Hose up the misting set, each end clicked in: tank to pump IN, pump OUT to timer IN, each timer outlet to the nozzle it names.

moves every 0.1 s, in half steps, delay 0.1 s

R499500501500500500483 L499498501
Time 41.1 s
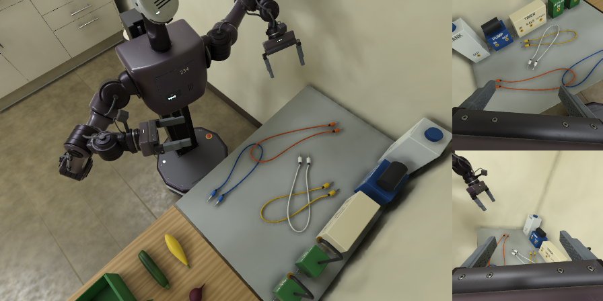C562 R467653346596507527528461412110e356707342 L554678427537573443407528476110e518666529

R503508503501502501500 L493496493500502500500
R513522504503504506467 L485490479500504500500e514480492
R523540506505506511500 L471482456500510500500e519458485
R530556508507508516500 L457474430500514500500e522430474
R535564508508510517460 L449468416500518500500e528420462
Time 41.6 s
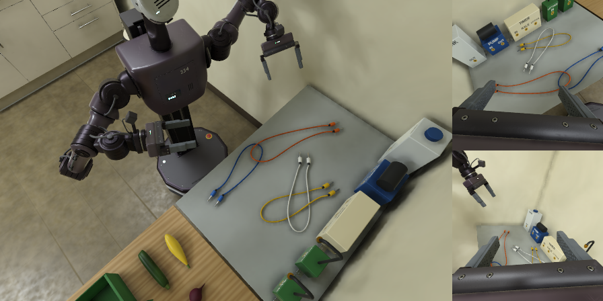C562 R471659347596512524527466410093e356707343 L549676420534573441406528481110e520662527

R535562508508512517500 L446466413500518500500e519414459
R532562508507512519500 L446464410497518500500e508410453
R534564509507510519500 L444462407497520500500e501408446
R535568511508510517500 L439462403499522501500
R537568509508512517500 L440462400500522500500
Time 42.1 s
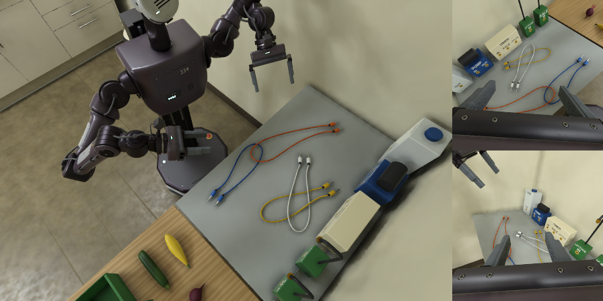C562 R481678349595527516523477405060e359707341 L535667395523573436404528498110e524637515

R535564508508512517500 L440460400499522499500
R527550508507508516500 L441460404497522500500e504440418
R518534507504506510500 L448464417497520500500e521462418
R508516506 L461474440497514500500e525480434
L477482464497508500500e521492455
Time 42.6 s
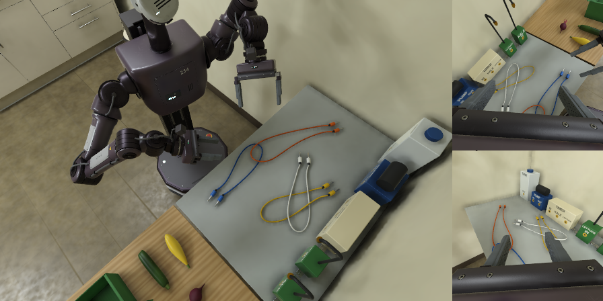C562 R489692350592538510517485403060e366709338 L520658369511574433405528516110e524618494

L490490487
L497496500
hold
hold
hold
hold
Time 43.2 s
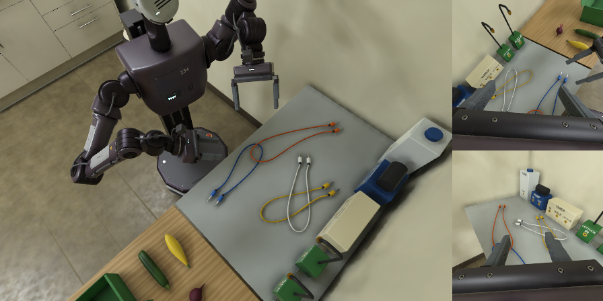C562 R489692350592538510517485403060e366709338 L518656366510573432406529517110e526617488

L499498504
hold
hold
hold
R499498501
B503501504
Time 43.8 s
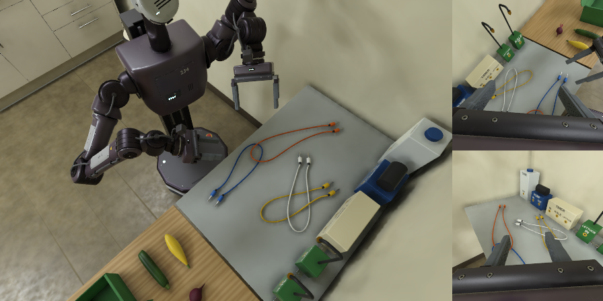C562 R489692350592538510517485403060e366709338 L518656366510573432406528517110e526617489

B509504514
B517508527
B525511539
B532514549
B537518558
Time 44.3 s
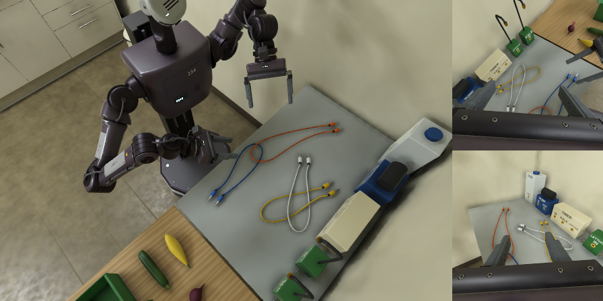C562 R505691351591538519526485405060e381709330 L533656370516573434405529509110e529617491

B541521566
B544522571
R498498507499500501500 B546523574
R499498504 B547523576
B546523574
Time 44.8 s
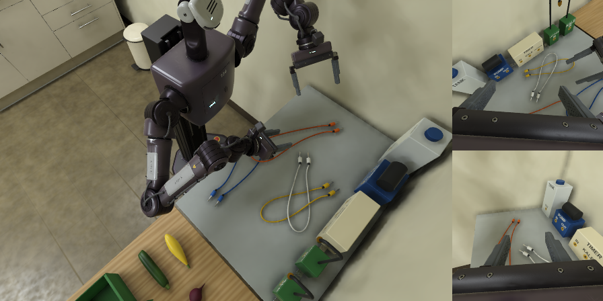C562 R556691364581539544553485416060e447709307 L577656390534573441406528481110e538617507

L499498504 B544522571
B540520565
B536517558
B530514549
B524511538
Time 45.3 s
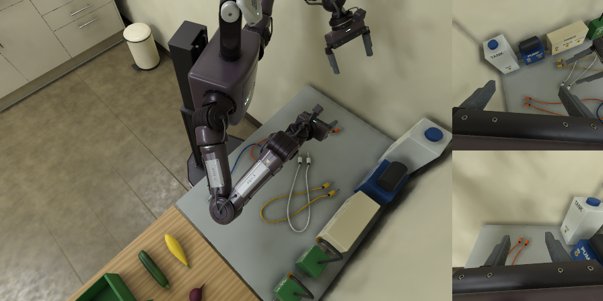C562 R590691384569539561570485430060e493709303 L605656414546573450413528460110e541617518

B517508526
B509504514
hold
hold
hold
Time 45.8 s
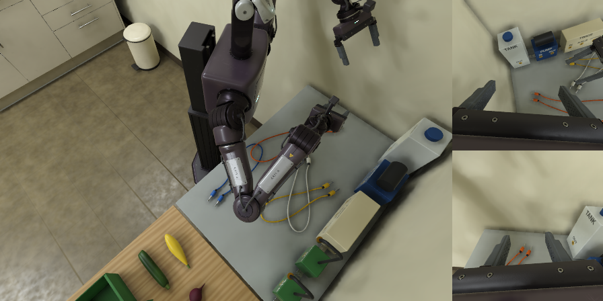C562 R599691392565539565574485435060e512709305 L612656423550573453416528455110e541617523

hold
hold
hold
hold
hold
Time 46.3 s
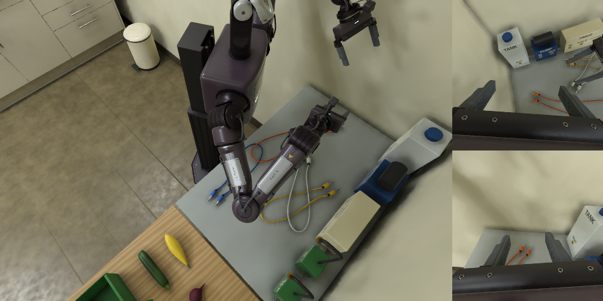C562 R599692391565539565574485435060e512709305 L612656422550573453416528455110e542617522

hold
hold
R506514506500504503492
R514534514500510506485
R525564526498518510500
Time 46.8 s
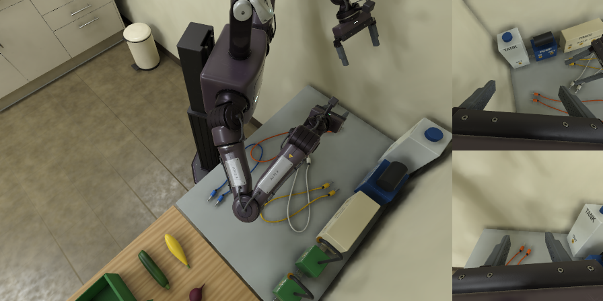C562 R600694392566540564573486433060e512709305 L612656422550573453416529455110e542617523

R532588533497524514477
R536604537498526516500
R536610537498526516495
R535614536498526516500
R533612535498526516500
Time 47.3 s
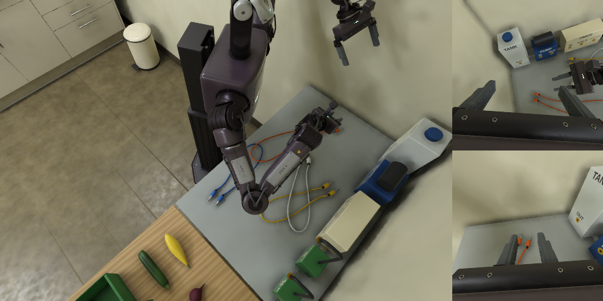C562 R610720402572550548558494419033e518719314 L612656422550573453416528455110e542617522

R531614532498526516500
R529614530497526514500
R525608526498524513500e505532543
R521592522500520511500e509522536
R513562513500514508500e509512524
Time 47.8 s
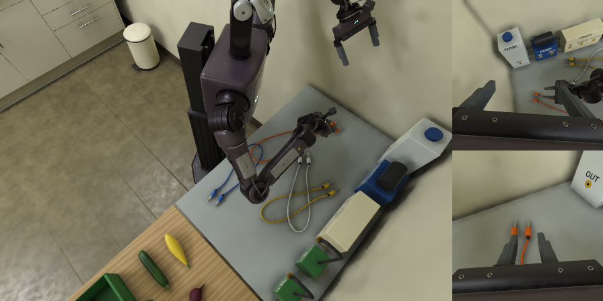C562 R618750410573561530539499408033e520731327 L612656422550573453416528455110e542617523

R507530504499508504500
R501512501
hold
hold
hold
hold
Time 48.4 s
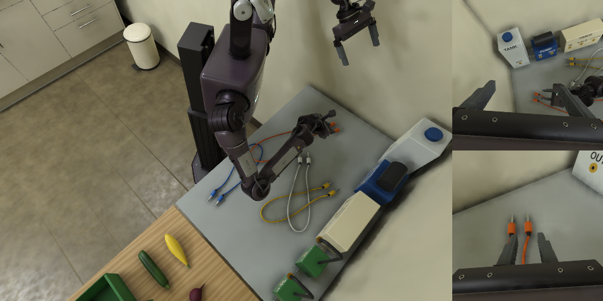C562 R620757412573564526534500406033e522732330 L612656422550573453416528455110e542617523

R510498502
R523502506500502500500
R535512511
R541522513
R534532512501500499500
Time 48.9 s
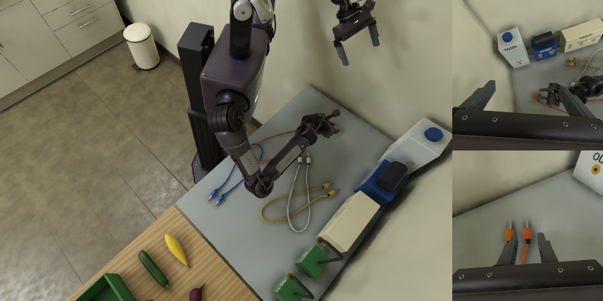C562 R626759413573564525533500406033e525732333 L612656422550573453416528455110e542617523

R524536507
R511528503
R504516501
hold
hold
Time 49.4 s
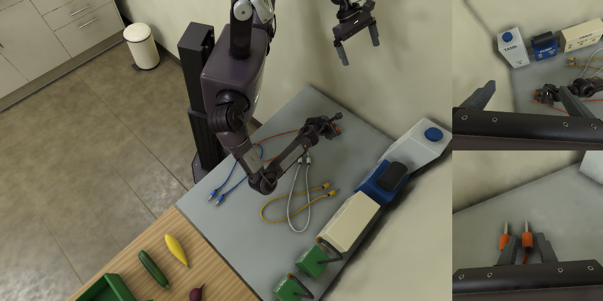C562 R631767415573563526533500406033e529732336 L612656422550573453416528455110e542617523

R497498500
R497500500500500500467
hold
R499498499
hold
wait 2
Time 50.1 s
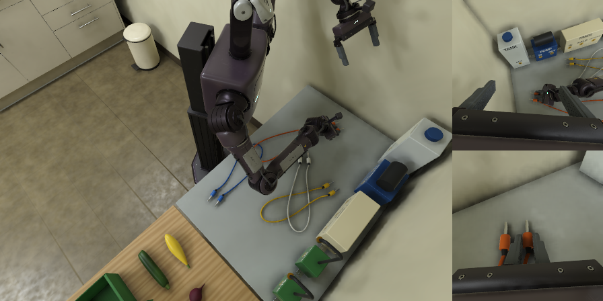C562 R631767415573563526533500406017e529732336 L612656422550573453416528455110e542617523

hold
hold
R499484496
R502468487500504500500
R505456470500520500500
R508452456500536500500e504502507
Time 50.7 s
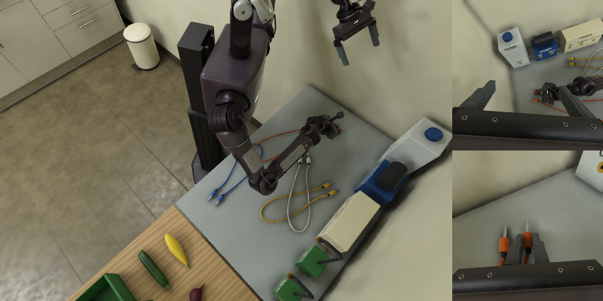C562 R632762413574563523530500405016e529731335 L612656422550573453416528455110e542617523

R512452444500546500500e510498507
R514460434499550499500e518488502
R517468423499550499500e524480493
R517478417500550500500
R519488413500550500500
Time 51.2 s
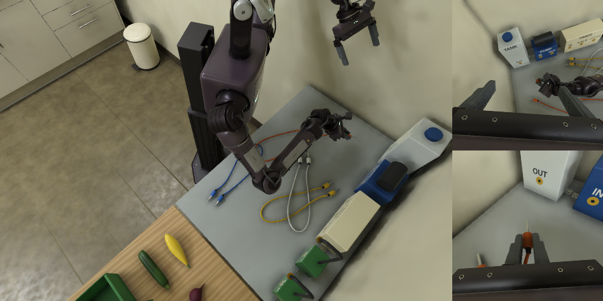C562 R636752395577563490486500401016e532729335 L612656423550573453416528455110e542617523

R518496415500548500500
R520504417499550499500
R521512421499550499500
R520518428500546500500
R517520442500540500500
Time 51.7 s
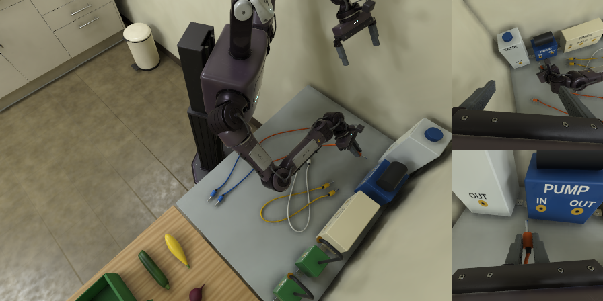C562 R642753373564563456443500418016e540722335 L612656422550573453416528455110e542617523

R511516462500528500500
R506508480500516500500
R500502492
hold
R497498500500500500500
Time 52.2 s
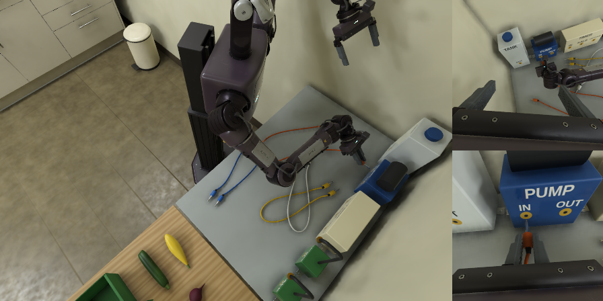C562 R645756366555563445429500430016e545721339 L612656423550573453416528455110e541617523

hold
R499498499
R503498494
R509498489
R510498487
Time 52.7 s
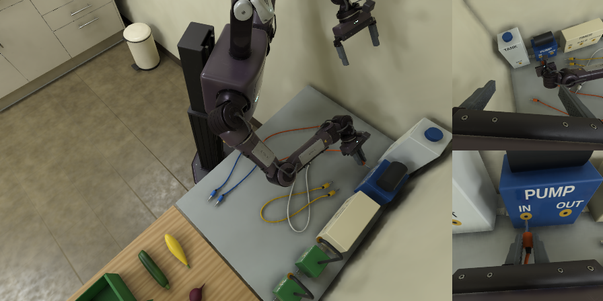C562 R646756365554563445429500430016e545721339 L612656422550573453416528455110e542617523

R512500486
R513498485499500499500
R514498480
R517498478
R520498475501502499500
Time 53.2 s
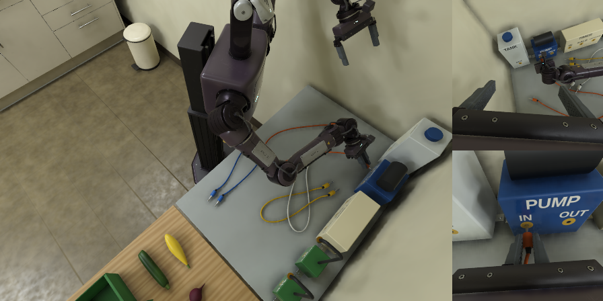C562 R649756362554563444429499430016e545720340 L612656423550573453416528455110e542617523

R522498471
R520500472
R523500466
R528500462
R530500460497502494500
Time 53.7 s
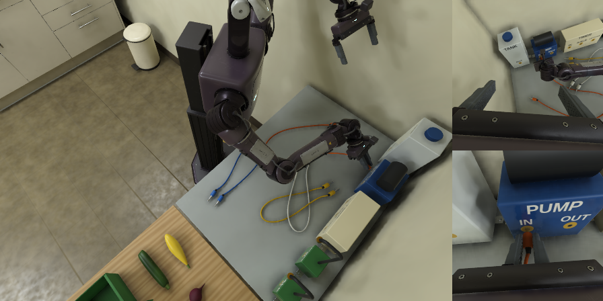C562 R651756360553564445429499430016e546721341 L611655423550573453416529454110e542617522

R530500457
R525500462
R517500472
R509498483
R500498494499500496500
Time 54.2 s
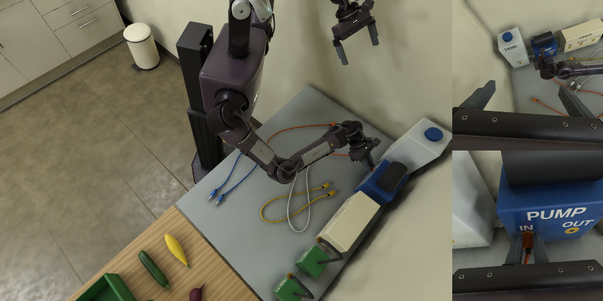C562 R653756358553564445428499430016e546720341 L612656423550573453416529454110e542616522

R496498501497500497500
R493498504
R493498504
R493498504499500499500
hold
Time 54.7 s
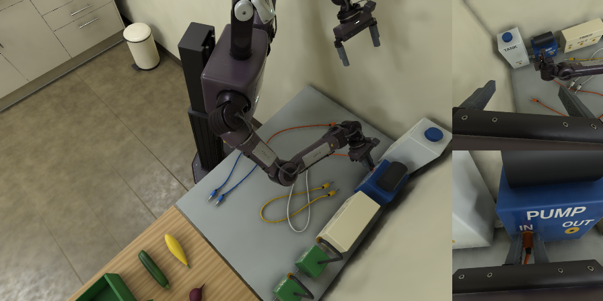C562 R653756358554563444429500430016e546720340 L613656422550573453416528455110e542617522

hold
R494498503500500500517
hold
hold
hold
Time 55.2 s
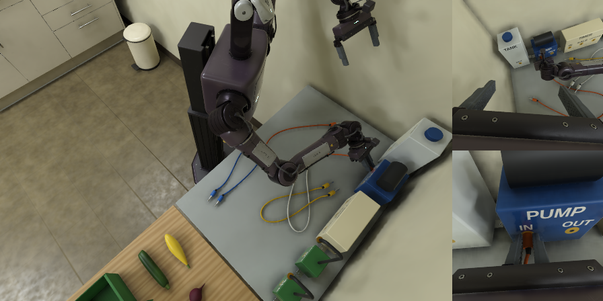C562 R653756358555563445429500430016e546720340 L612656422550573453416528455110e541617523

R493496507
hold
R493488504
R487476513500498500500
R473458535500490500500
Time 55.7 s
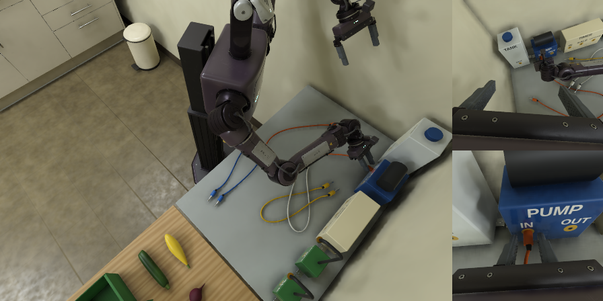C562 R651755360555563445429500430033e546720340 L612656423550573453416528455110e541617523

R458446560500478500500
R449448580500464500500
R446458591500454500500
R446474597500452500500
R446490602500450500500
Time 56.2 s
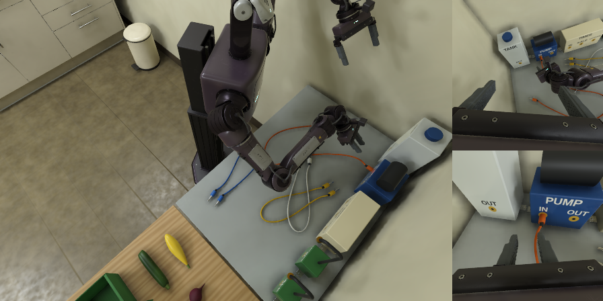C562 R639742380569563463453500412033e540723336 L612656423550573453416528455110e541617523

R446508605500450500500
R446520605500450500500e469530508
R449534602500450500500e469528508
R450544598500452500500e472522505
R455548583501456501500e476516501
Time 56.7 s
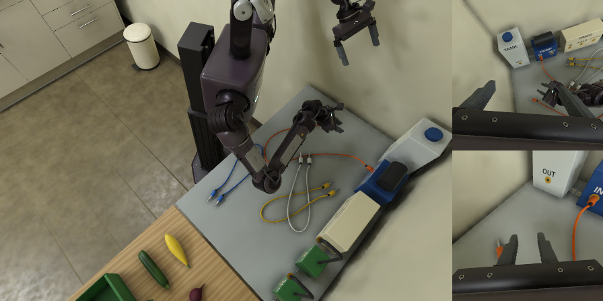C562 R625748408578563498499499400033e532730336 L612656423550573453416528455110e542617523

R461548569501460501500e479512498
R472536543500472500500e486508497
R487520521500486500500
R493508507
hold
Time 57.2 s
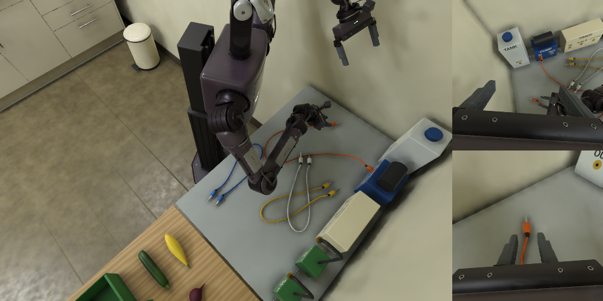C562 R618757422575563518524499403033e528732335 L612656422550573453416528455110e542617523

hold
hold
R499498499
hold
R499498499
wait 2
R510500502501498499497
R523504503
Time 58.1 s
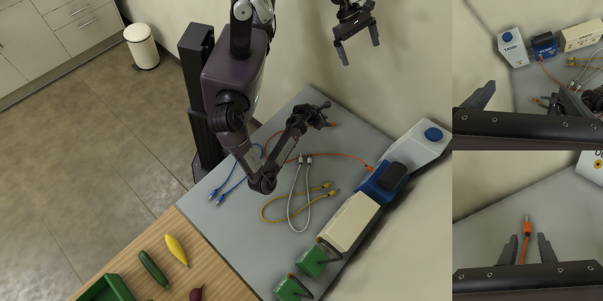C562 R618757422575563519524500403033e528732335 L612656422550573453416528455110e542617523

R534512506
R538520511
R534532509
R525536506
R513528502
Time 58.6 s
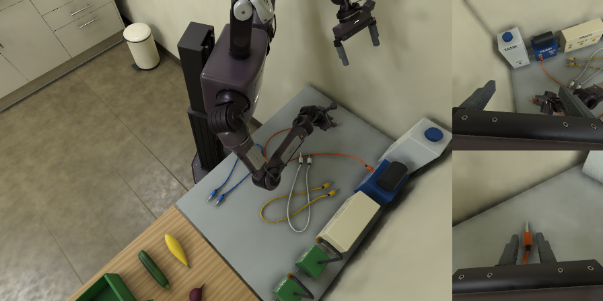C562 R627763424575563519525500403030e532732340 L612656423550573453416528455110e542617523

R503516500
hold
hold
hold
R499500499500502500470
hold
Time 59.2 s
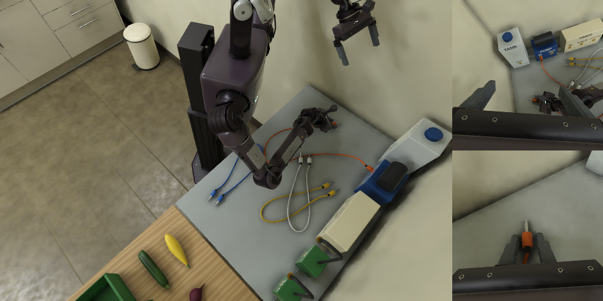C562 R629767424575563519525500403030e534731341 L612656423550573453416528455110e542617523

hold
hold
hold
hold
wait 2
R501482496
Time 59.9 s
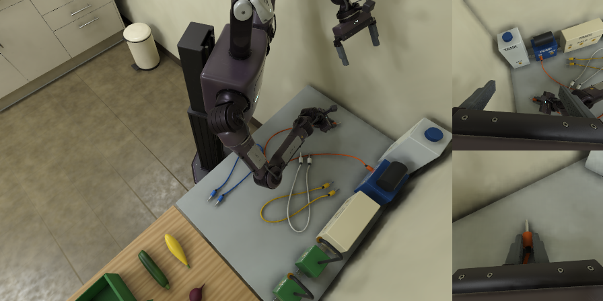C562 R629767424575563519524500403016e534731341 L612656423550573453416528455110e542617523

R509466492503502500500
R520454483508516506500
R530448476513534510500
R543450467514544512500
R554458459515546510500
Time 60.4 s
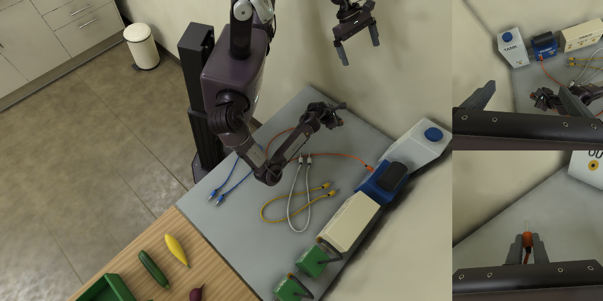C562 R635757420575566511507508401016e535733345 L612656422550573453416528455110e542617523

R562468452514548506500
R567476449513550502500
R572486445513550496500
R573496443513548490500
R573506443513546485500e539464526
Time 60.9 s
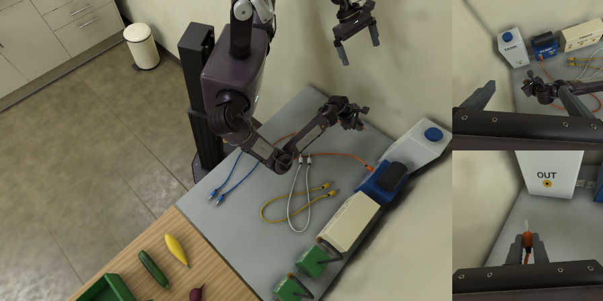C562 R653751407572568486462521410016e545728355 L612656422550573453416528455110e542617522

R569514445512546480500e536466532
R559520449510542479500e532470536
R549520456510536479500
R529514469509524483500
R512506483504512490500
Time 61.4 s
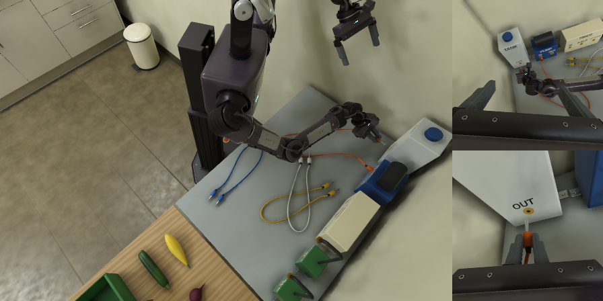C562 R670756394573559465436538433016e554719364 L612656423550573453416528455110e541617523

R503500492501504496500
hold
R497500500
hold
hold
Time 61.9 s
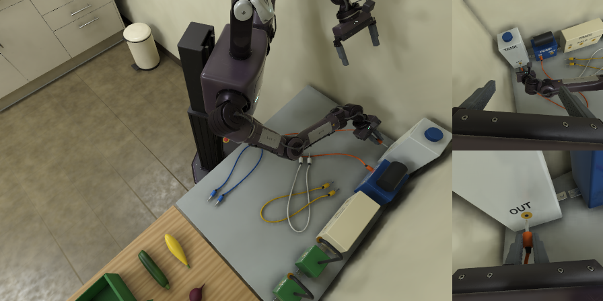C562 R672756392573557463435541435016e555718365 L612656422550573453416528455110e541617522

hold
hold
R496498499
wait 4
R503498494500502500500
R507498487499504499500
R510498485
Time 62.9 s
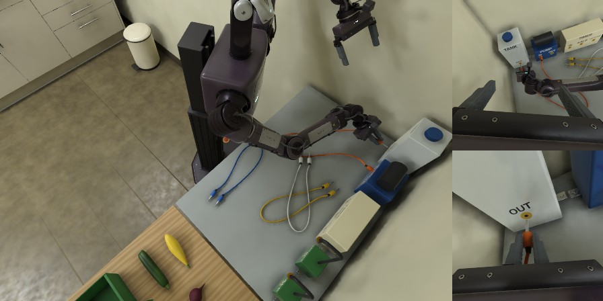C562 R672756392573557462435541436016e555718366 L612656422550573453416528455110e541617523

R512498486
R513496485
R514496480
R516496476501500499500
R517498472
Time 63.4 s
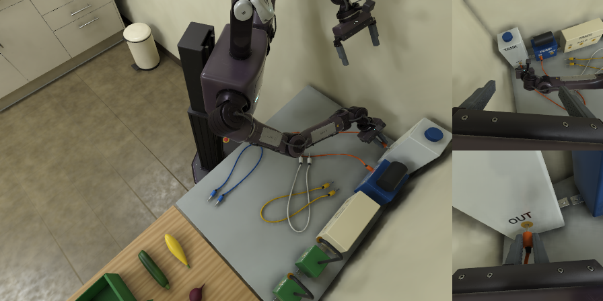C562 R676757388572557462434540436016e556716367 L612656423550573453416528455110e541617523

R522498468500502497500
R519498468
R520498464
R523498458497504494500
R525498457497506494500
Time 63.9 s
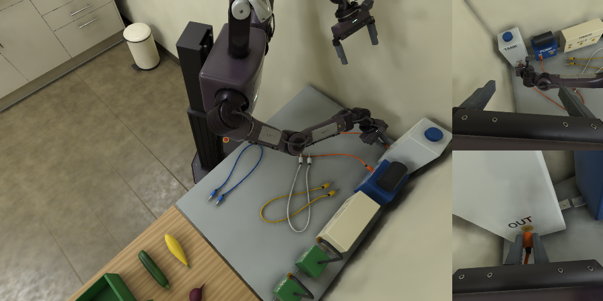C562 R677757387572559463434540436016e557715368 L611656423550573453416529454110e541617522

R526498452
R525498454499506493500
R522498459
R512498475497504494500
R503498489496502496500
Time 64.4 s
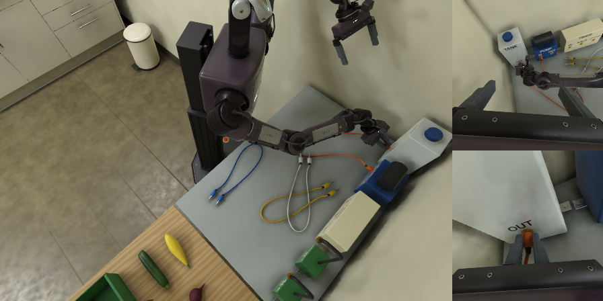C562 R679757385572558463434541437016e557714368 L612656423550573453416529454110e542616522

R499498496496500499500
R496496499
R496496499
hold
hold
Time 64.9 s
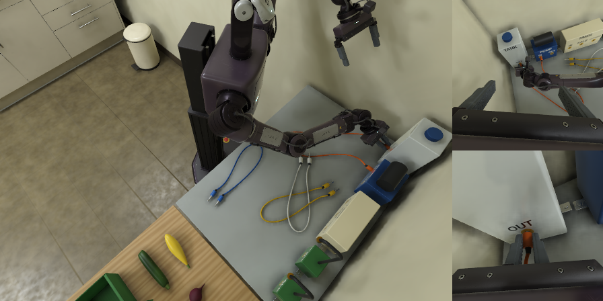C562 R679757385573557462435541436016e557715367 L613656422550573453416528455110e542617522

hold
hold
hold
R502496490499502499500
R506496480500504497500
R509496472
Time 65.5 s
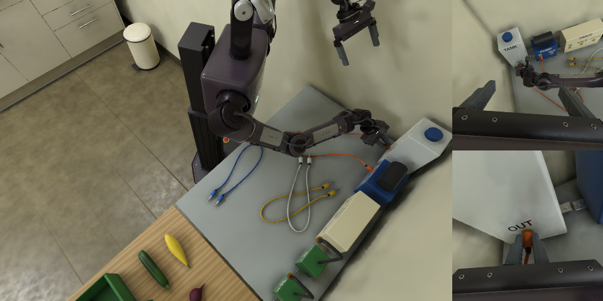C562 R679757385573558462435540436016e557714368 L612656422550573453416528455110e541617523

R513496468499506496500
R516496462
R519498459499506493500
R519498456
R518498458497508494500
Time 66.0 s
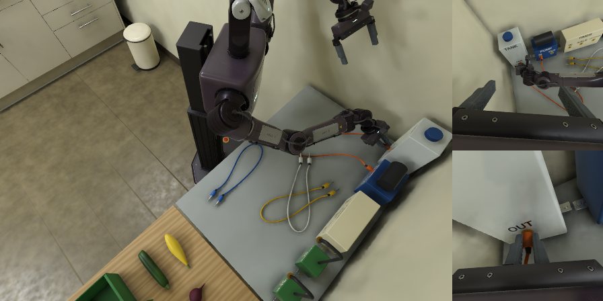C562 R679757385572558463434541437016e558714368 L611656423550573453416529454110e541617522

R516496459
hold
hold
R515498461
R507498476497504494500
R499498493496502496500
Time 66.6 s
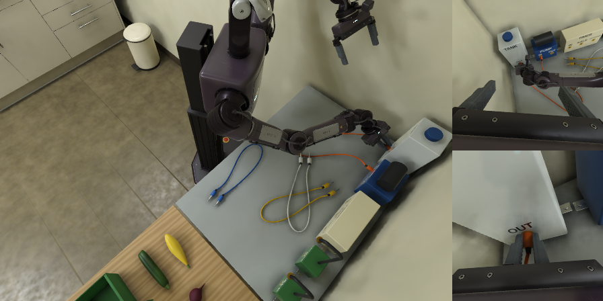C562 R679757385572558463434541437016e558714368 L612656423550573453416528454110e542616522

R494498500496500499500
R491496503
R491496503
hold
hold
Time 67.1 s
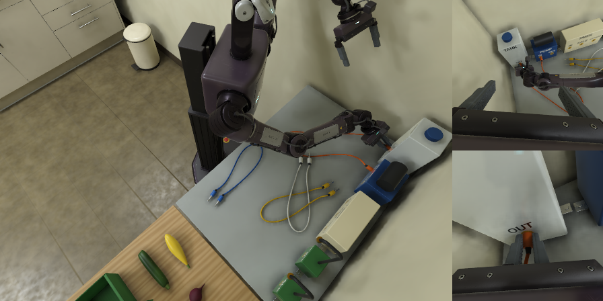C562 R679757385573557462435541436016e557714367 L613656422550573453415528455110e542617522

hold
R494496503500500500517
R494496503
hold
R493496504
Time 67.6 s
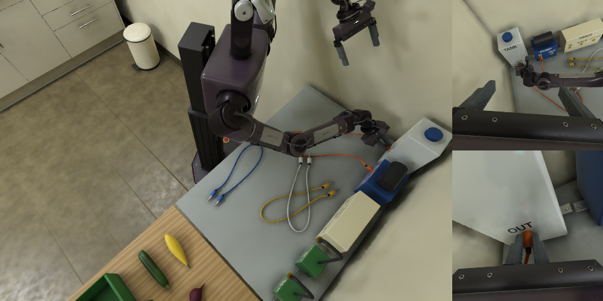C562 R679757385573557462435541436016e557714368 L612656422550573453416528455110e541617523

R491496506
R492498500
R489488500
R480472500
R460456499497490500500e478526457
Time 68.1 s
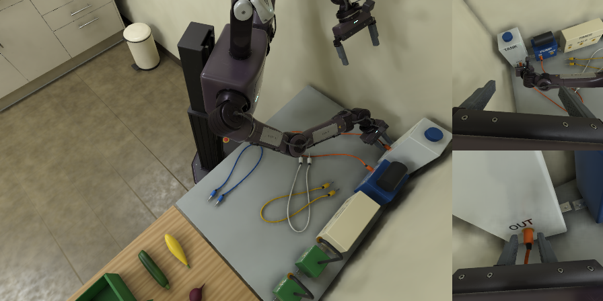C562 R678755386573557462435541436033e557715367 L612656423550573453416528454110e541617523

R441446499493478501500
R424448487490470504500
R414454472487460504500
R407466459486454505500
R402476447484454504500
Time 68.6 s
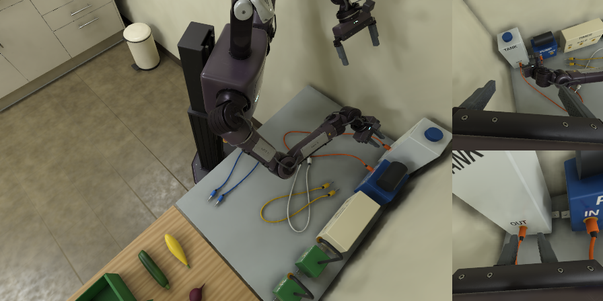C562 R661743384579556475450534420033e544724346 L612656423550573453416528455110e542617523

R399486439484456504500
R402496433486456505500e379556487
R404506429486458505500e390548504
R404514426486460505500
R402522425486460505500
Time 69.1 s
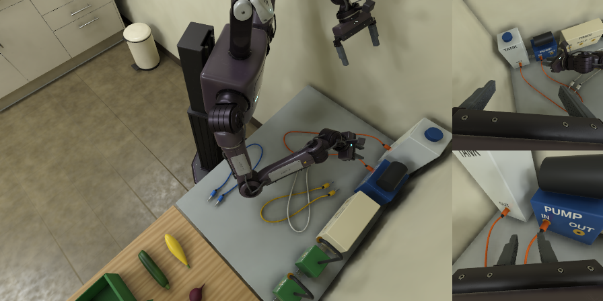C562 R635740367582558501486520403033e513738335 L612656422550573453416528455110e542617523

R404528426486458505500
R405534428487458507500
R404540429487456507500e420464449
R408544436487456507500
R416546445487458507500
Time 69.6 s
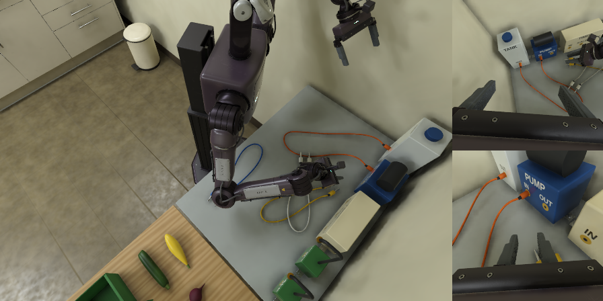C562 R607749345573563525528506404033e486732321 L612656422550573453416528455110e542617523

R434540458489466505500
R458526477494478503500
R480514491497490503500
R493504498499496501500
hold
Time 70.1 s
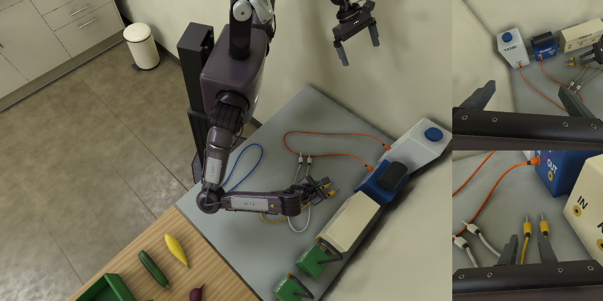C562 R595756337564568536549501413033e479727317 L612656422550573453416529455110e542617522

hold
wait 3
R500498503
hold
hold
hold
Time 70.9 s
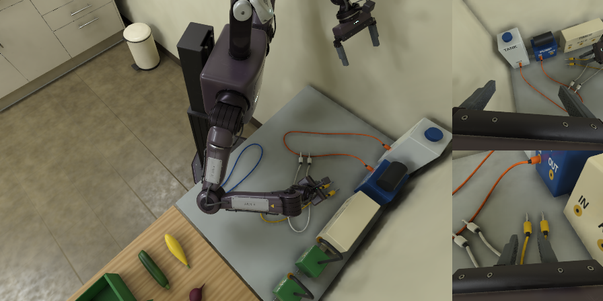C562 R595757338564568536549501413033e479727317 L612656422550573453416529455110e542617522

R510500507500502500500
R520504514
R531514520499504499500
R536524523
R528536520e525522520
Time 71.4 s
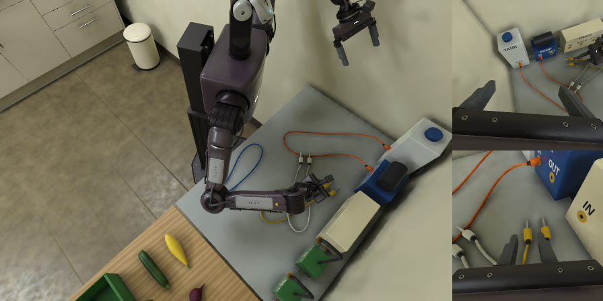C562 R601759341565568535547500412033e483728318 L612656422550573453416529455110e542617522

R518538513500502500500
R510530507
R503516503
R500506503
R499502501
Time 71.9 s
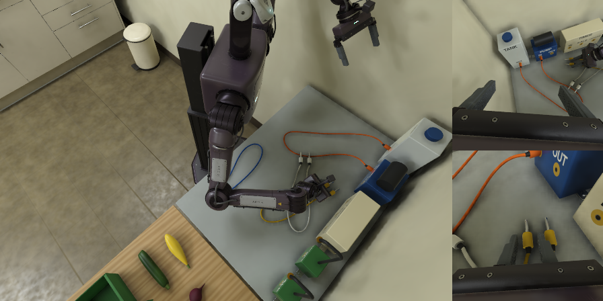C562 R605767343565568534546500411033e486732322 L612656422550573453416529455110e542617523

hold
R499498501500500500467
hold
hold
hold
hold
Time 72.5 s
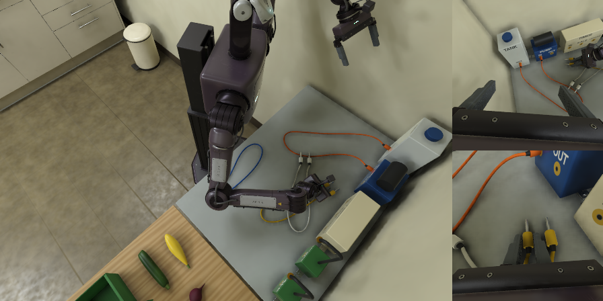C562 R605767343565568534546500411017e486732322 L612656422550573453416529455110e542617523

hold
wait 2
R500486506500504500500
R504474510500510503500
R510468513498524507500
R518466516500538511500
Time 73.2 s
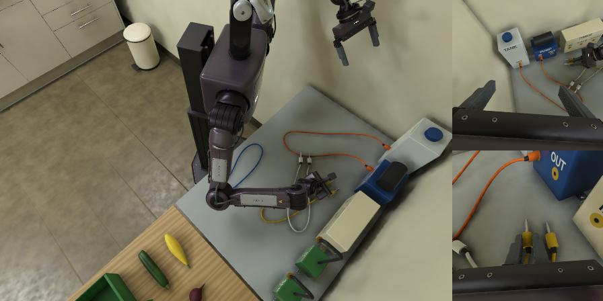C562 R606764344566569530541501409016e487732322 L612656422550573453416529455110e542617523

R525468517500548514500e551520524
R531470520498552513500e569522531
R536476520496554510500e577522537
R542478521494554506500
R544482519493554501500
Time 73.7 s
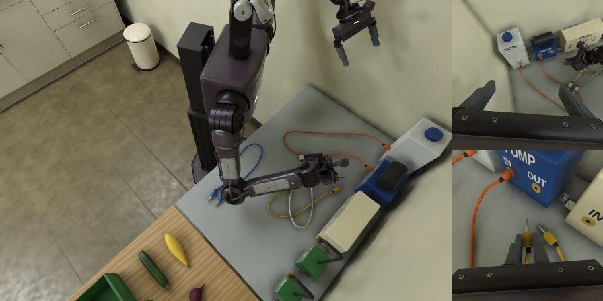C562 R614756349565576498496501400016e501737328 L612656422550573453416528455110e542617522

R544488516493554498500
R542494512493554496500
R539500506493554493500
R535506499495552489500
R530510496495546486500
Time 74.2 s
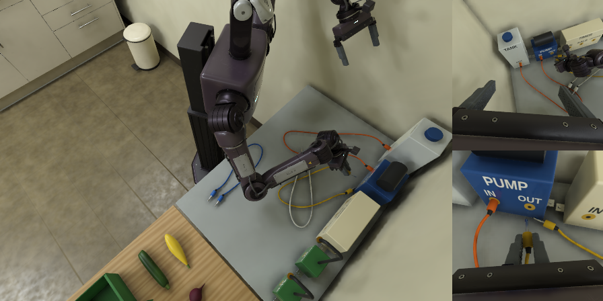C562 R626755353557573462447497415016e520733331 L612656422550573453416529455110e542617523

R517508495496534490500
R507506496499522493500
hold
R500500500
R499498501500500500500
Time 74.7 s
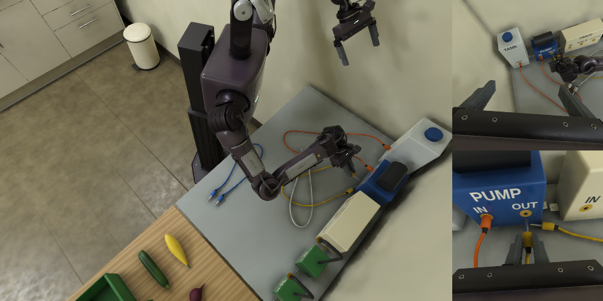C562 R630757352551568447429500430016e530726329 L612656422550573453416528455110e542617523

hold
hold
R504498493499500499500
R510498487496500496500
R513498485
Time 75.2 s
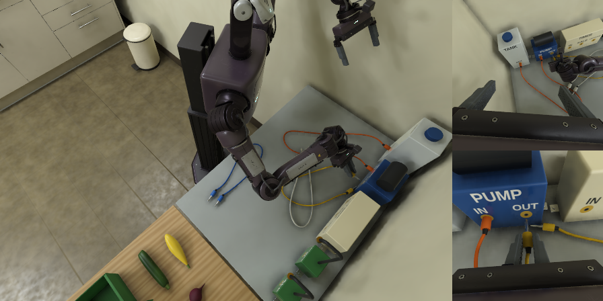C562 R631756351552567447429500430016e531725329 L612656422550573453416528455110e542617523

R510500485
R513498485
R516498482
R517498478
R520498475501502499500
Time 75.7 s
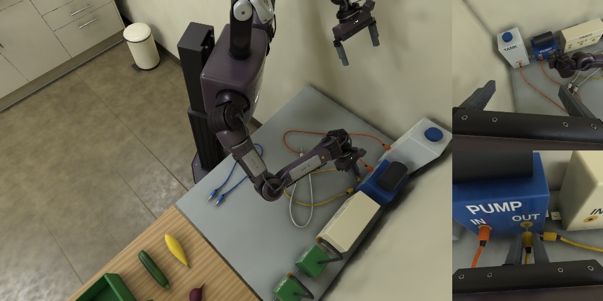C562 R635757347552566446429499430016e533723327 L612656422550573453416529455110e542617523

R520498472
R520498472
R525500465499504496500
R529500458
R531500454499504496500
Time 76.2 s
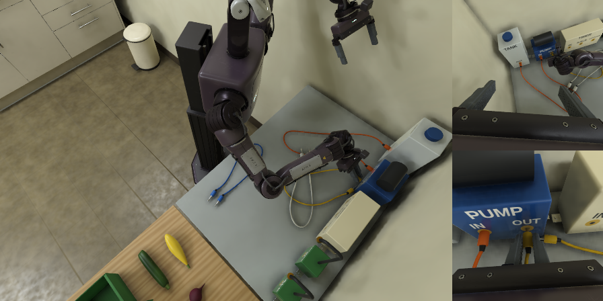C562 R637757346551567447428499430016e534723328 L611655424550573453416529454110e542617522

R529498455
hold
R519498468
R509498480
R500498494497502494500
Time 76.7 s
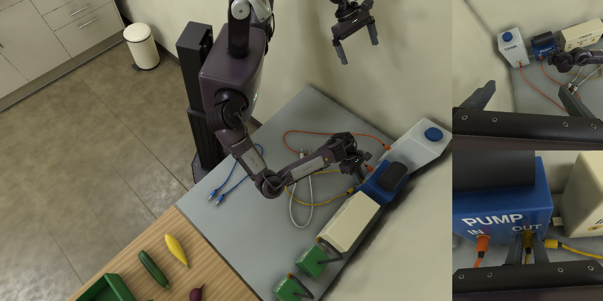C562 R638757344551568447428499430016e534722328 L611656423550573453416529454110e542616522

R496498501496500496500
R493496504
R493496504
R493496504499500499500
hold
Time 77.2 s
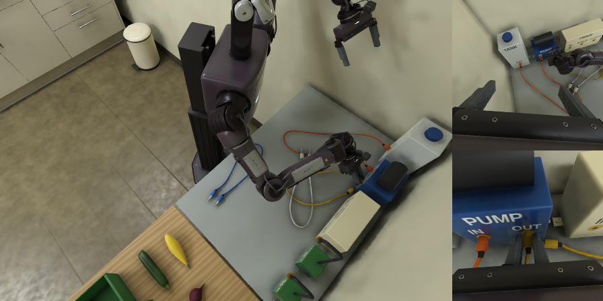C562 R638757344552567447429500430016e534722327 L613656422550573453416528455110e542617522

hold
R496496504499500499517
R496496504
hold
R494496506
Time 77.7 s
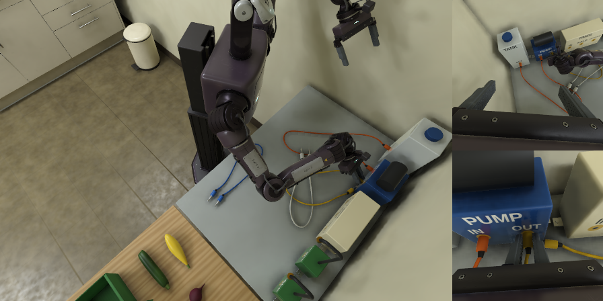C562 R638757344553566447429500430016e534722327 L612656422550573453416528455110e541617523

hold
R493498504
R489486508
R480470517
R468450525
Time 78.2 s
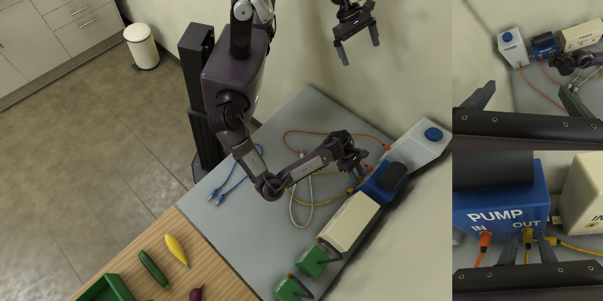C562 R636754346553566446429500430033e533722327 L612656422550573453416528455110e541617523

R459436526
R460444516
R469462505
R483480500
R494494500
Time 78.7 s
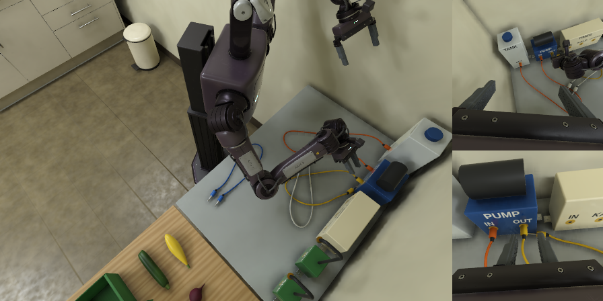C562 R627742351553566447429500430033e529728331 L612656422550573453416528455110e542617523

hold
hold
R492494494500492500496
R485494484499482499493
R472498468500468497500
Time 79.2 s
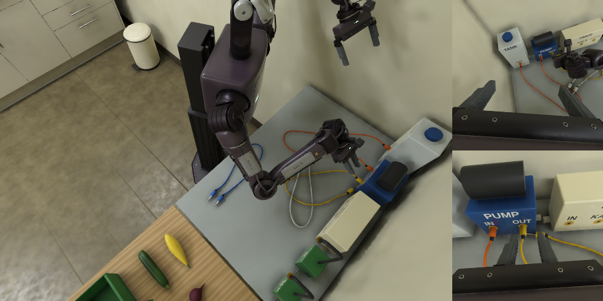C562 R627741350555566449432500427033e528729331 L612656423550573453416528455110e542617523

R461502457500456497490
R453514451499448496500
R451526450497446494500e376448414
R451538452499446496500
R454548458499444496500
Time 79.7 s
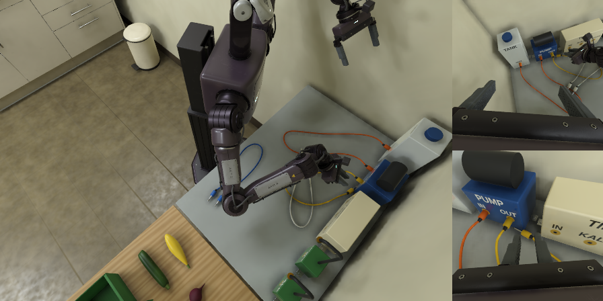C562 R616745338574563476470500405023e501726315 L612656422550573453416528455110e542617523

R458552465499446496500
R464550471499452496500
R475536480500468497500
R486520491500482497500
hold
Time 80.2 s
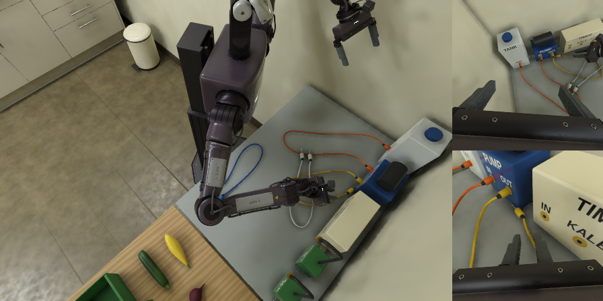C562 R607758329579560507509500400023e480704301 L612656422550573453416529455110e542617523

R496502501
R499498501
hold
hold
hold
R510500502
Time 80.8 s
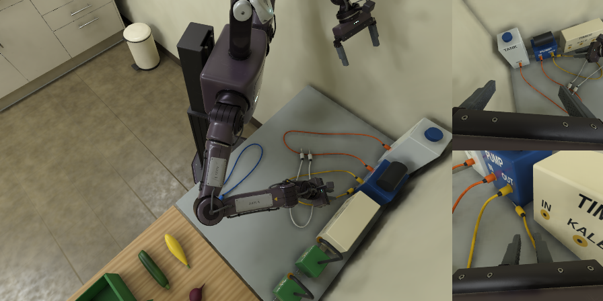C562 R606758329579560509511499401023e479703301 L612656422550573453416529455110e542617522

R523502503
R534510506501500501500
R539518506
R535528508
R525532506
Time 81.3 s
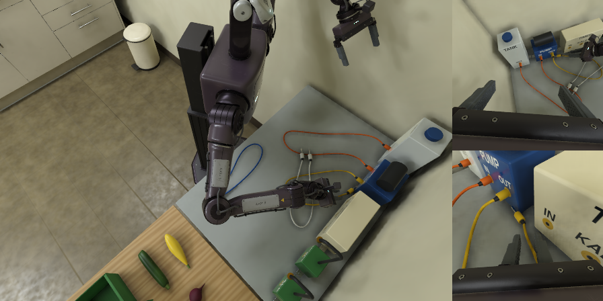C562 R614762330579561509511500401023e485711304 L612656422550573453416529455110e542617522

R514524503
R504514501
hold
R499502501
R499500501500498500483
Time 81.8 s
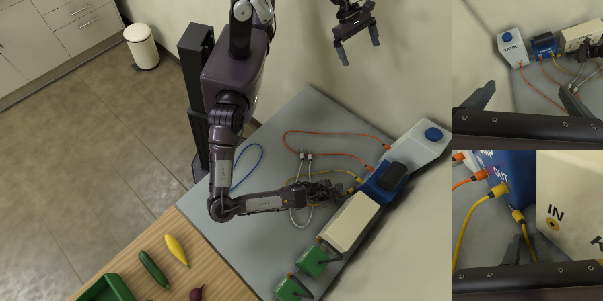C562 R617767331579561509511500401023e488716307 L612656422550573453416529455110e542617523

hold
hold
hold
hold
hold
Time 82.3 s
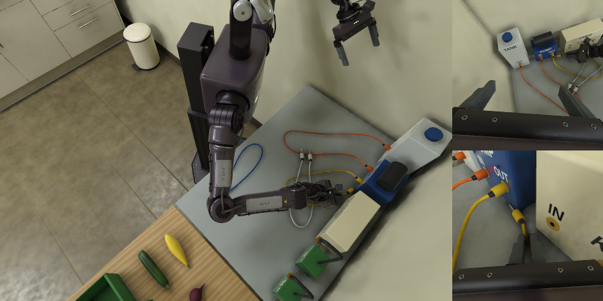C562 R617767331579561510512500401005e489716307 L612656422550573453416529455110e542617523

hold
hold
R490496507501506499497
R480494514501512499500
R464492521500520500500
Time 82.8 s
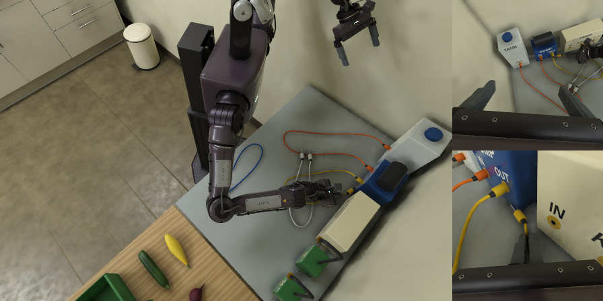C562 R616767332579560508509501400004e488716307 L612656422550573453416528455110e542617523

R450490523500528500507
R437490519499534499500
R433492509499538499500
R435496496500540500500
R439500483500542500500
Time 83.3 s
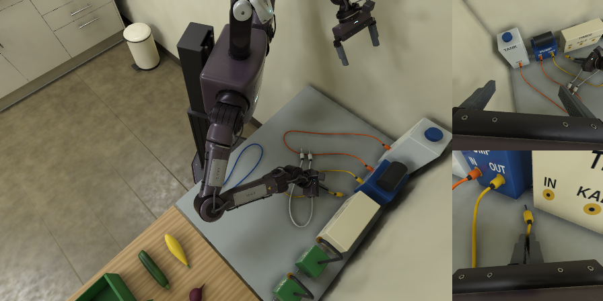C562 R601765335578560484480501402005e478714307 L612656422550573453416529455110e542617523

R450500474500540500500e486514514
R461502468499536501500
R476502476499526501500
R489500486499514499528
R497498494499506499500
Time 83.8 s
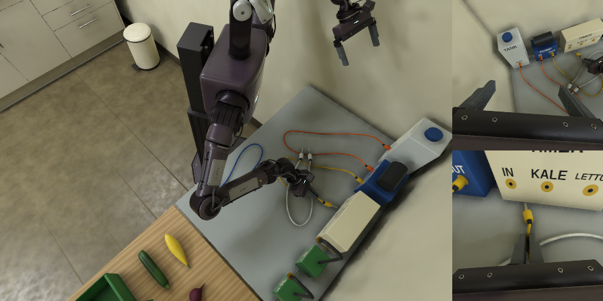C562 R591765328569560461450501413005e475716309 L612656422550573453416528455110e542617522

R499498499
hold
R499500501500500500500
hold
R499498501
hold
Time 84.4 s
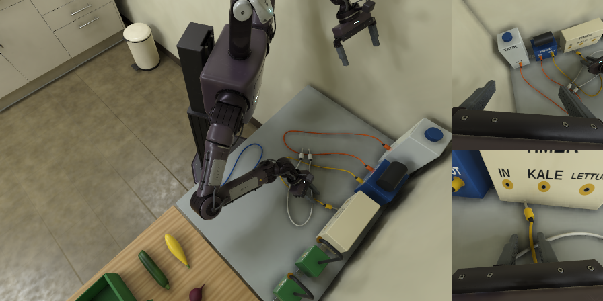C562 R591765328569560460450500414033e476716309 L612656422550573453416529455110e542617522

R499494501
R500486503501496501500
R501476501503492503500
R504470499503486506500e473496507
R509470494501482507500e471510516
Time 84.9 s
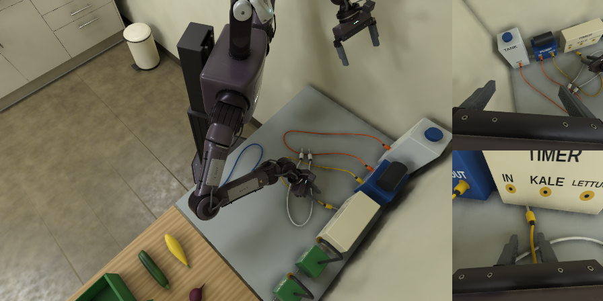C562 R591762328570562464453500412033e474714308 L612656422550573453416529455110e542617522

R506474489503482509500
R506482486504486507500
R505490485503492506500
R502494493500496503500
R500496500
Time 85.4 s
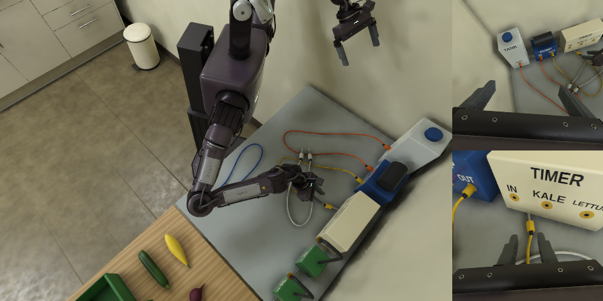C562 R593757324570567473464500407033e470717312 L612656422550573453416529455110e542617522

hold
hold
R509502494500498500500
R520504486500496500500
R530514482
R537524481500498500500
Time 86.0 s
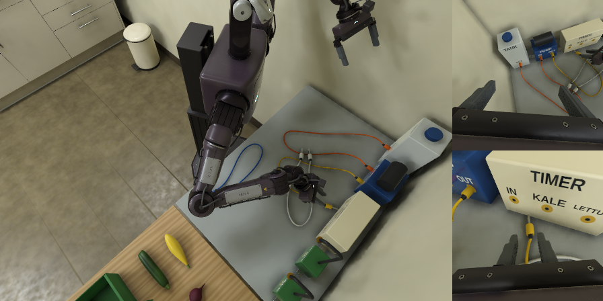C562 R595757323570567475466500406033e472718312 L612656422550573453416529455110e542617522

R531534484500496500500
R521538490
R510530496
R503516500
R500506500
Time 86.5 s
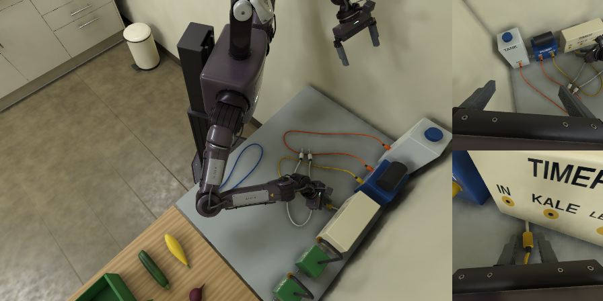C562 R603766319570567476468500405033e477722313 L612656422550573453416529455110e542617522

hold
hold
R499498501500500500467
hold
hold
hold
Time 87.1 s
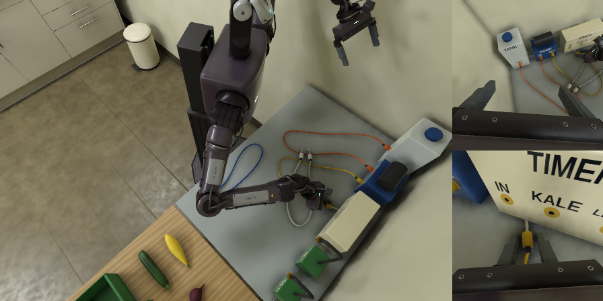C562 R603767319570567476468500405026e477722313 L612656422550573453416529455110e542617522

hold
hold
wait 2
R491490511
R485478522500502500500e493504504
R481460538500512500500e498514513
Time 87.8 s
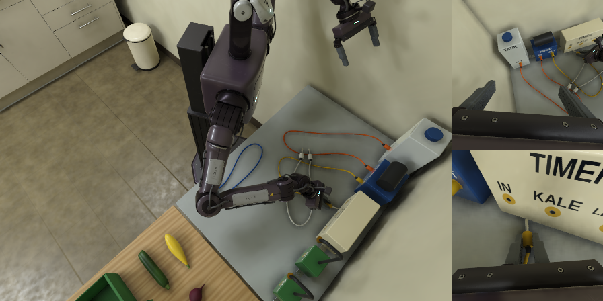C562 R602766321570567476468500405016e477722313 L612656422550573453416529455110e542617522

R482446551500526500500e515526519
R503446550499538499500e554528512
R528458540500542500500e598518497
R541484522500542500500e615498486
R541504502499538501500
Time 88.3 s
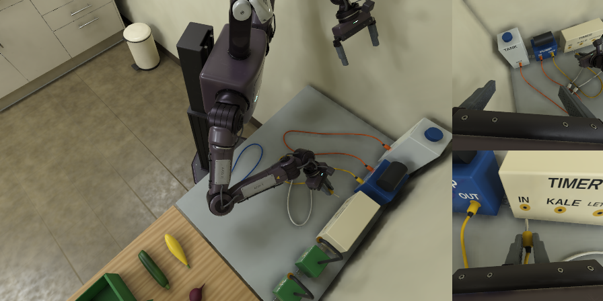C562 R604754332561567457441501419016e487726315 L612656422550573453416529454110e542617522

R526514498500524500500
R513506496499512499500
hold
hold
hold
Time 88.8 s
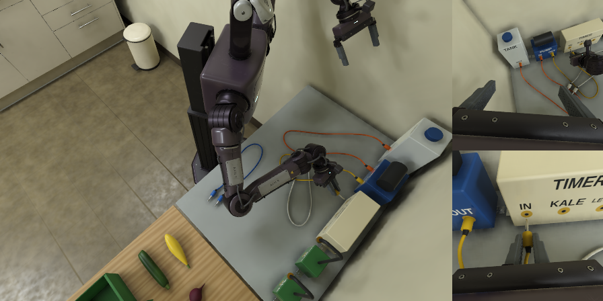C562 R609756331552566447429500430016e503724313 L612656422550573453416529455110e542617523

hold
R503502494499502499500
R509502489497502497500
R512500486
R510498487
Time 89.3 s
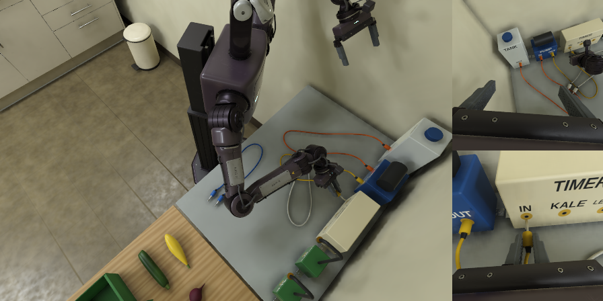C562 R611757329553565446428500430016e504723313 L612656422550573453416528455110e542617523

R512498486
R516498482
R519500479
R522498476
R522498476500500497500
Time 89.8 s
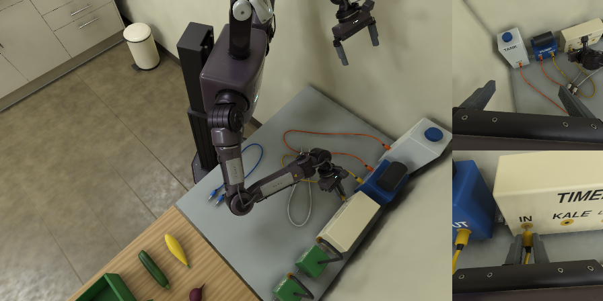C562 R615757325552566446428500430016e505725314 L612656423550573453416529455110e542617523

R523500475
R527500468
R532500464500502494500
R529498467
R525498471
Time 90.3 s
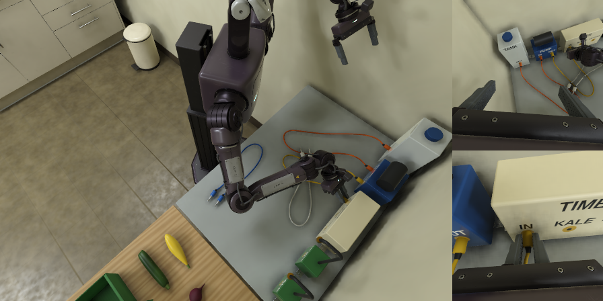C562 R617757323552566446428500431016e506727317 L611656423550573453416529455110e542617522

hold
R523498472
R513498482499500496500
R503498494497500497500
R497498503
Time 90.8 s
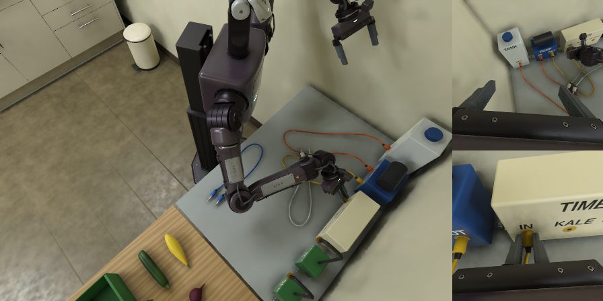C562 R617757323552566446428500430016e506727317 L612656423550573453416529455110e542617522

R494498506
R494498506499498499500
R494498506
hold
hold
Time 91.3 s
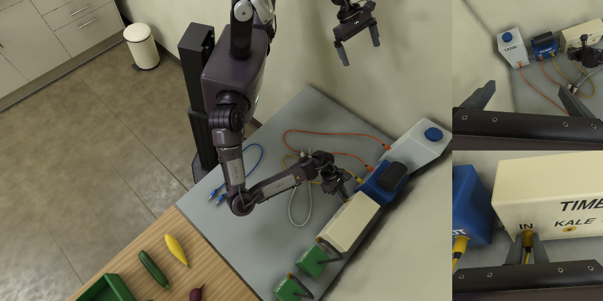C562 R617757323553565446429500430016e506725314 L612656422550573453416528455110e542617522

R496498504500500500517
hold
hold
hold
R497498503
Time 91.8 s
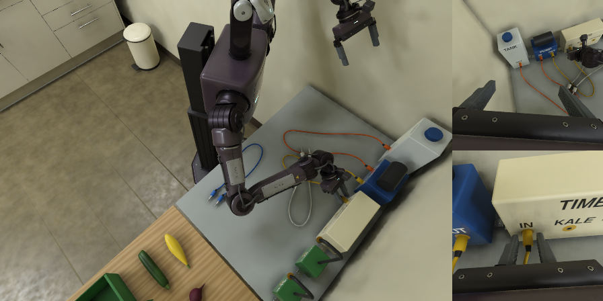C562 R616757324553565446429500430033e505725315 L612656422550573453416529455110e541617523

R499498504
R498488510
R500476517499498499500
R501468527494482494500
R499466537489464491500
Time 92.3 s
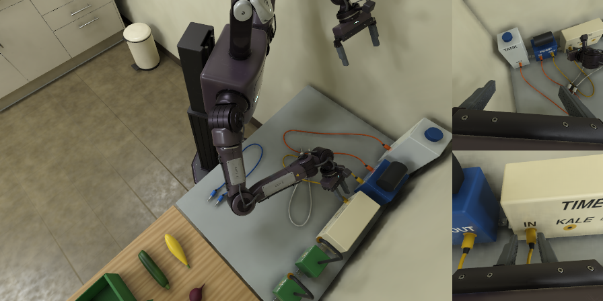C562 R616754327555564447430500428033e506725315 L612656422550573453416528455110e542617523

R499470542483454488500
R498474544482450490500
R496478542482448493500
R495482547482446495500
R492486547482446498500
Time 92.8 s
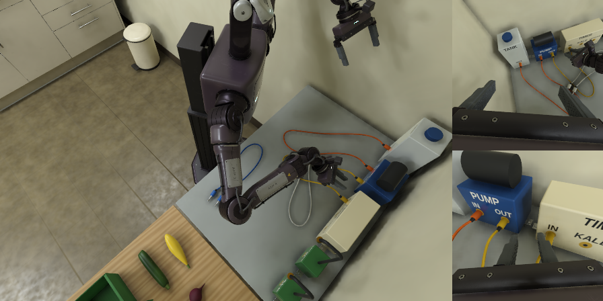C562 R616747338579552468468491406033e501709303 L612656422550573453416529455110e542617523

R489490546482446501500
R488494545483446505500
R486498544486446508500
R484502544487446510500
R479506542490446513500
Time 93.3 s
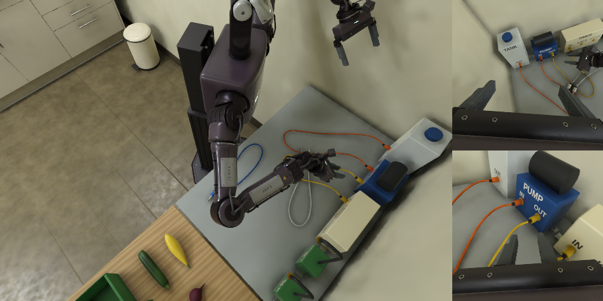C562 R613745350585553503519475405033e494699298 L612656422550573453416529455110e542617523

R477508539493448515500
R475510538494448517500
R474512536495446518500
R471514533498446518500
R468516531501446518500
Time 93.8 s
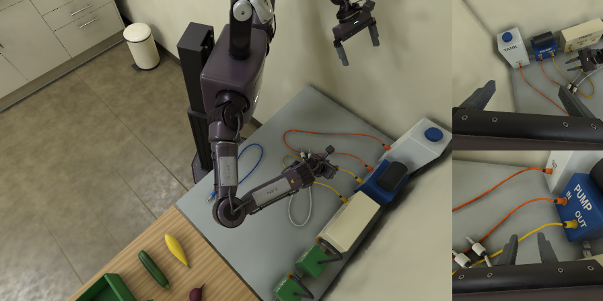C562 R607748361565565538566476429033e495695297 L612656422550573453416529455110e542617522

R466518528501446518500
R463518525504446518500
R463518522504448518500
R463520519505448517500
R463520516507452516500
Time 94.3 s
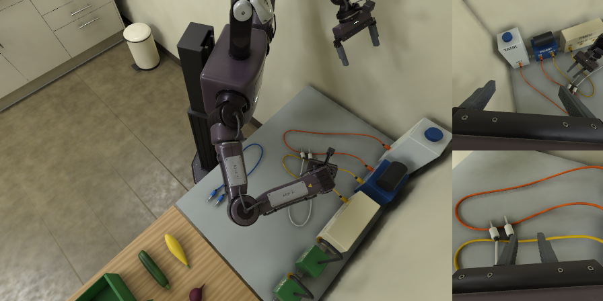C562 R597754367527572564595491470033e506696298 L612656422550573453416529455110e542617523

R470514512507464513500
R479508507504478507500
R489504503501490501500
hold
hold
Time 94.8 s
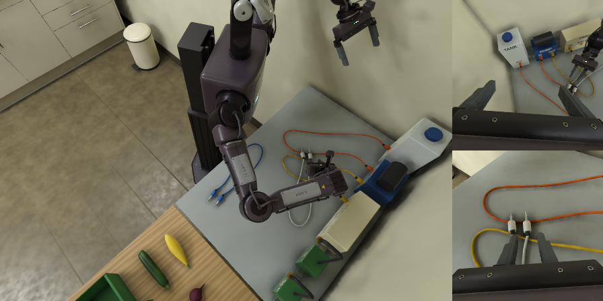C562 R592757369505570571600499494033e516697301 L612656422550573453416529455110e542617523

R500498500499500501500
hold
R499498501500500500500
R499500504
R498500513
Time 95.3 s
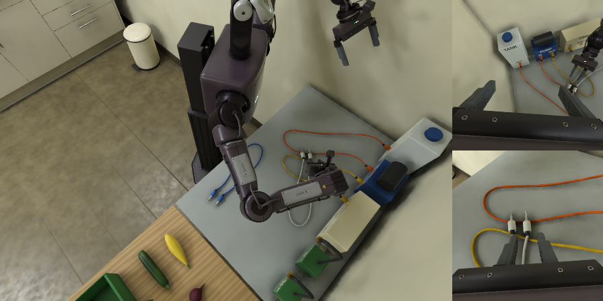C562 R592757369505570571600500494033e517697301 L612656422550573453416528455110e542617523

R500504525
R499514537500498500500
R501526544
R501536538
R500540525
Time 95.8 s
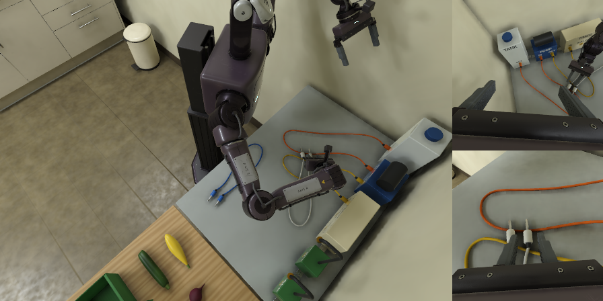C562 R592761377504570571600500495033e520700303 L612656422550573453416529455110e542617523

R498530513
R497518506
hold
R499502501
R499498501500500500467
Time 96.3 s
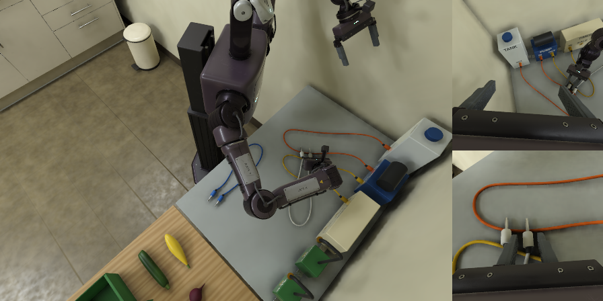C562 R592767380504570571600500495033e521703305 L612656422550573453416529455110e542617523

hold
hold
hold
hold
hold
hold
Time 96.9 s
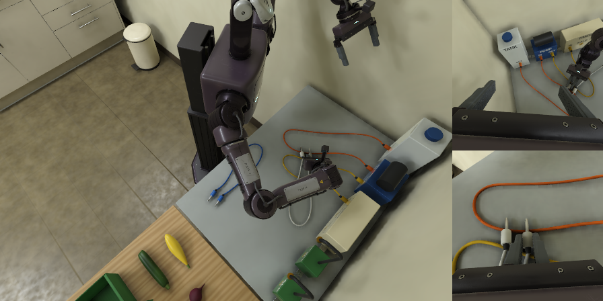C562 R592767380504570571600500495016e521703305 L612656422550573453416528455110e542617523

hold
R504490490
R513480479500504500500
R518474469501520499500
R518472464501538499500
R512472458500550500500
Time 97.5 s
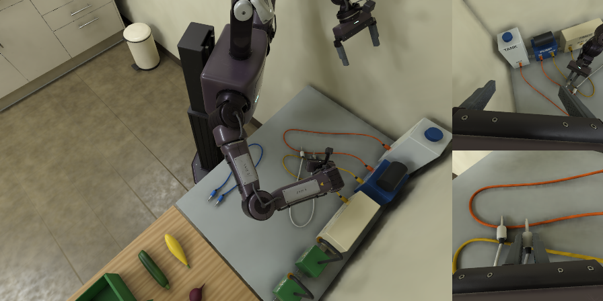C562 R596763375511570571599500484016e519701304 L612656422550573453416528455110e542617523

R509472452500554500500
R507476446500554500500
R504478441500554500500
R500478439499554499500
R495480438499554499500
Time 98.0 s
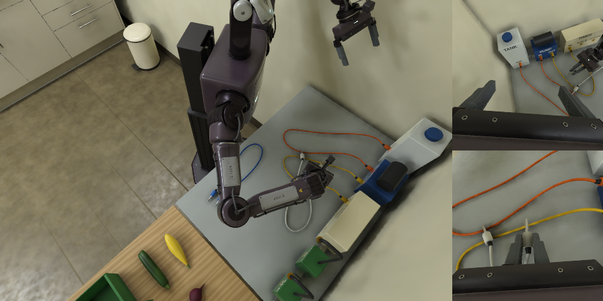C562 R598757360544570556579500438016e499697298 L612656422550573453416528455110e542617523

R491482433500554500500
R488484430500554500500
R484486432500554500500
R484488432500554500500
R481492432499554499500
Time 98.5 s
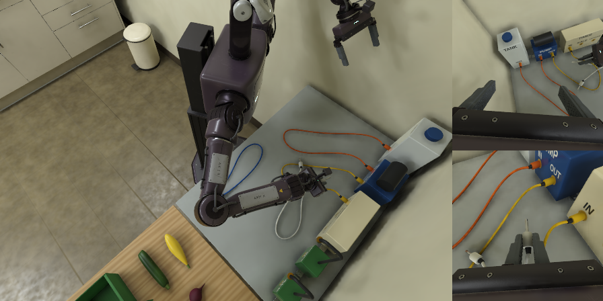C562 R596752341566570527537500407016e483686296 L612656422550573453416529455110e542617523

R479494432499554499500
R476496432500554500500
R477498433500554500500
R476504437499554501500
R474506439499554501500
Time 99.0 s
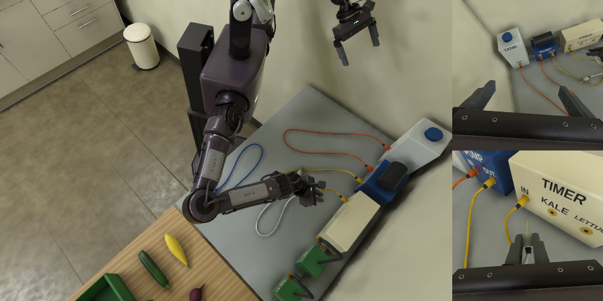C562 R590752322571570491487500401016e475677296 L612656422550573453416529455110e542617522

R476508443500554500500
R475512449500554500500
R475516454499552501500
R479516461499548501500
R485512473500536500500
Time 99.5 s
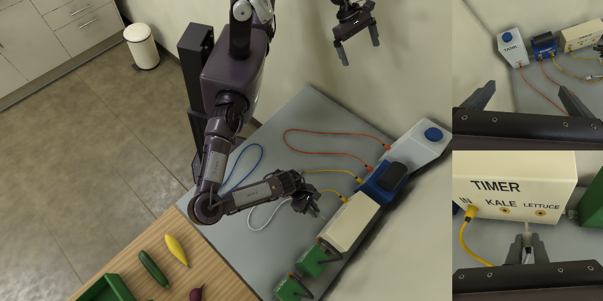C562 R584755307557570457440500420016e479682296 L612656422550573453416529455110e542617522

R490508484500524500500
R494502494499512501500e523514498
R497500500e513504499
hold
hold
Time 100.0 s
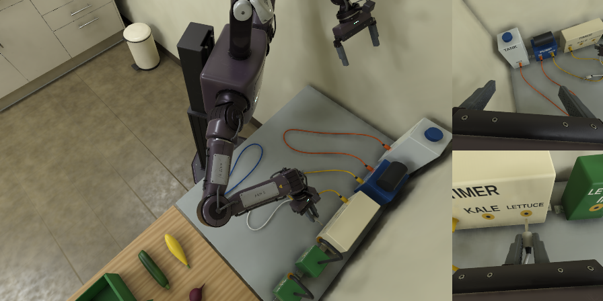C562 R582757304550570449429499430016e484688296 L612656422550573453416529455110e542617523

hold
R503498494500502497500
R509498489499502496500
R510498487
R512498489499500499500
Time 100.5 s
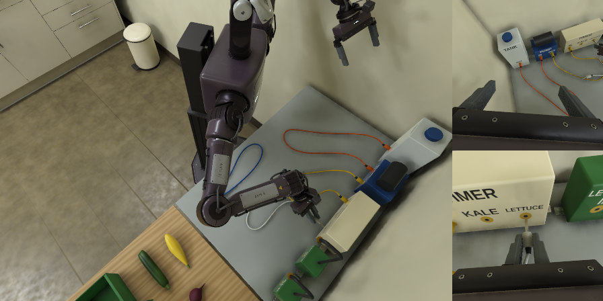C562 R584757302550569448428500431016e484688296 L612656422550573453416529455110e542617523

R514498486
R517496483
R519496479499500499500
R519496476
R522496474497502497500
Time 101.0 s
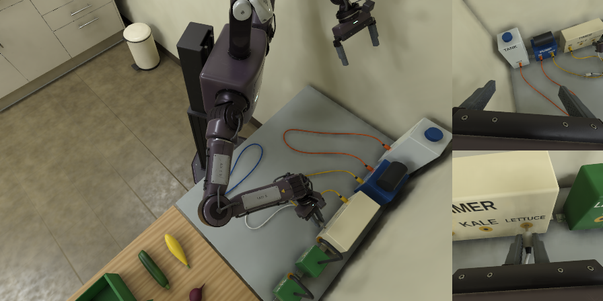C562 R587757299551569448428500430016e485689296 L612656422550573453416529455110e542617523

R522494474
R526494467497504494500
R529492461496506493500
R529492461
R526490464493506493500
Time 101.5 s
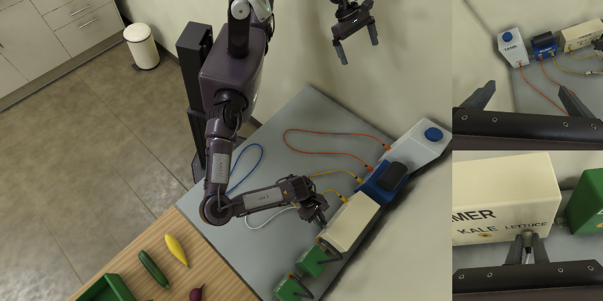C562 R590757297550569448428500431016e487690296 L611656423550573453416529454110e542616522

R522490468
R520490469494504491500
R510494482496502493500
R501496496497500497500
R497498503
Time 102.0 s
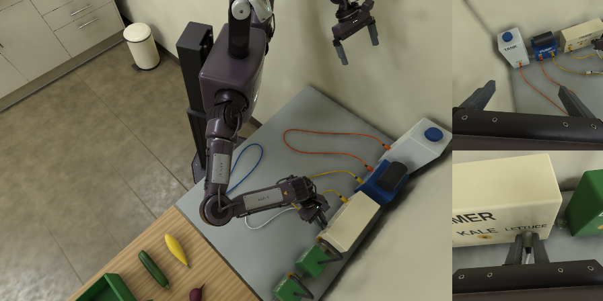C562 R590757296551569448428500431016e487690296 L612656423550573453416529454110e542616522

R493498507499500499500
R493500507
hold
hold
hold
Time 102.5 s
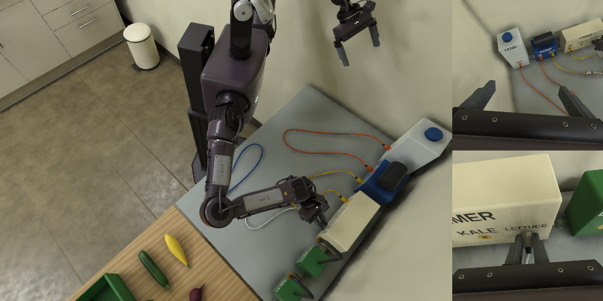C562 R590757296551568448428501430016e486689296 L612656422550573453416529455110e542617522

R494498506500500500517
R496498504
hold
R494498506
R496500504
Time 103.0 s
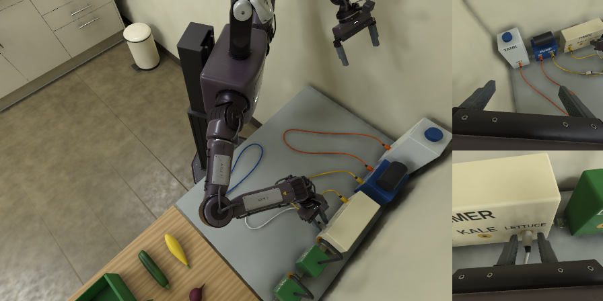C562 R589757297551568448428501430033e486689296 L612656422550573453416529455110e542617523

R497498506
R494488508
R491474514500496500500
R484466527500482500500
R478464541500464500500
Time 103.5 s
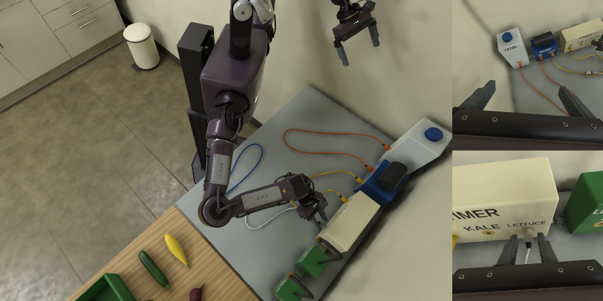C562 R588754299552569450430501428033e485688296 L612656422550573453416529455110e542617523

R476468551500452500500
R478472555500446500500
R478480558500444500500
R478486558500444500500
R478492558500444500500
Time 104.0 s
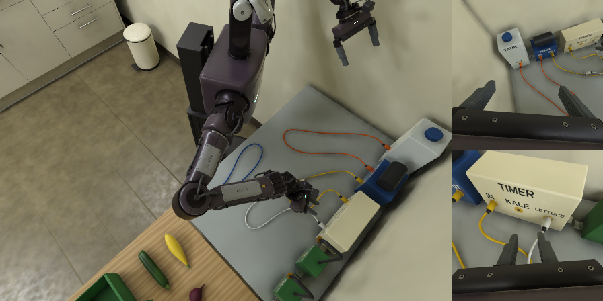C562 R582747313569569478470500405033e470669298 L612656422550573453416529455110e542617523

R476500559500444500500
R475504558501444499500
R475512558500444500500e489490505
R475518555500444500500
R475524555501444501500
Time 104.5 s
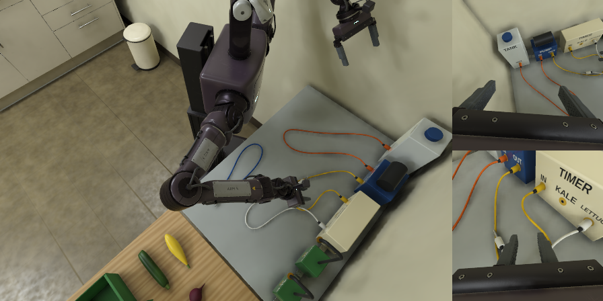C562 R575748329571569516523500403033e464659302 L612656422550573453416529455110e542617522

R474532550501446501500
R478532543500450500500
R482524531500464500500
R488516520500478500500
R493508510500490500500
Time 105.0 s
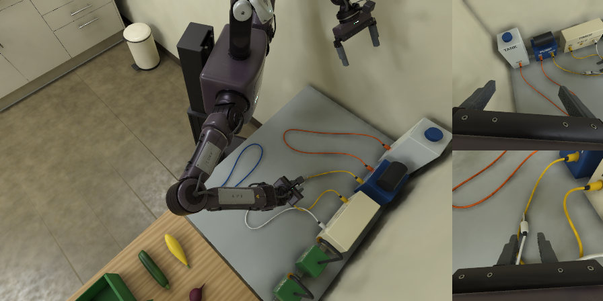C562 R570756339557569544561500421033e467664300 L612656422550573453416529455110e542617522

hold
hold
hold
R510496507499502501493
R520496514
R528504523
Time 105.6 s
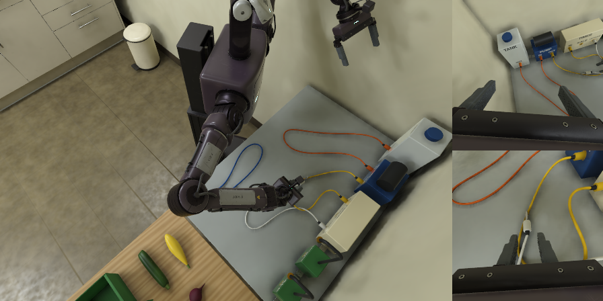C562 R570757340556569545563501422033e468666299 L612656422550573453416529455110e542617522

R532514527499502499500
R529524525
R519530517499502501500
R510526510
R503516506
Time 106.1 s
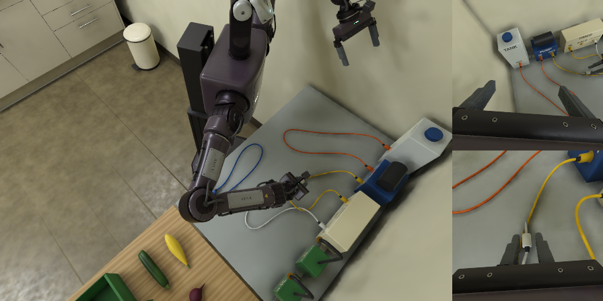C562 R578762346556570544562500421026e474677297 L612656422550573453416529455110e542617522

R503506497
R506500489
R507502487
R504506493
R503510497
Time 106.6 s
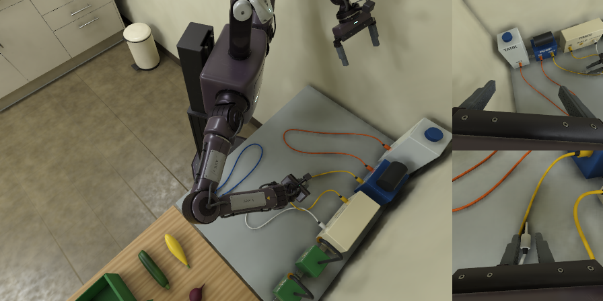C562 R579764344556570544561500421026e476679296 L612656422550573453416529455110e542617522

R500514500
R499510501
hold
hold
R499498501500500500474
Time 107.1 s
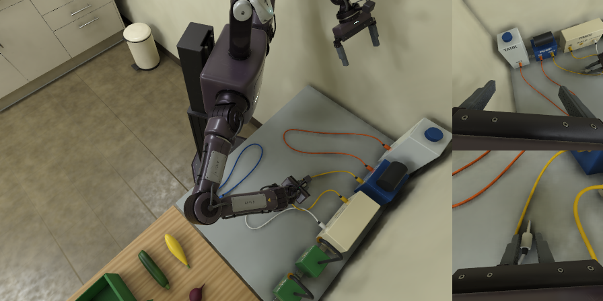C562 R580767344556570544562500421026e477681296 L612656422550573453416529455110e542617522

hold
hold
hold
hold
hold
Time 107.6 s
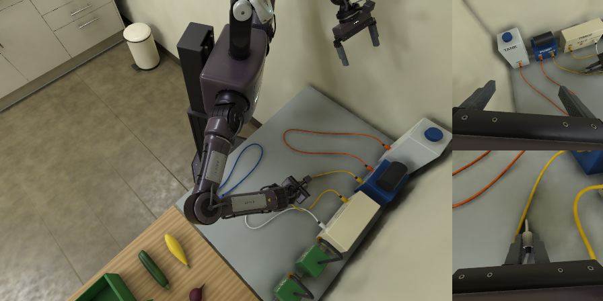C562 R580767344556570544562500421016e477681296 L612656422550573453416529455110e542617522

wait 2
R496482496
R492466489499504499500
R486450474500520497500
R482442459500538497500
R476446443499548496500
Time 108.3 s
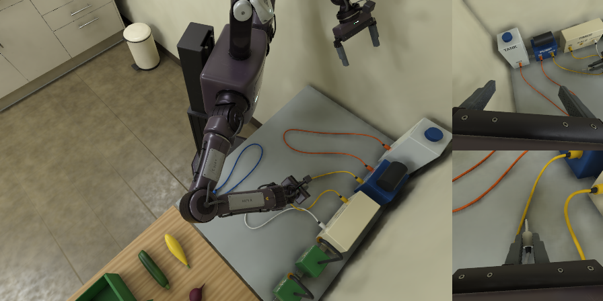C562 R578761340560570540556500417016e473674297 L612656422550573453416529455110e542617522

R469454433500554494500
R463464422500556494500
R460474416499554496500e466446531
R459484412499554496500
R459492409499554496500
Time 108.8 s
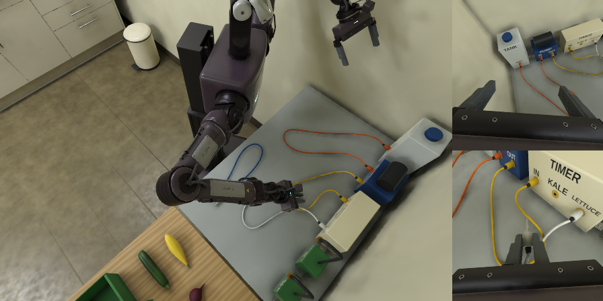C562 R570749321574567506510498400016e462653304 L612656422550573453416529455110e542617522

R459502409499554496500
R462510409499554496500
R468516409499554496500
R473522415500554497500
R483526425499552496500
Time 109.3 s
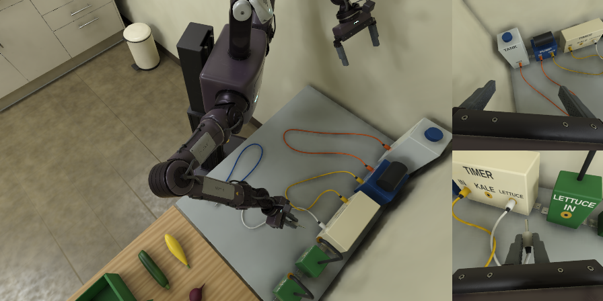C562 R560751295570564468459499409016e460650307 L612656422550573453416529455110e542617522

R491528436497548497500
R496522459499534499500
R500510480500520500500
R500502494500508500500
hold
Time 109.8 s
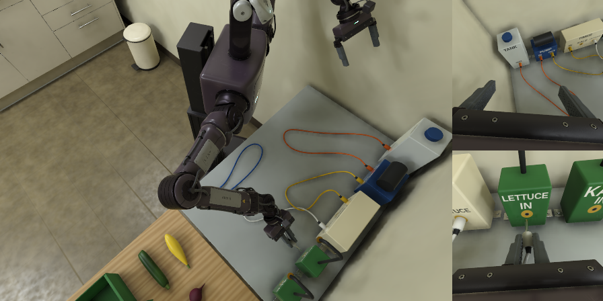C562 R558757280555562444429499430016e464659302 L612656422550573453416529455110e542617522

hold
hold
hold
R503498497
R509498492503500500500
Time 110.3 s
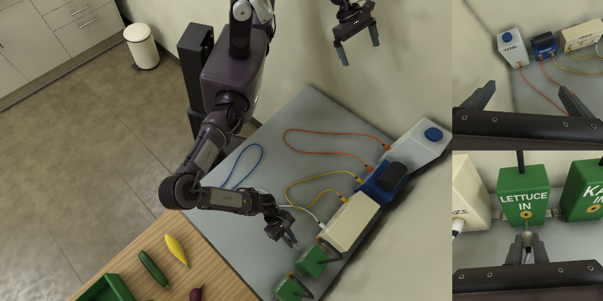C562 R558757280554562444428499430016e464660302 L612656422550573453416529455110e542617522

R512498489
R513498487
R514498486
R519496482
R523500475499500499500
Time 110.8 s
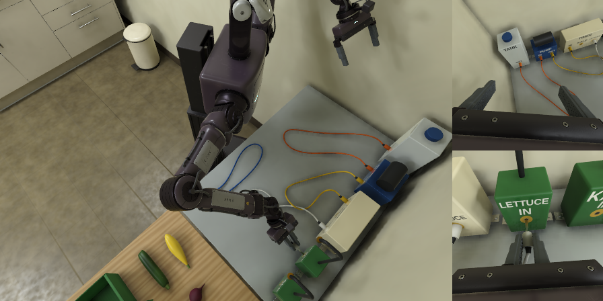C562 R561757277554563445428500430016e464661301 L612656422550573453416529455110e542617522

R523496475
R527496471497502497500
R527496471
R529494467496502493500
R533492462
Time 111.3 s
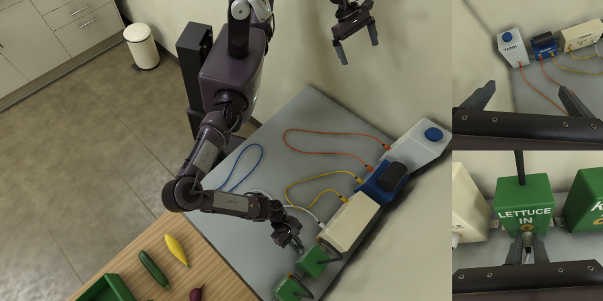C562 R563757274553565445428500430016e466664300 L611656423550573453416529455110e542617522

R535492461493504490500
R530492465
R527490468
R525492471
R514496483494502494500
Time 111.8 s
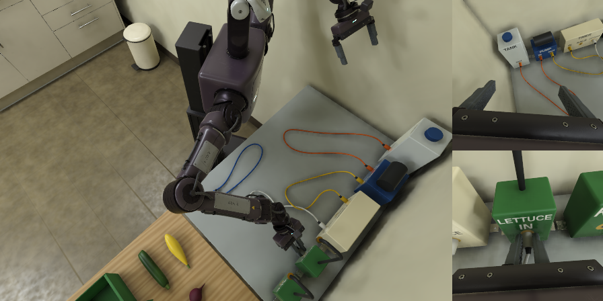C562 R565757272554564445428501430016e466665300 L611655423550573453416529455110e542617522

R504498496496500496500
R497500503496500499500
R496502507
R496502507
hold
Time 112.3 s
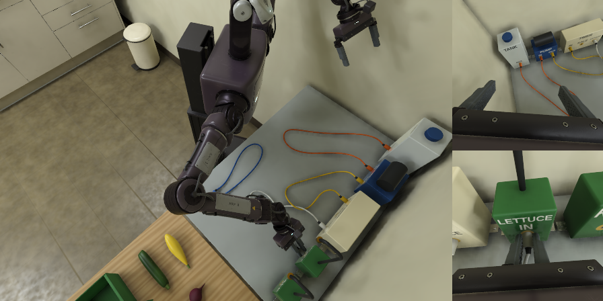C562 R565757272554564445428500430016e466664300 L613656422550573453416528454110e542617522

hold
hold
R496502507500500500517
R497502506
hold
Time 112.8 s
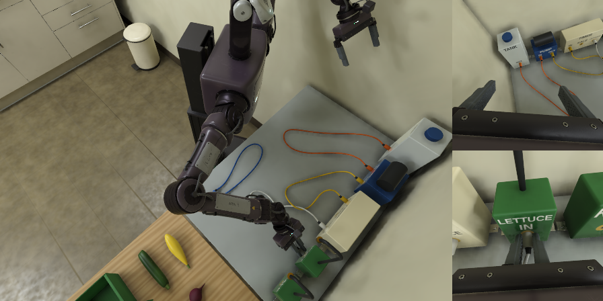C562 R565757272554564445428500430016e466664300 L612656422550573453416529455110e542617522

R496502507
R493502507
R493498507499500499500
R487482515
R475462526500498500500
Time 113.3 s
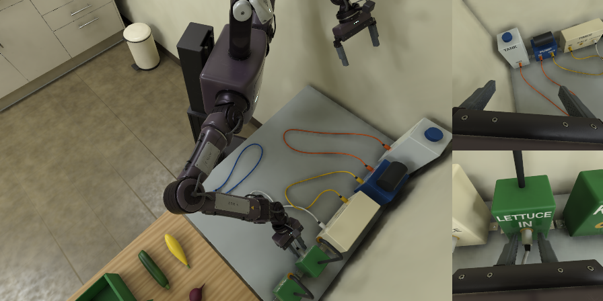C562 R564757273554563445428500430033e466664300 L612656422550573453416529455110e542617522

R460440536500488500500e457436536
R448424542500476500500e441412560
R440418544500466500500e441398582
R441422543501462501500e446400594
R451438536501466501500
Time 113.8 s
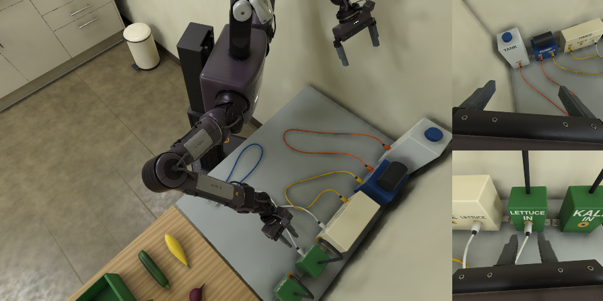C562 R553741282562564454441500420033e453644313 L612656422550573453416529455110e542617523

R464458526500474500500
R480478514500486500500
hold
hold
hold
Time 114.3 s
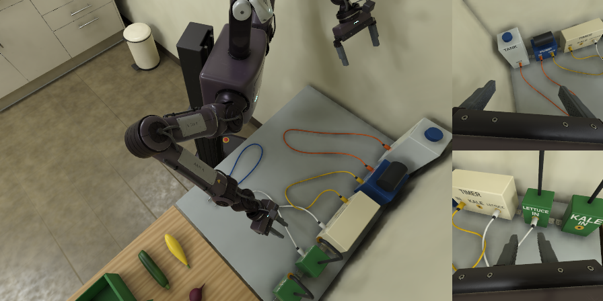C562 R545731288569564467457500410033e447632328 L612656422550573453416529455110e542616522

hold
B494502497
B482505490
B470509483
B459512478
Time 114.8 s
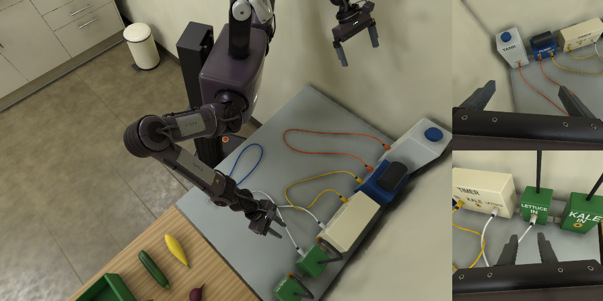C562 R542732288568565466456500410033e443632330 L611657421549573453415528456110e540617524

B450515474
B444517470
B441518468
B440518467
B442518468
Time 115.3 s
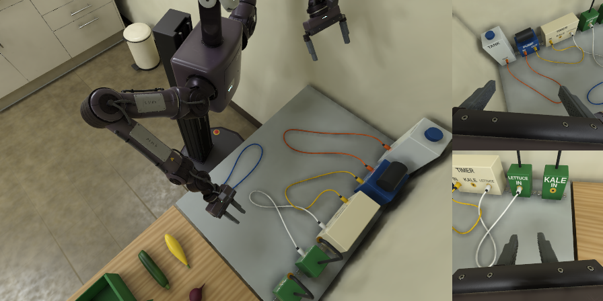C562 R502731302565564459447500415033e410632353 L584656427544573448411529465110e527617536

B447517470
B453514474
B462511479
B472508485
B484505491
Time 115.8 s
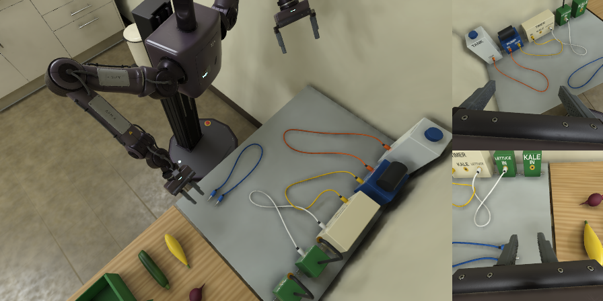C562 R465731319560564452438500421033e379632379 L560655436539573443408529474110e515616548

B495502496
B501499493
B503498485
B503498475
B503498466
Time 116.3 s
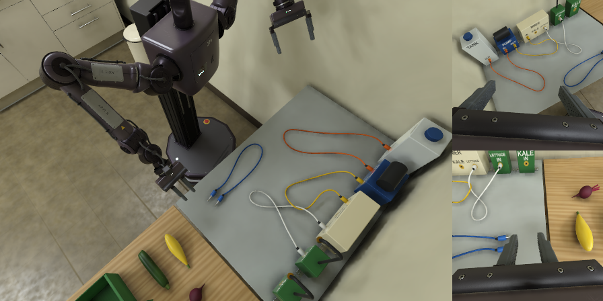C562 R458732320558564450435500424033e373632384 L557656433536573442407528478110e515616548

B503497457
B504496450
B504495443
B505495437
B506494431
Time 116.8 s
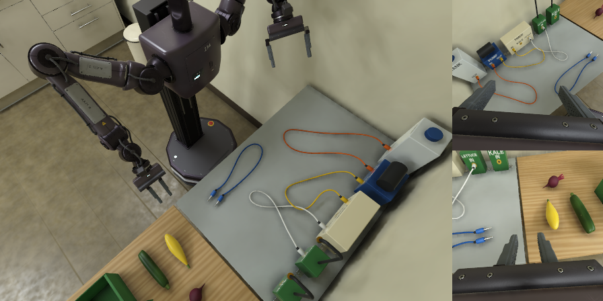C562 R433732318549564441423500436033e361632395 L550656412526573437404528494110e528617532

B507494427
B507494423
B507494421
B507493420
B507493419
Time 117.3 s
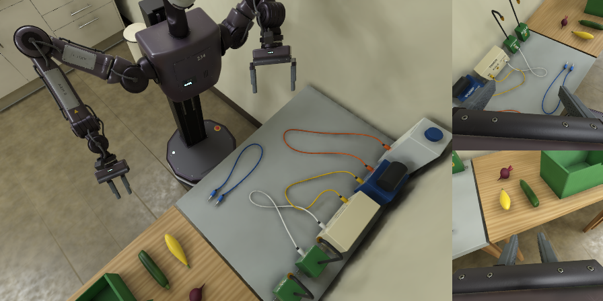C562 R392732322531564430408500460033e344632417 L530656380507573432406528521110e543616502

B507494420
B506494422
B506494425
B506494429
B506495434
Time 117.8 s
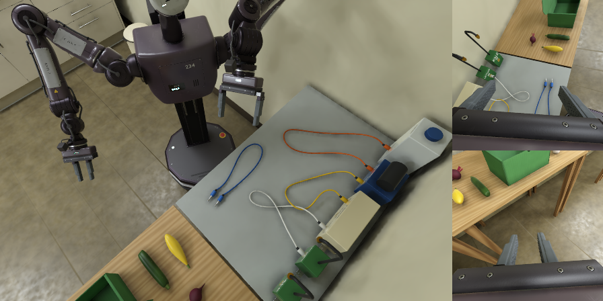C562 R351732340508564424401500489033e333632444 L500656353486573433417529548110e549616466

B506495440
B505496447
B504496455
B503497462
B503498470
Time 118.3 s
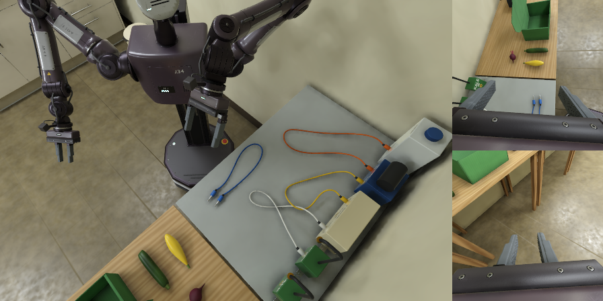C562 R325732359492564424401500511033e331632465 L474656340472573438430529565110e546616439

B502499480
B501499489
hold
hold
hold
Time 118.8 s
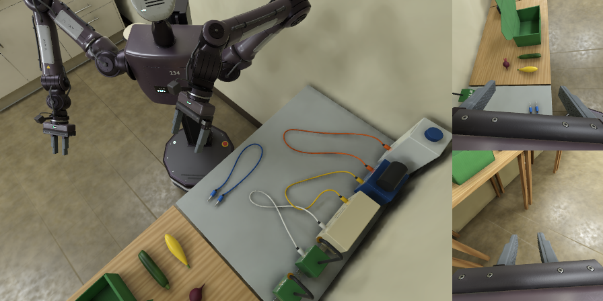C562 R318732367486564425402500518033e332632472 L466656337468573440434529570110e544617431

hold
hold
L516502493501498501486
L531508484501498504472
L556524471501496507500
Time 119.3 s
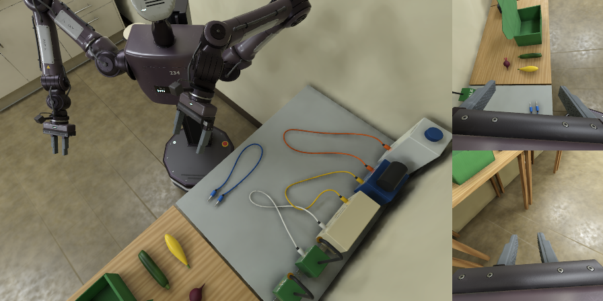C562 R318732367486564425402500518033e332632472 L468656336468573440433528569110e545617431

L573542463504494510460
L574564465505492511472
L567582471503492511473
L555594483501494510500
L545600492503494509485
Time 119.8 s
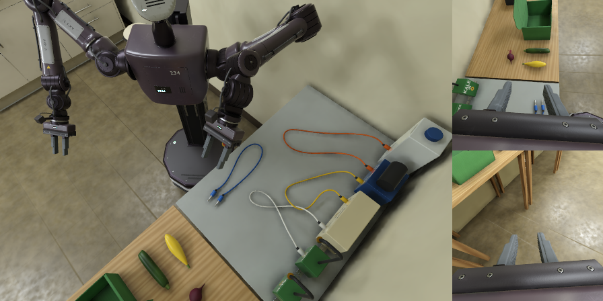C562 R319732367486564425402500518033e332632472 L485673327464572440427519566055e556629428

L537604498503494509500
L530608502503494509493e536578488
L521610507504494507500e534584489
L515608510504494507500e528588492
L513598513503494506500e523590498
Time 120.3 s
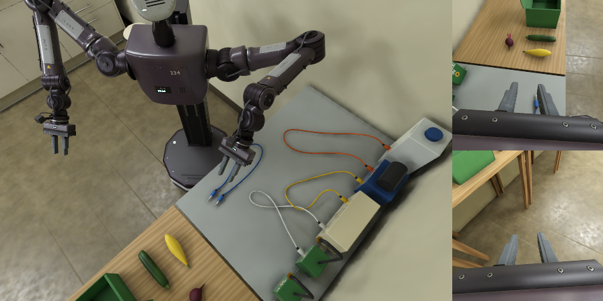C562 R319732367486564425402500518033e332632472 L493703327462571441423510563033e567650426

L507590516501496504500e513566502
L503590517501496504500e503516506
L501600518503496506500e501492507
L500610523503496506500e503510500
L498610524503496506500
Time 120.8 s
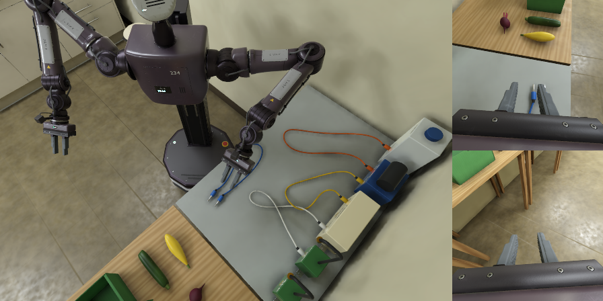C562 R318732367486564425402500518033e332632472 L494730330460570441420505560033e570662427

L497604525503496506500
L494596525503496506500
L493574521
L494544514500498503500
L498520507
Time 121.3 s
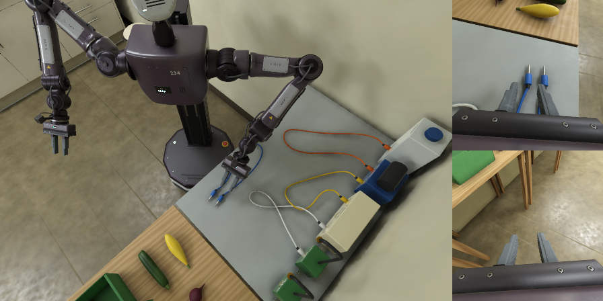C562 R319732367486564425402500518033e332632472 L493755336459570441418500557033e571674425

L501506504500500500500
hold
hold
L499498501
hold
L497500497
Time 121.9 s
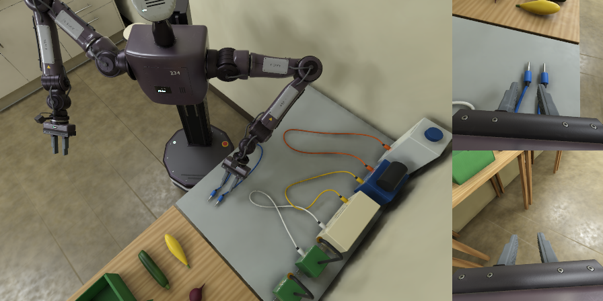C562 R319732367486564425402500518033e332632472 L493757336459569441418500557033e571676425

L492500489
L485508479
L479520470
L476530470
L481536477
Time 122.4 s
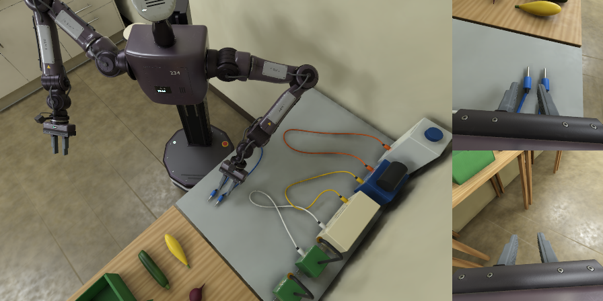C562 R319732367486564425402500518033e332632472 L489760331459569441418500557033e568694424

L489534486
L494526494
L499512499
L501504501
hold
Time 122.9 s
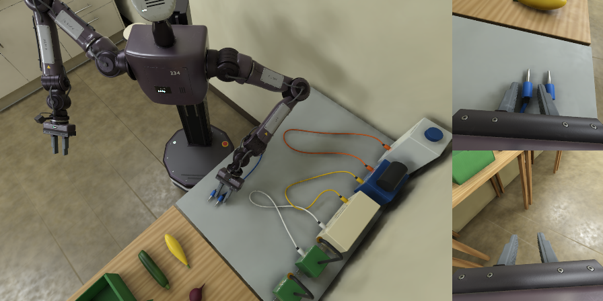C562 R319732367486564425402500518033e332632472 L486767328459569441418500557033e566701423

L500500503
L500500503500500500467
hold
hold
hold
hold
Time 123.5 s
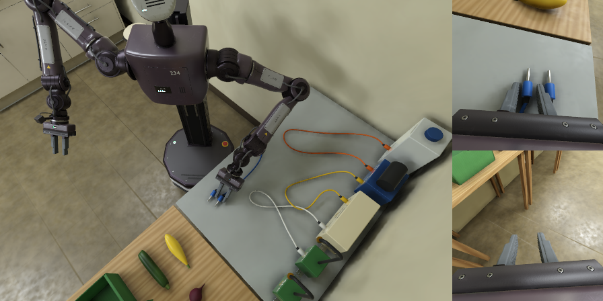C562 R319732367486564425402500518033e332632472 L486767328459569441418500557022e566701423

hold
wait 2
L506484500
L517466500499498501500
L541446496500486500500
L565432495500470500500
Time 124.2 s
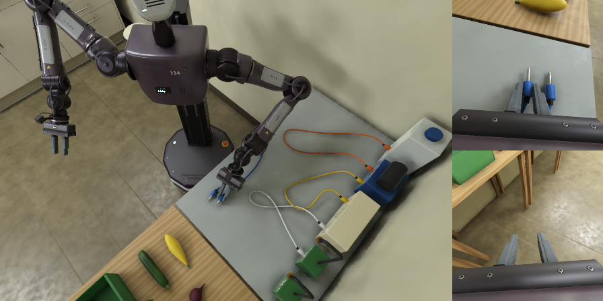C562 R319732367486564425402500518033e332632472 L488764328459569440418500557017e567698423

L586436494500460500500
L598446495499458499500
L606456495499458499500
L612466495500458500500
L616478494500460500500
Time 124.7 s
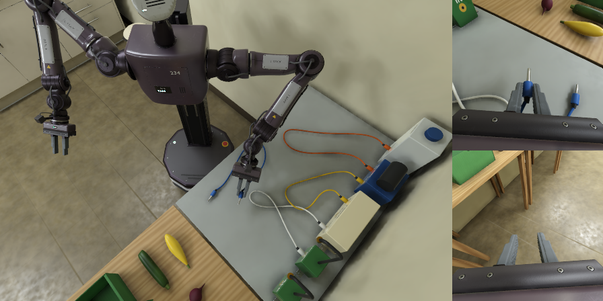C562 R319732367486564425402500518033e332632472 L515748326485569429402500521017e570660426

L619484494500460500500
L617492495500462500500
L619498494499462499500
L619504494499462499500
L616508491500462500500
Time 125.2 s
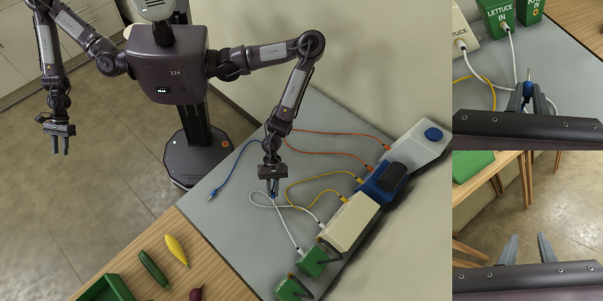C562 R319732367486564425402500518033e332632472 L544745324509569428401500488017e567651428

L615514489500462500500
L612520489500460500500
L611524485499460499500
L608528482500458497500
L594530482501460499500
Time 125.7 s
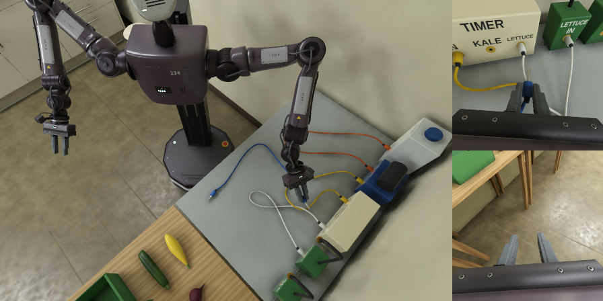C562 R319732367486564425402500518033e332632472 L575750320534569436412500453017e569659427

L574530484500466500500
L544520491499476499500
L518510496499488499500
L506500497
hold
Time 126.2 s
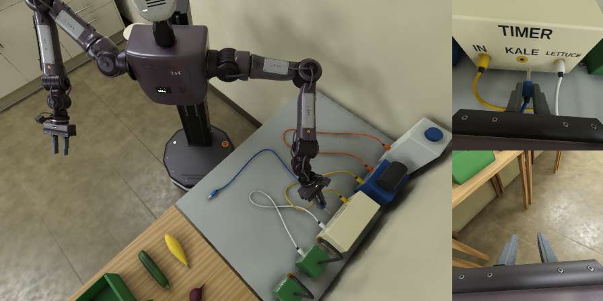C562 R319731367486564425402500518033e332632472 L592757317550568447427500431017e571680424

L499498501500500500500
hold
L500498503
L506498509500498500500
L510498513501496501500
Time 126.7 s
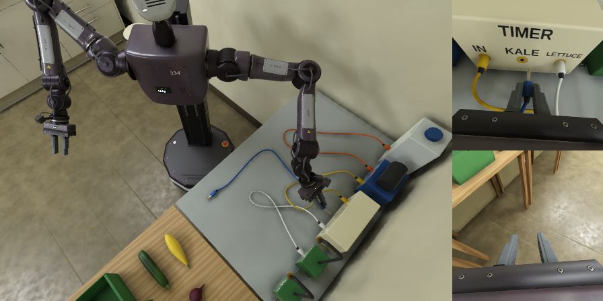C562 R319731367486564425402500518033e332632472 L593757317550569447428500431017e571680424

L514498509
L515498505500498500500
L510498502
hold
hold
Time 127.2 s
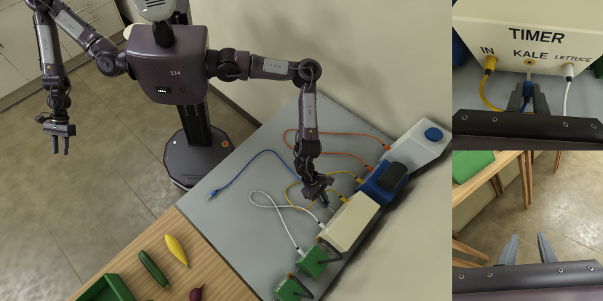C562 R319731367486564425402500518033e332632472 L596757318551569449429500429017e571679424

hold
hold
hold
L497496503
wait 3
L507500496
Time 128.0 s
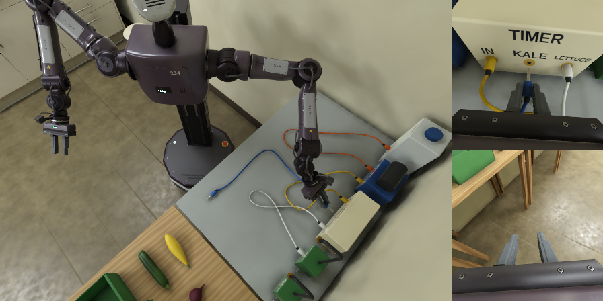C562 R319732367486564425402500518033e332632472 L596757318551569449429500429017e571679424

L513500490501500501500
L513500487
L513498487
L514496486499500499500
L519494482
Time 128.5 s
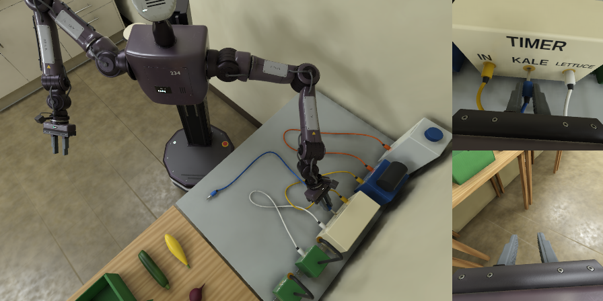C562 R319731367486564425402500518033e332632472 L599757315551570449429500429017e570684424

L522496479
L523496478
L522494479496500499500
L523494478494498497500
L524492476
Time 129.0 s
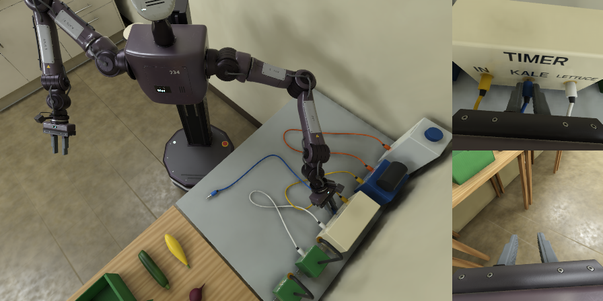C562 R318732367486564425402500518033e332632472 L603757311550570449429500429017e569690421

L526490478493498496500
L527488476
L530486474490498496500
L532486472
L529488475
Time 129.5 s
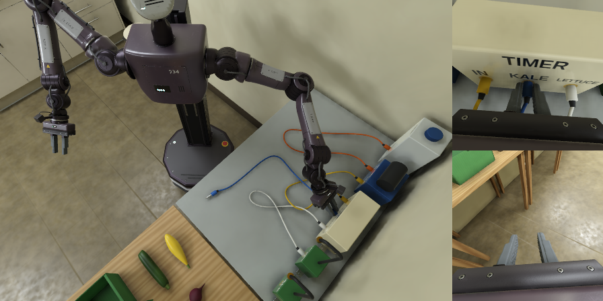C562 R318732368486564424402500518033e331632472 L604757310551570450430501429017e568693419

L517490486493498496500
L506494497496500499500
L500498503497502500500
L494498506499502499500
L494500506
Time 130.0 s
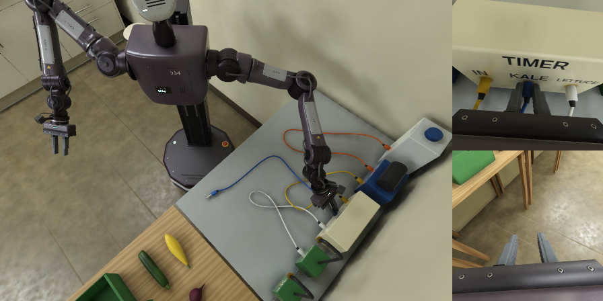C562 R319732366486564425402500518033e332632471 L604757310551570450429500429017e569690420

hold
hold
hold
L496498504501502501517
L497498503
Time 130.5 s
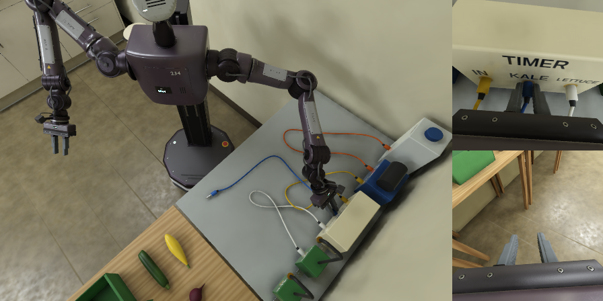C562 R319731367486564425402500518033e332632472 L604757310551570449429500430017e569690421

hold
L496498504500500500500
L494498506
L497496506
L493486510
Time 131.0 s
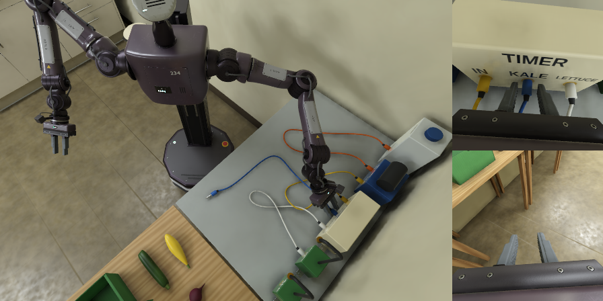C562 R319731367486564425402500518033e332632472 L603757311550570449429500430034e569690421

L483472514
L456456523500510500500
L430444531499522499500
L409446535500538500500
L393458536501550501500
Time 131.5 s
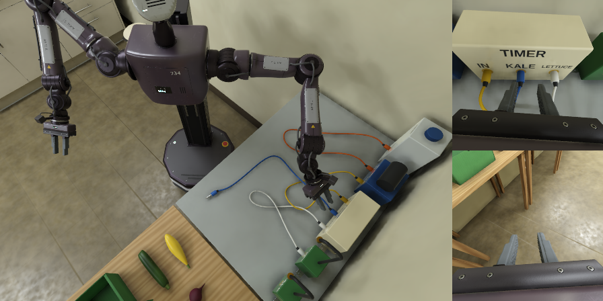C562 R319731367486564425402500518033e332632472 L592747316545569443421501438034e571674425

L383470535501554501500
L379478533501556501500
L376484530500556500500
L375490529499554501500
L374498527499552501500
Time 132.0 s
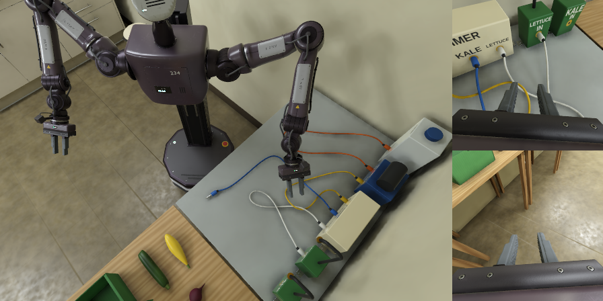C562 R319732367486564425402500518033e332632472 L559741324512570429401501484034e565644430

L374504527499552501500
L375510526500552500500
L375516526501552501500
L376522528501552501500
L379526528499552501500
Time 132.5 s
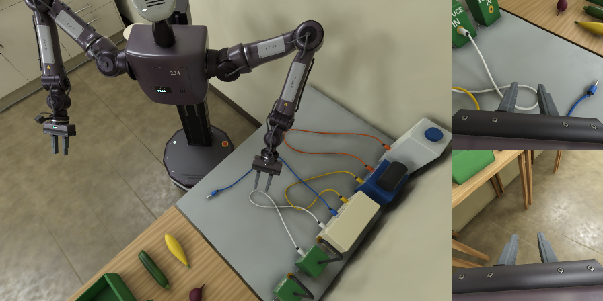C562 R319732367486564425402500518033e332632472 L525744331477570433405501532034e565643430

L381532529499554501500
L385536530500554500500
L396538531500552500500
L410538528501548501500
L442528520501534501500
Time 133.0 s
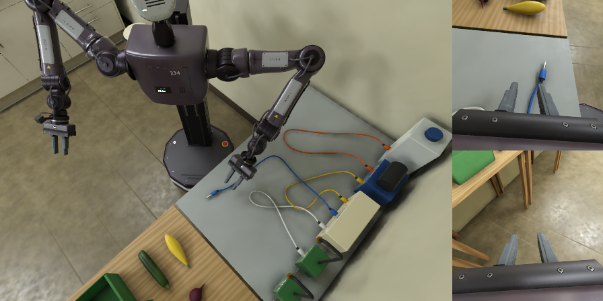C562 R319732367486564425402500518033e332632472 L494754339448570452433501574034e570663425

L472514511500518500500
L489504505500508500500
L496500504
hold
hold
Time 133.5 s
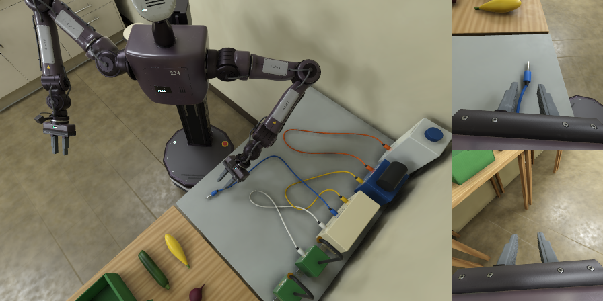C562 R319732367486564425402500518033e332632472 L488757340441570459443500582034e571681425

hold
hold
L501500501
L503500503
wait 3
L492500494497502500500
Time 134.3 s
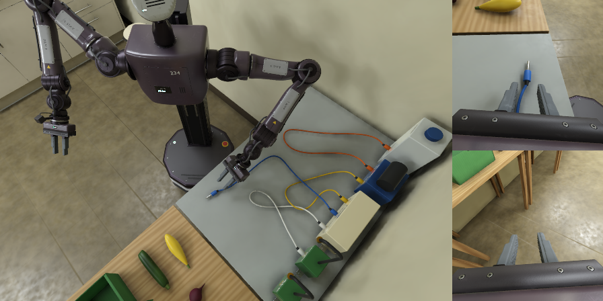C562 R319732367486564425402500518033e332632472 L488757341441570459443500582034e571680425

L480504486
L472514480500502500500
L466526477500502500500
L469534482
L479538490500502500500
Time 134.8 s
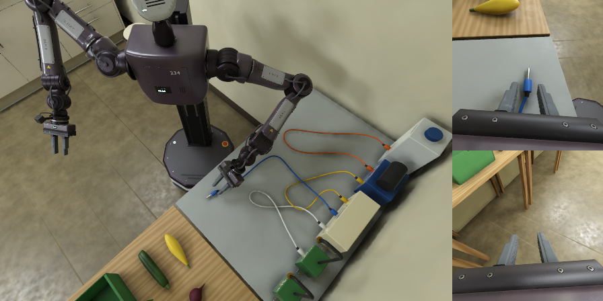C562 R319732367486564425402500518033e332632472 L481761336440569460444500583034e567697424

L489530494
L496518499
hold
L501502501
L501500501500500500467
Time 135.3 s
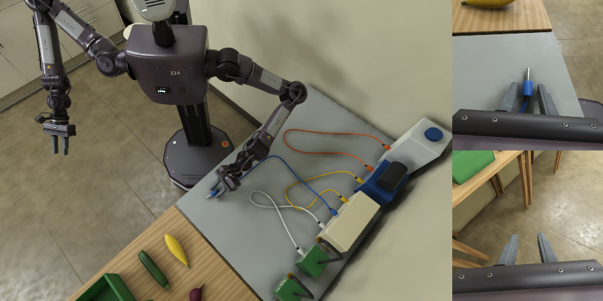C562 R319732367486564425402500518033e332632472 L479767334440570460445500583034e564705422

hold
hold
hold
hold
hold
hold
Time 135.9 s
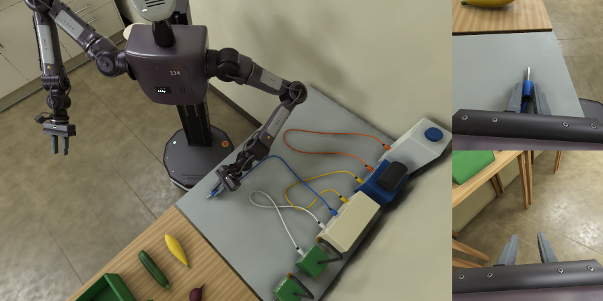C562 R319732367486564425402500518033e332632472 L479767334440570460445500583017e564705422

hold
L503482497
L509466489499498501500
L516450473500484503500
L525440459501468504500
L533438445500456506500
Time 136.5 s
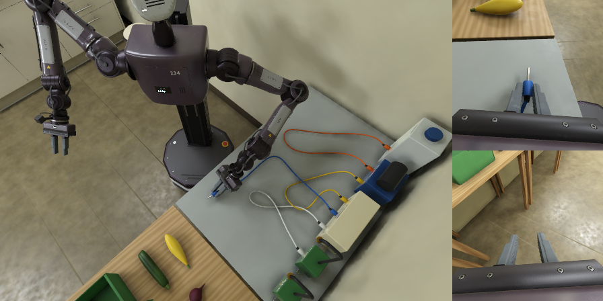C562 R319732367486564425402500518033e332632472 L481761331442569457441500580017e565703421

L541446433498450507500
L545456426498448507500e486524486
L549464422501446507500
L554472415501446507500
L557482412500448506500
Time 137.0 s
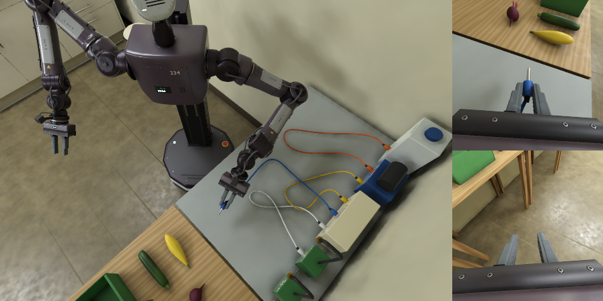C562 R319732367486564425402500518033e332632472 L492747312463566435411494545017e563705418

L561490411500448506500
L562494409500446506500
L562502409501446507500
L564508411501448507500
L565516412500448506500
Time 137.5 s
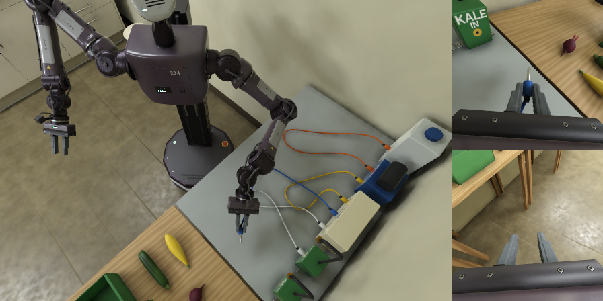C562 R319732367486564425402500518033e332632472 L509745287494565425401488497017e553715405

L565520415500448506500
L564526422500446506500
L561530428500448506500
L556532437499452504500
L549530450499456504500
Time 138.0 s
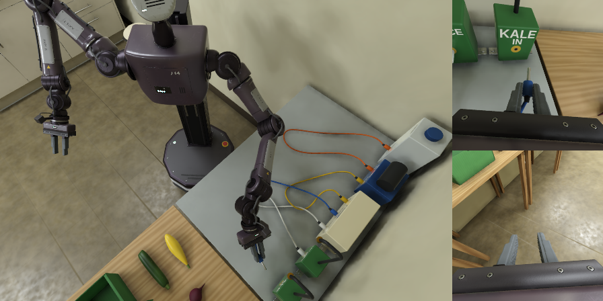C562 R319732367486564425402500518033e332632472 L526752264526567431415482450017e538717387

L533520471500470503500
L517510486499484501500
hold
hold
L503498503500500500500
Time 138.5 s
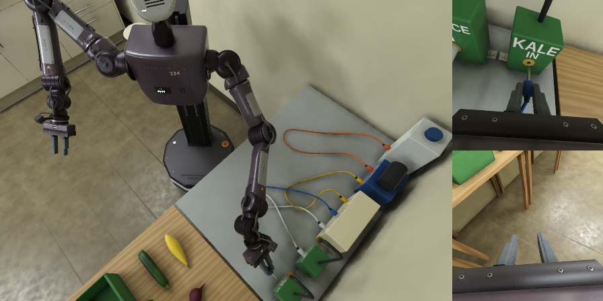C562 R318732367486564425402500518033e332632472 L533757256541568438430479431017e530714378

hold
hold
L504500496501498501500
L511502492
L513500490
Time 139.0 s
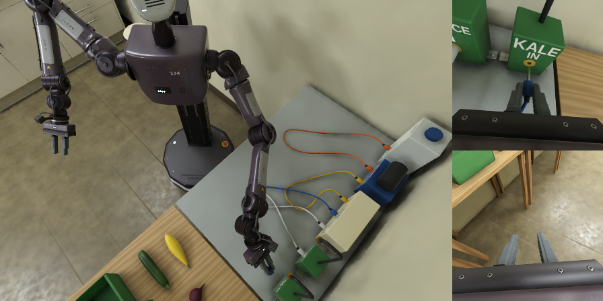C562 R319732367486564425402500518033e332632472 L534757256541568439431480431017e529713378

L513500490
L511498492
L510498493
hold
L503498500
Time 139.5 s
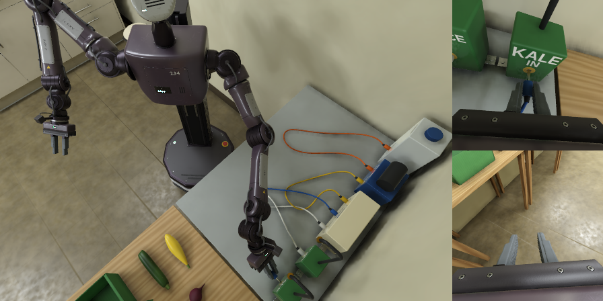C562 R319732367486564425402500518033e332632472 L537757253541568439431480431017e527711375

hold
hold
L506498497
L511498492
L520498486500498500500
L527498479497498500500
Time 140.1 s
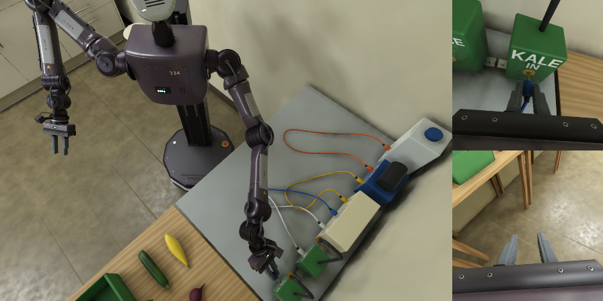C562 R318732367486564425402500518033e332632472 L538757252541569440431480430017e526710374

L529498481
L530498479494498500500
L537498475494496500500
L540498475
L537496481493496498500
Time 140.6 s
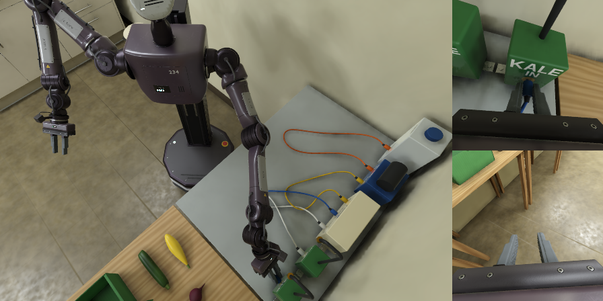C562 R318732367486564425402500518033e331632472 L541757249541569440432479430017e522706370

L539496479
hold
L537496481
L523498489494496497500
L509498497496500499500
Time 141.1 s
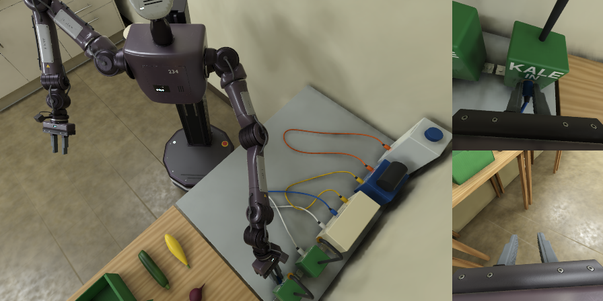C562 R318732368486564425402500518033e332632472 L541757249540570441432480430017e522705369

L501500501497500497500
L497500506
L500500506499500499500
hold
hold
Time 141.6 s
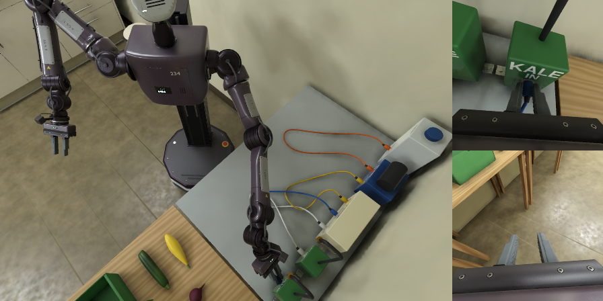C562 R319732366486564425402500518033e332632471 L541757249541569440431479430017e525708372

hold
L499500504500500500517
L500500503
hold
L499500504
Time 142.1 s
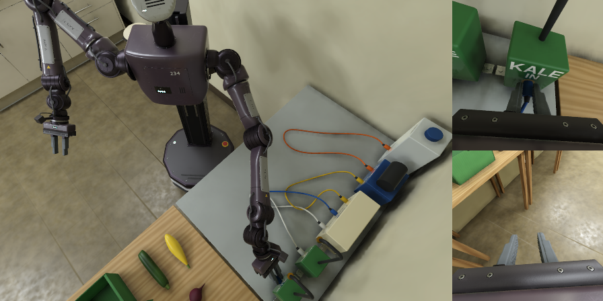C562 R319732367486564425402500518033e332632472 L541757249541568439431479430022e524707372

L499498504
L498494507
L490480515
L481464527501500499500
L471442542506500494500e519518520
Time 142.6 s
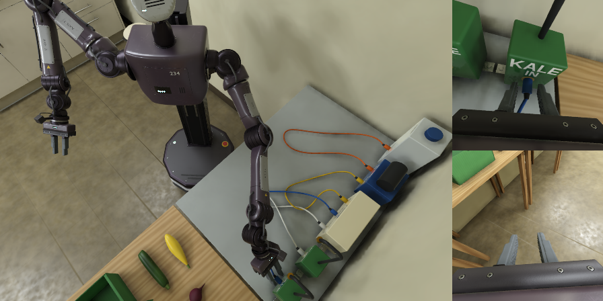C562 R318732367486564425402500518033e332632472 L539756250541568440431479430034e526709373

L461428552510500490537
L455422554514500486500
L454426553516500485500
L458440543514500486500
L470460532512500489500
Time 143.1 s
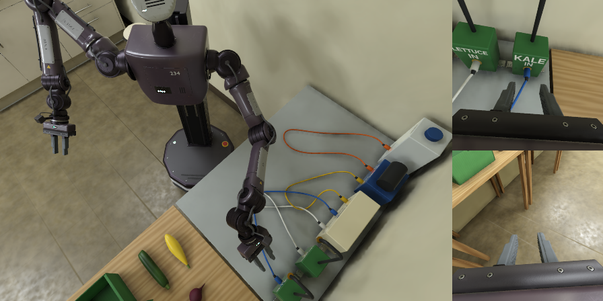C562 R319732367486564425402500518033e332632472 L529738263547569446429493429049e529712377

L484478518
hold
hold
hold
hold
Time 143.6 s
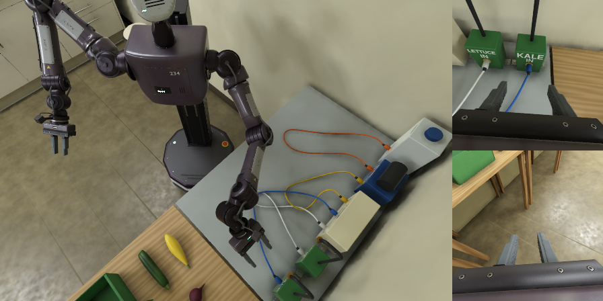C562 R318732367486564425402500518033e332632472 L524732267551570449429500429071e527713376

hold
hold
hold
hold
hold
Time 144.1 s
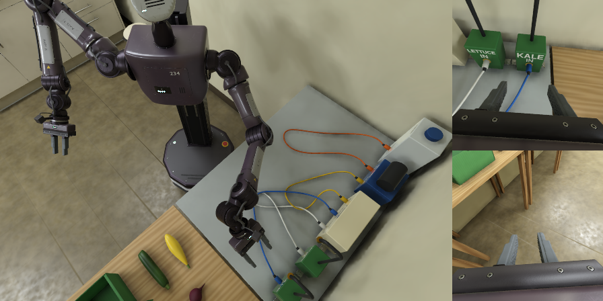C562 R318732367486564425402500518033e332632472 L524732267551570449429500429071e527713376

hold
hold
hold
hold
hold
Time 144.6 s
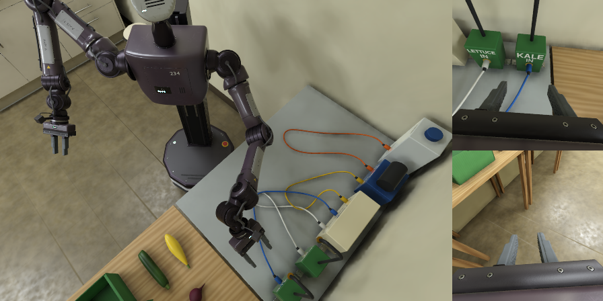C562 R318732367486564425402500518033e332632472 L524732267551570449429500429071e527713376

done
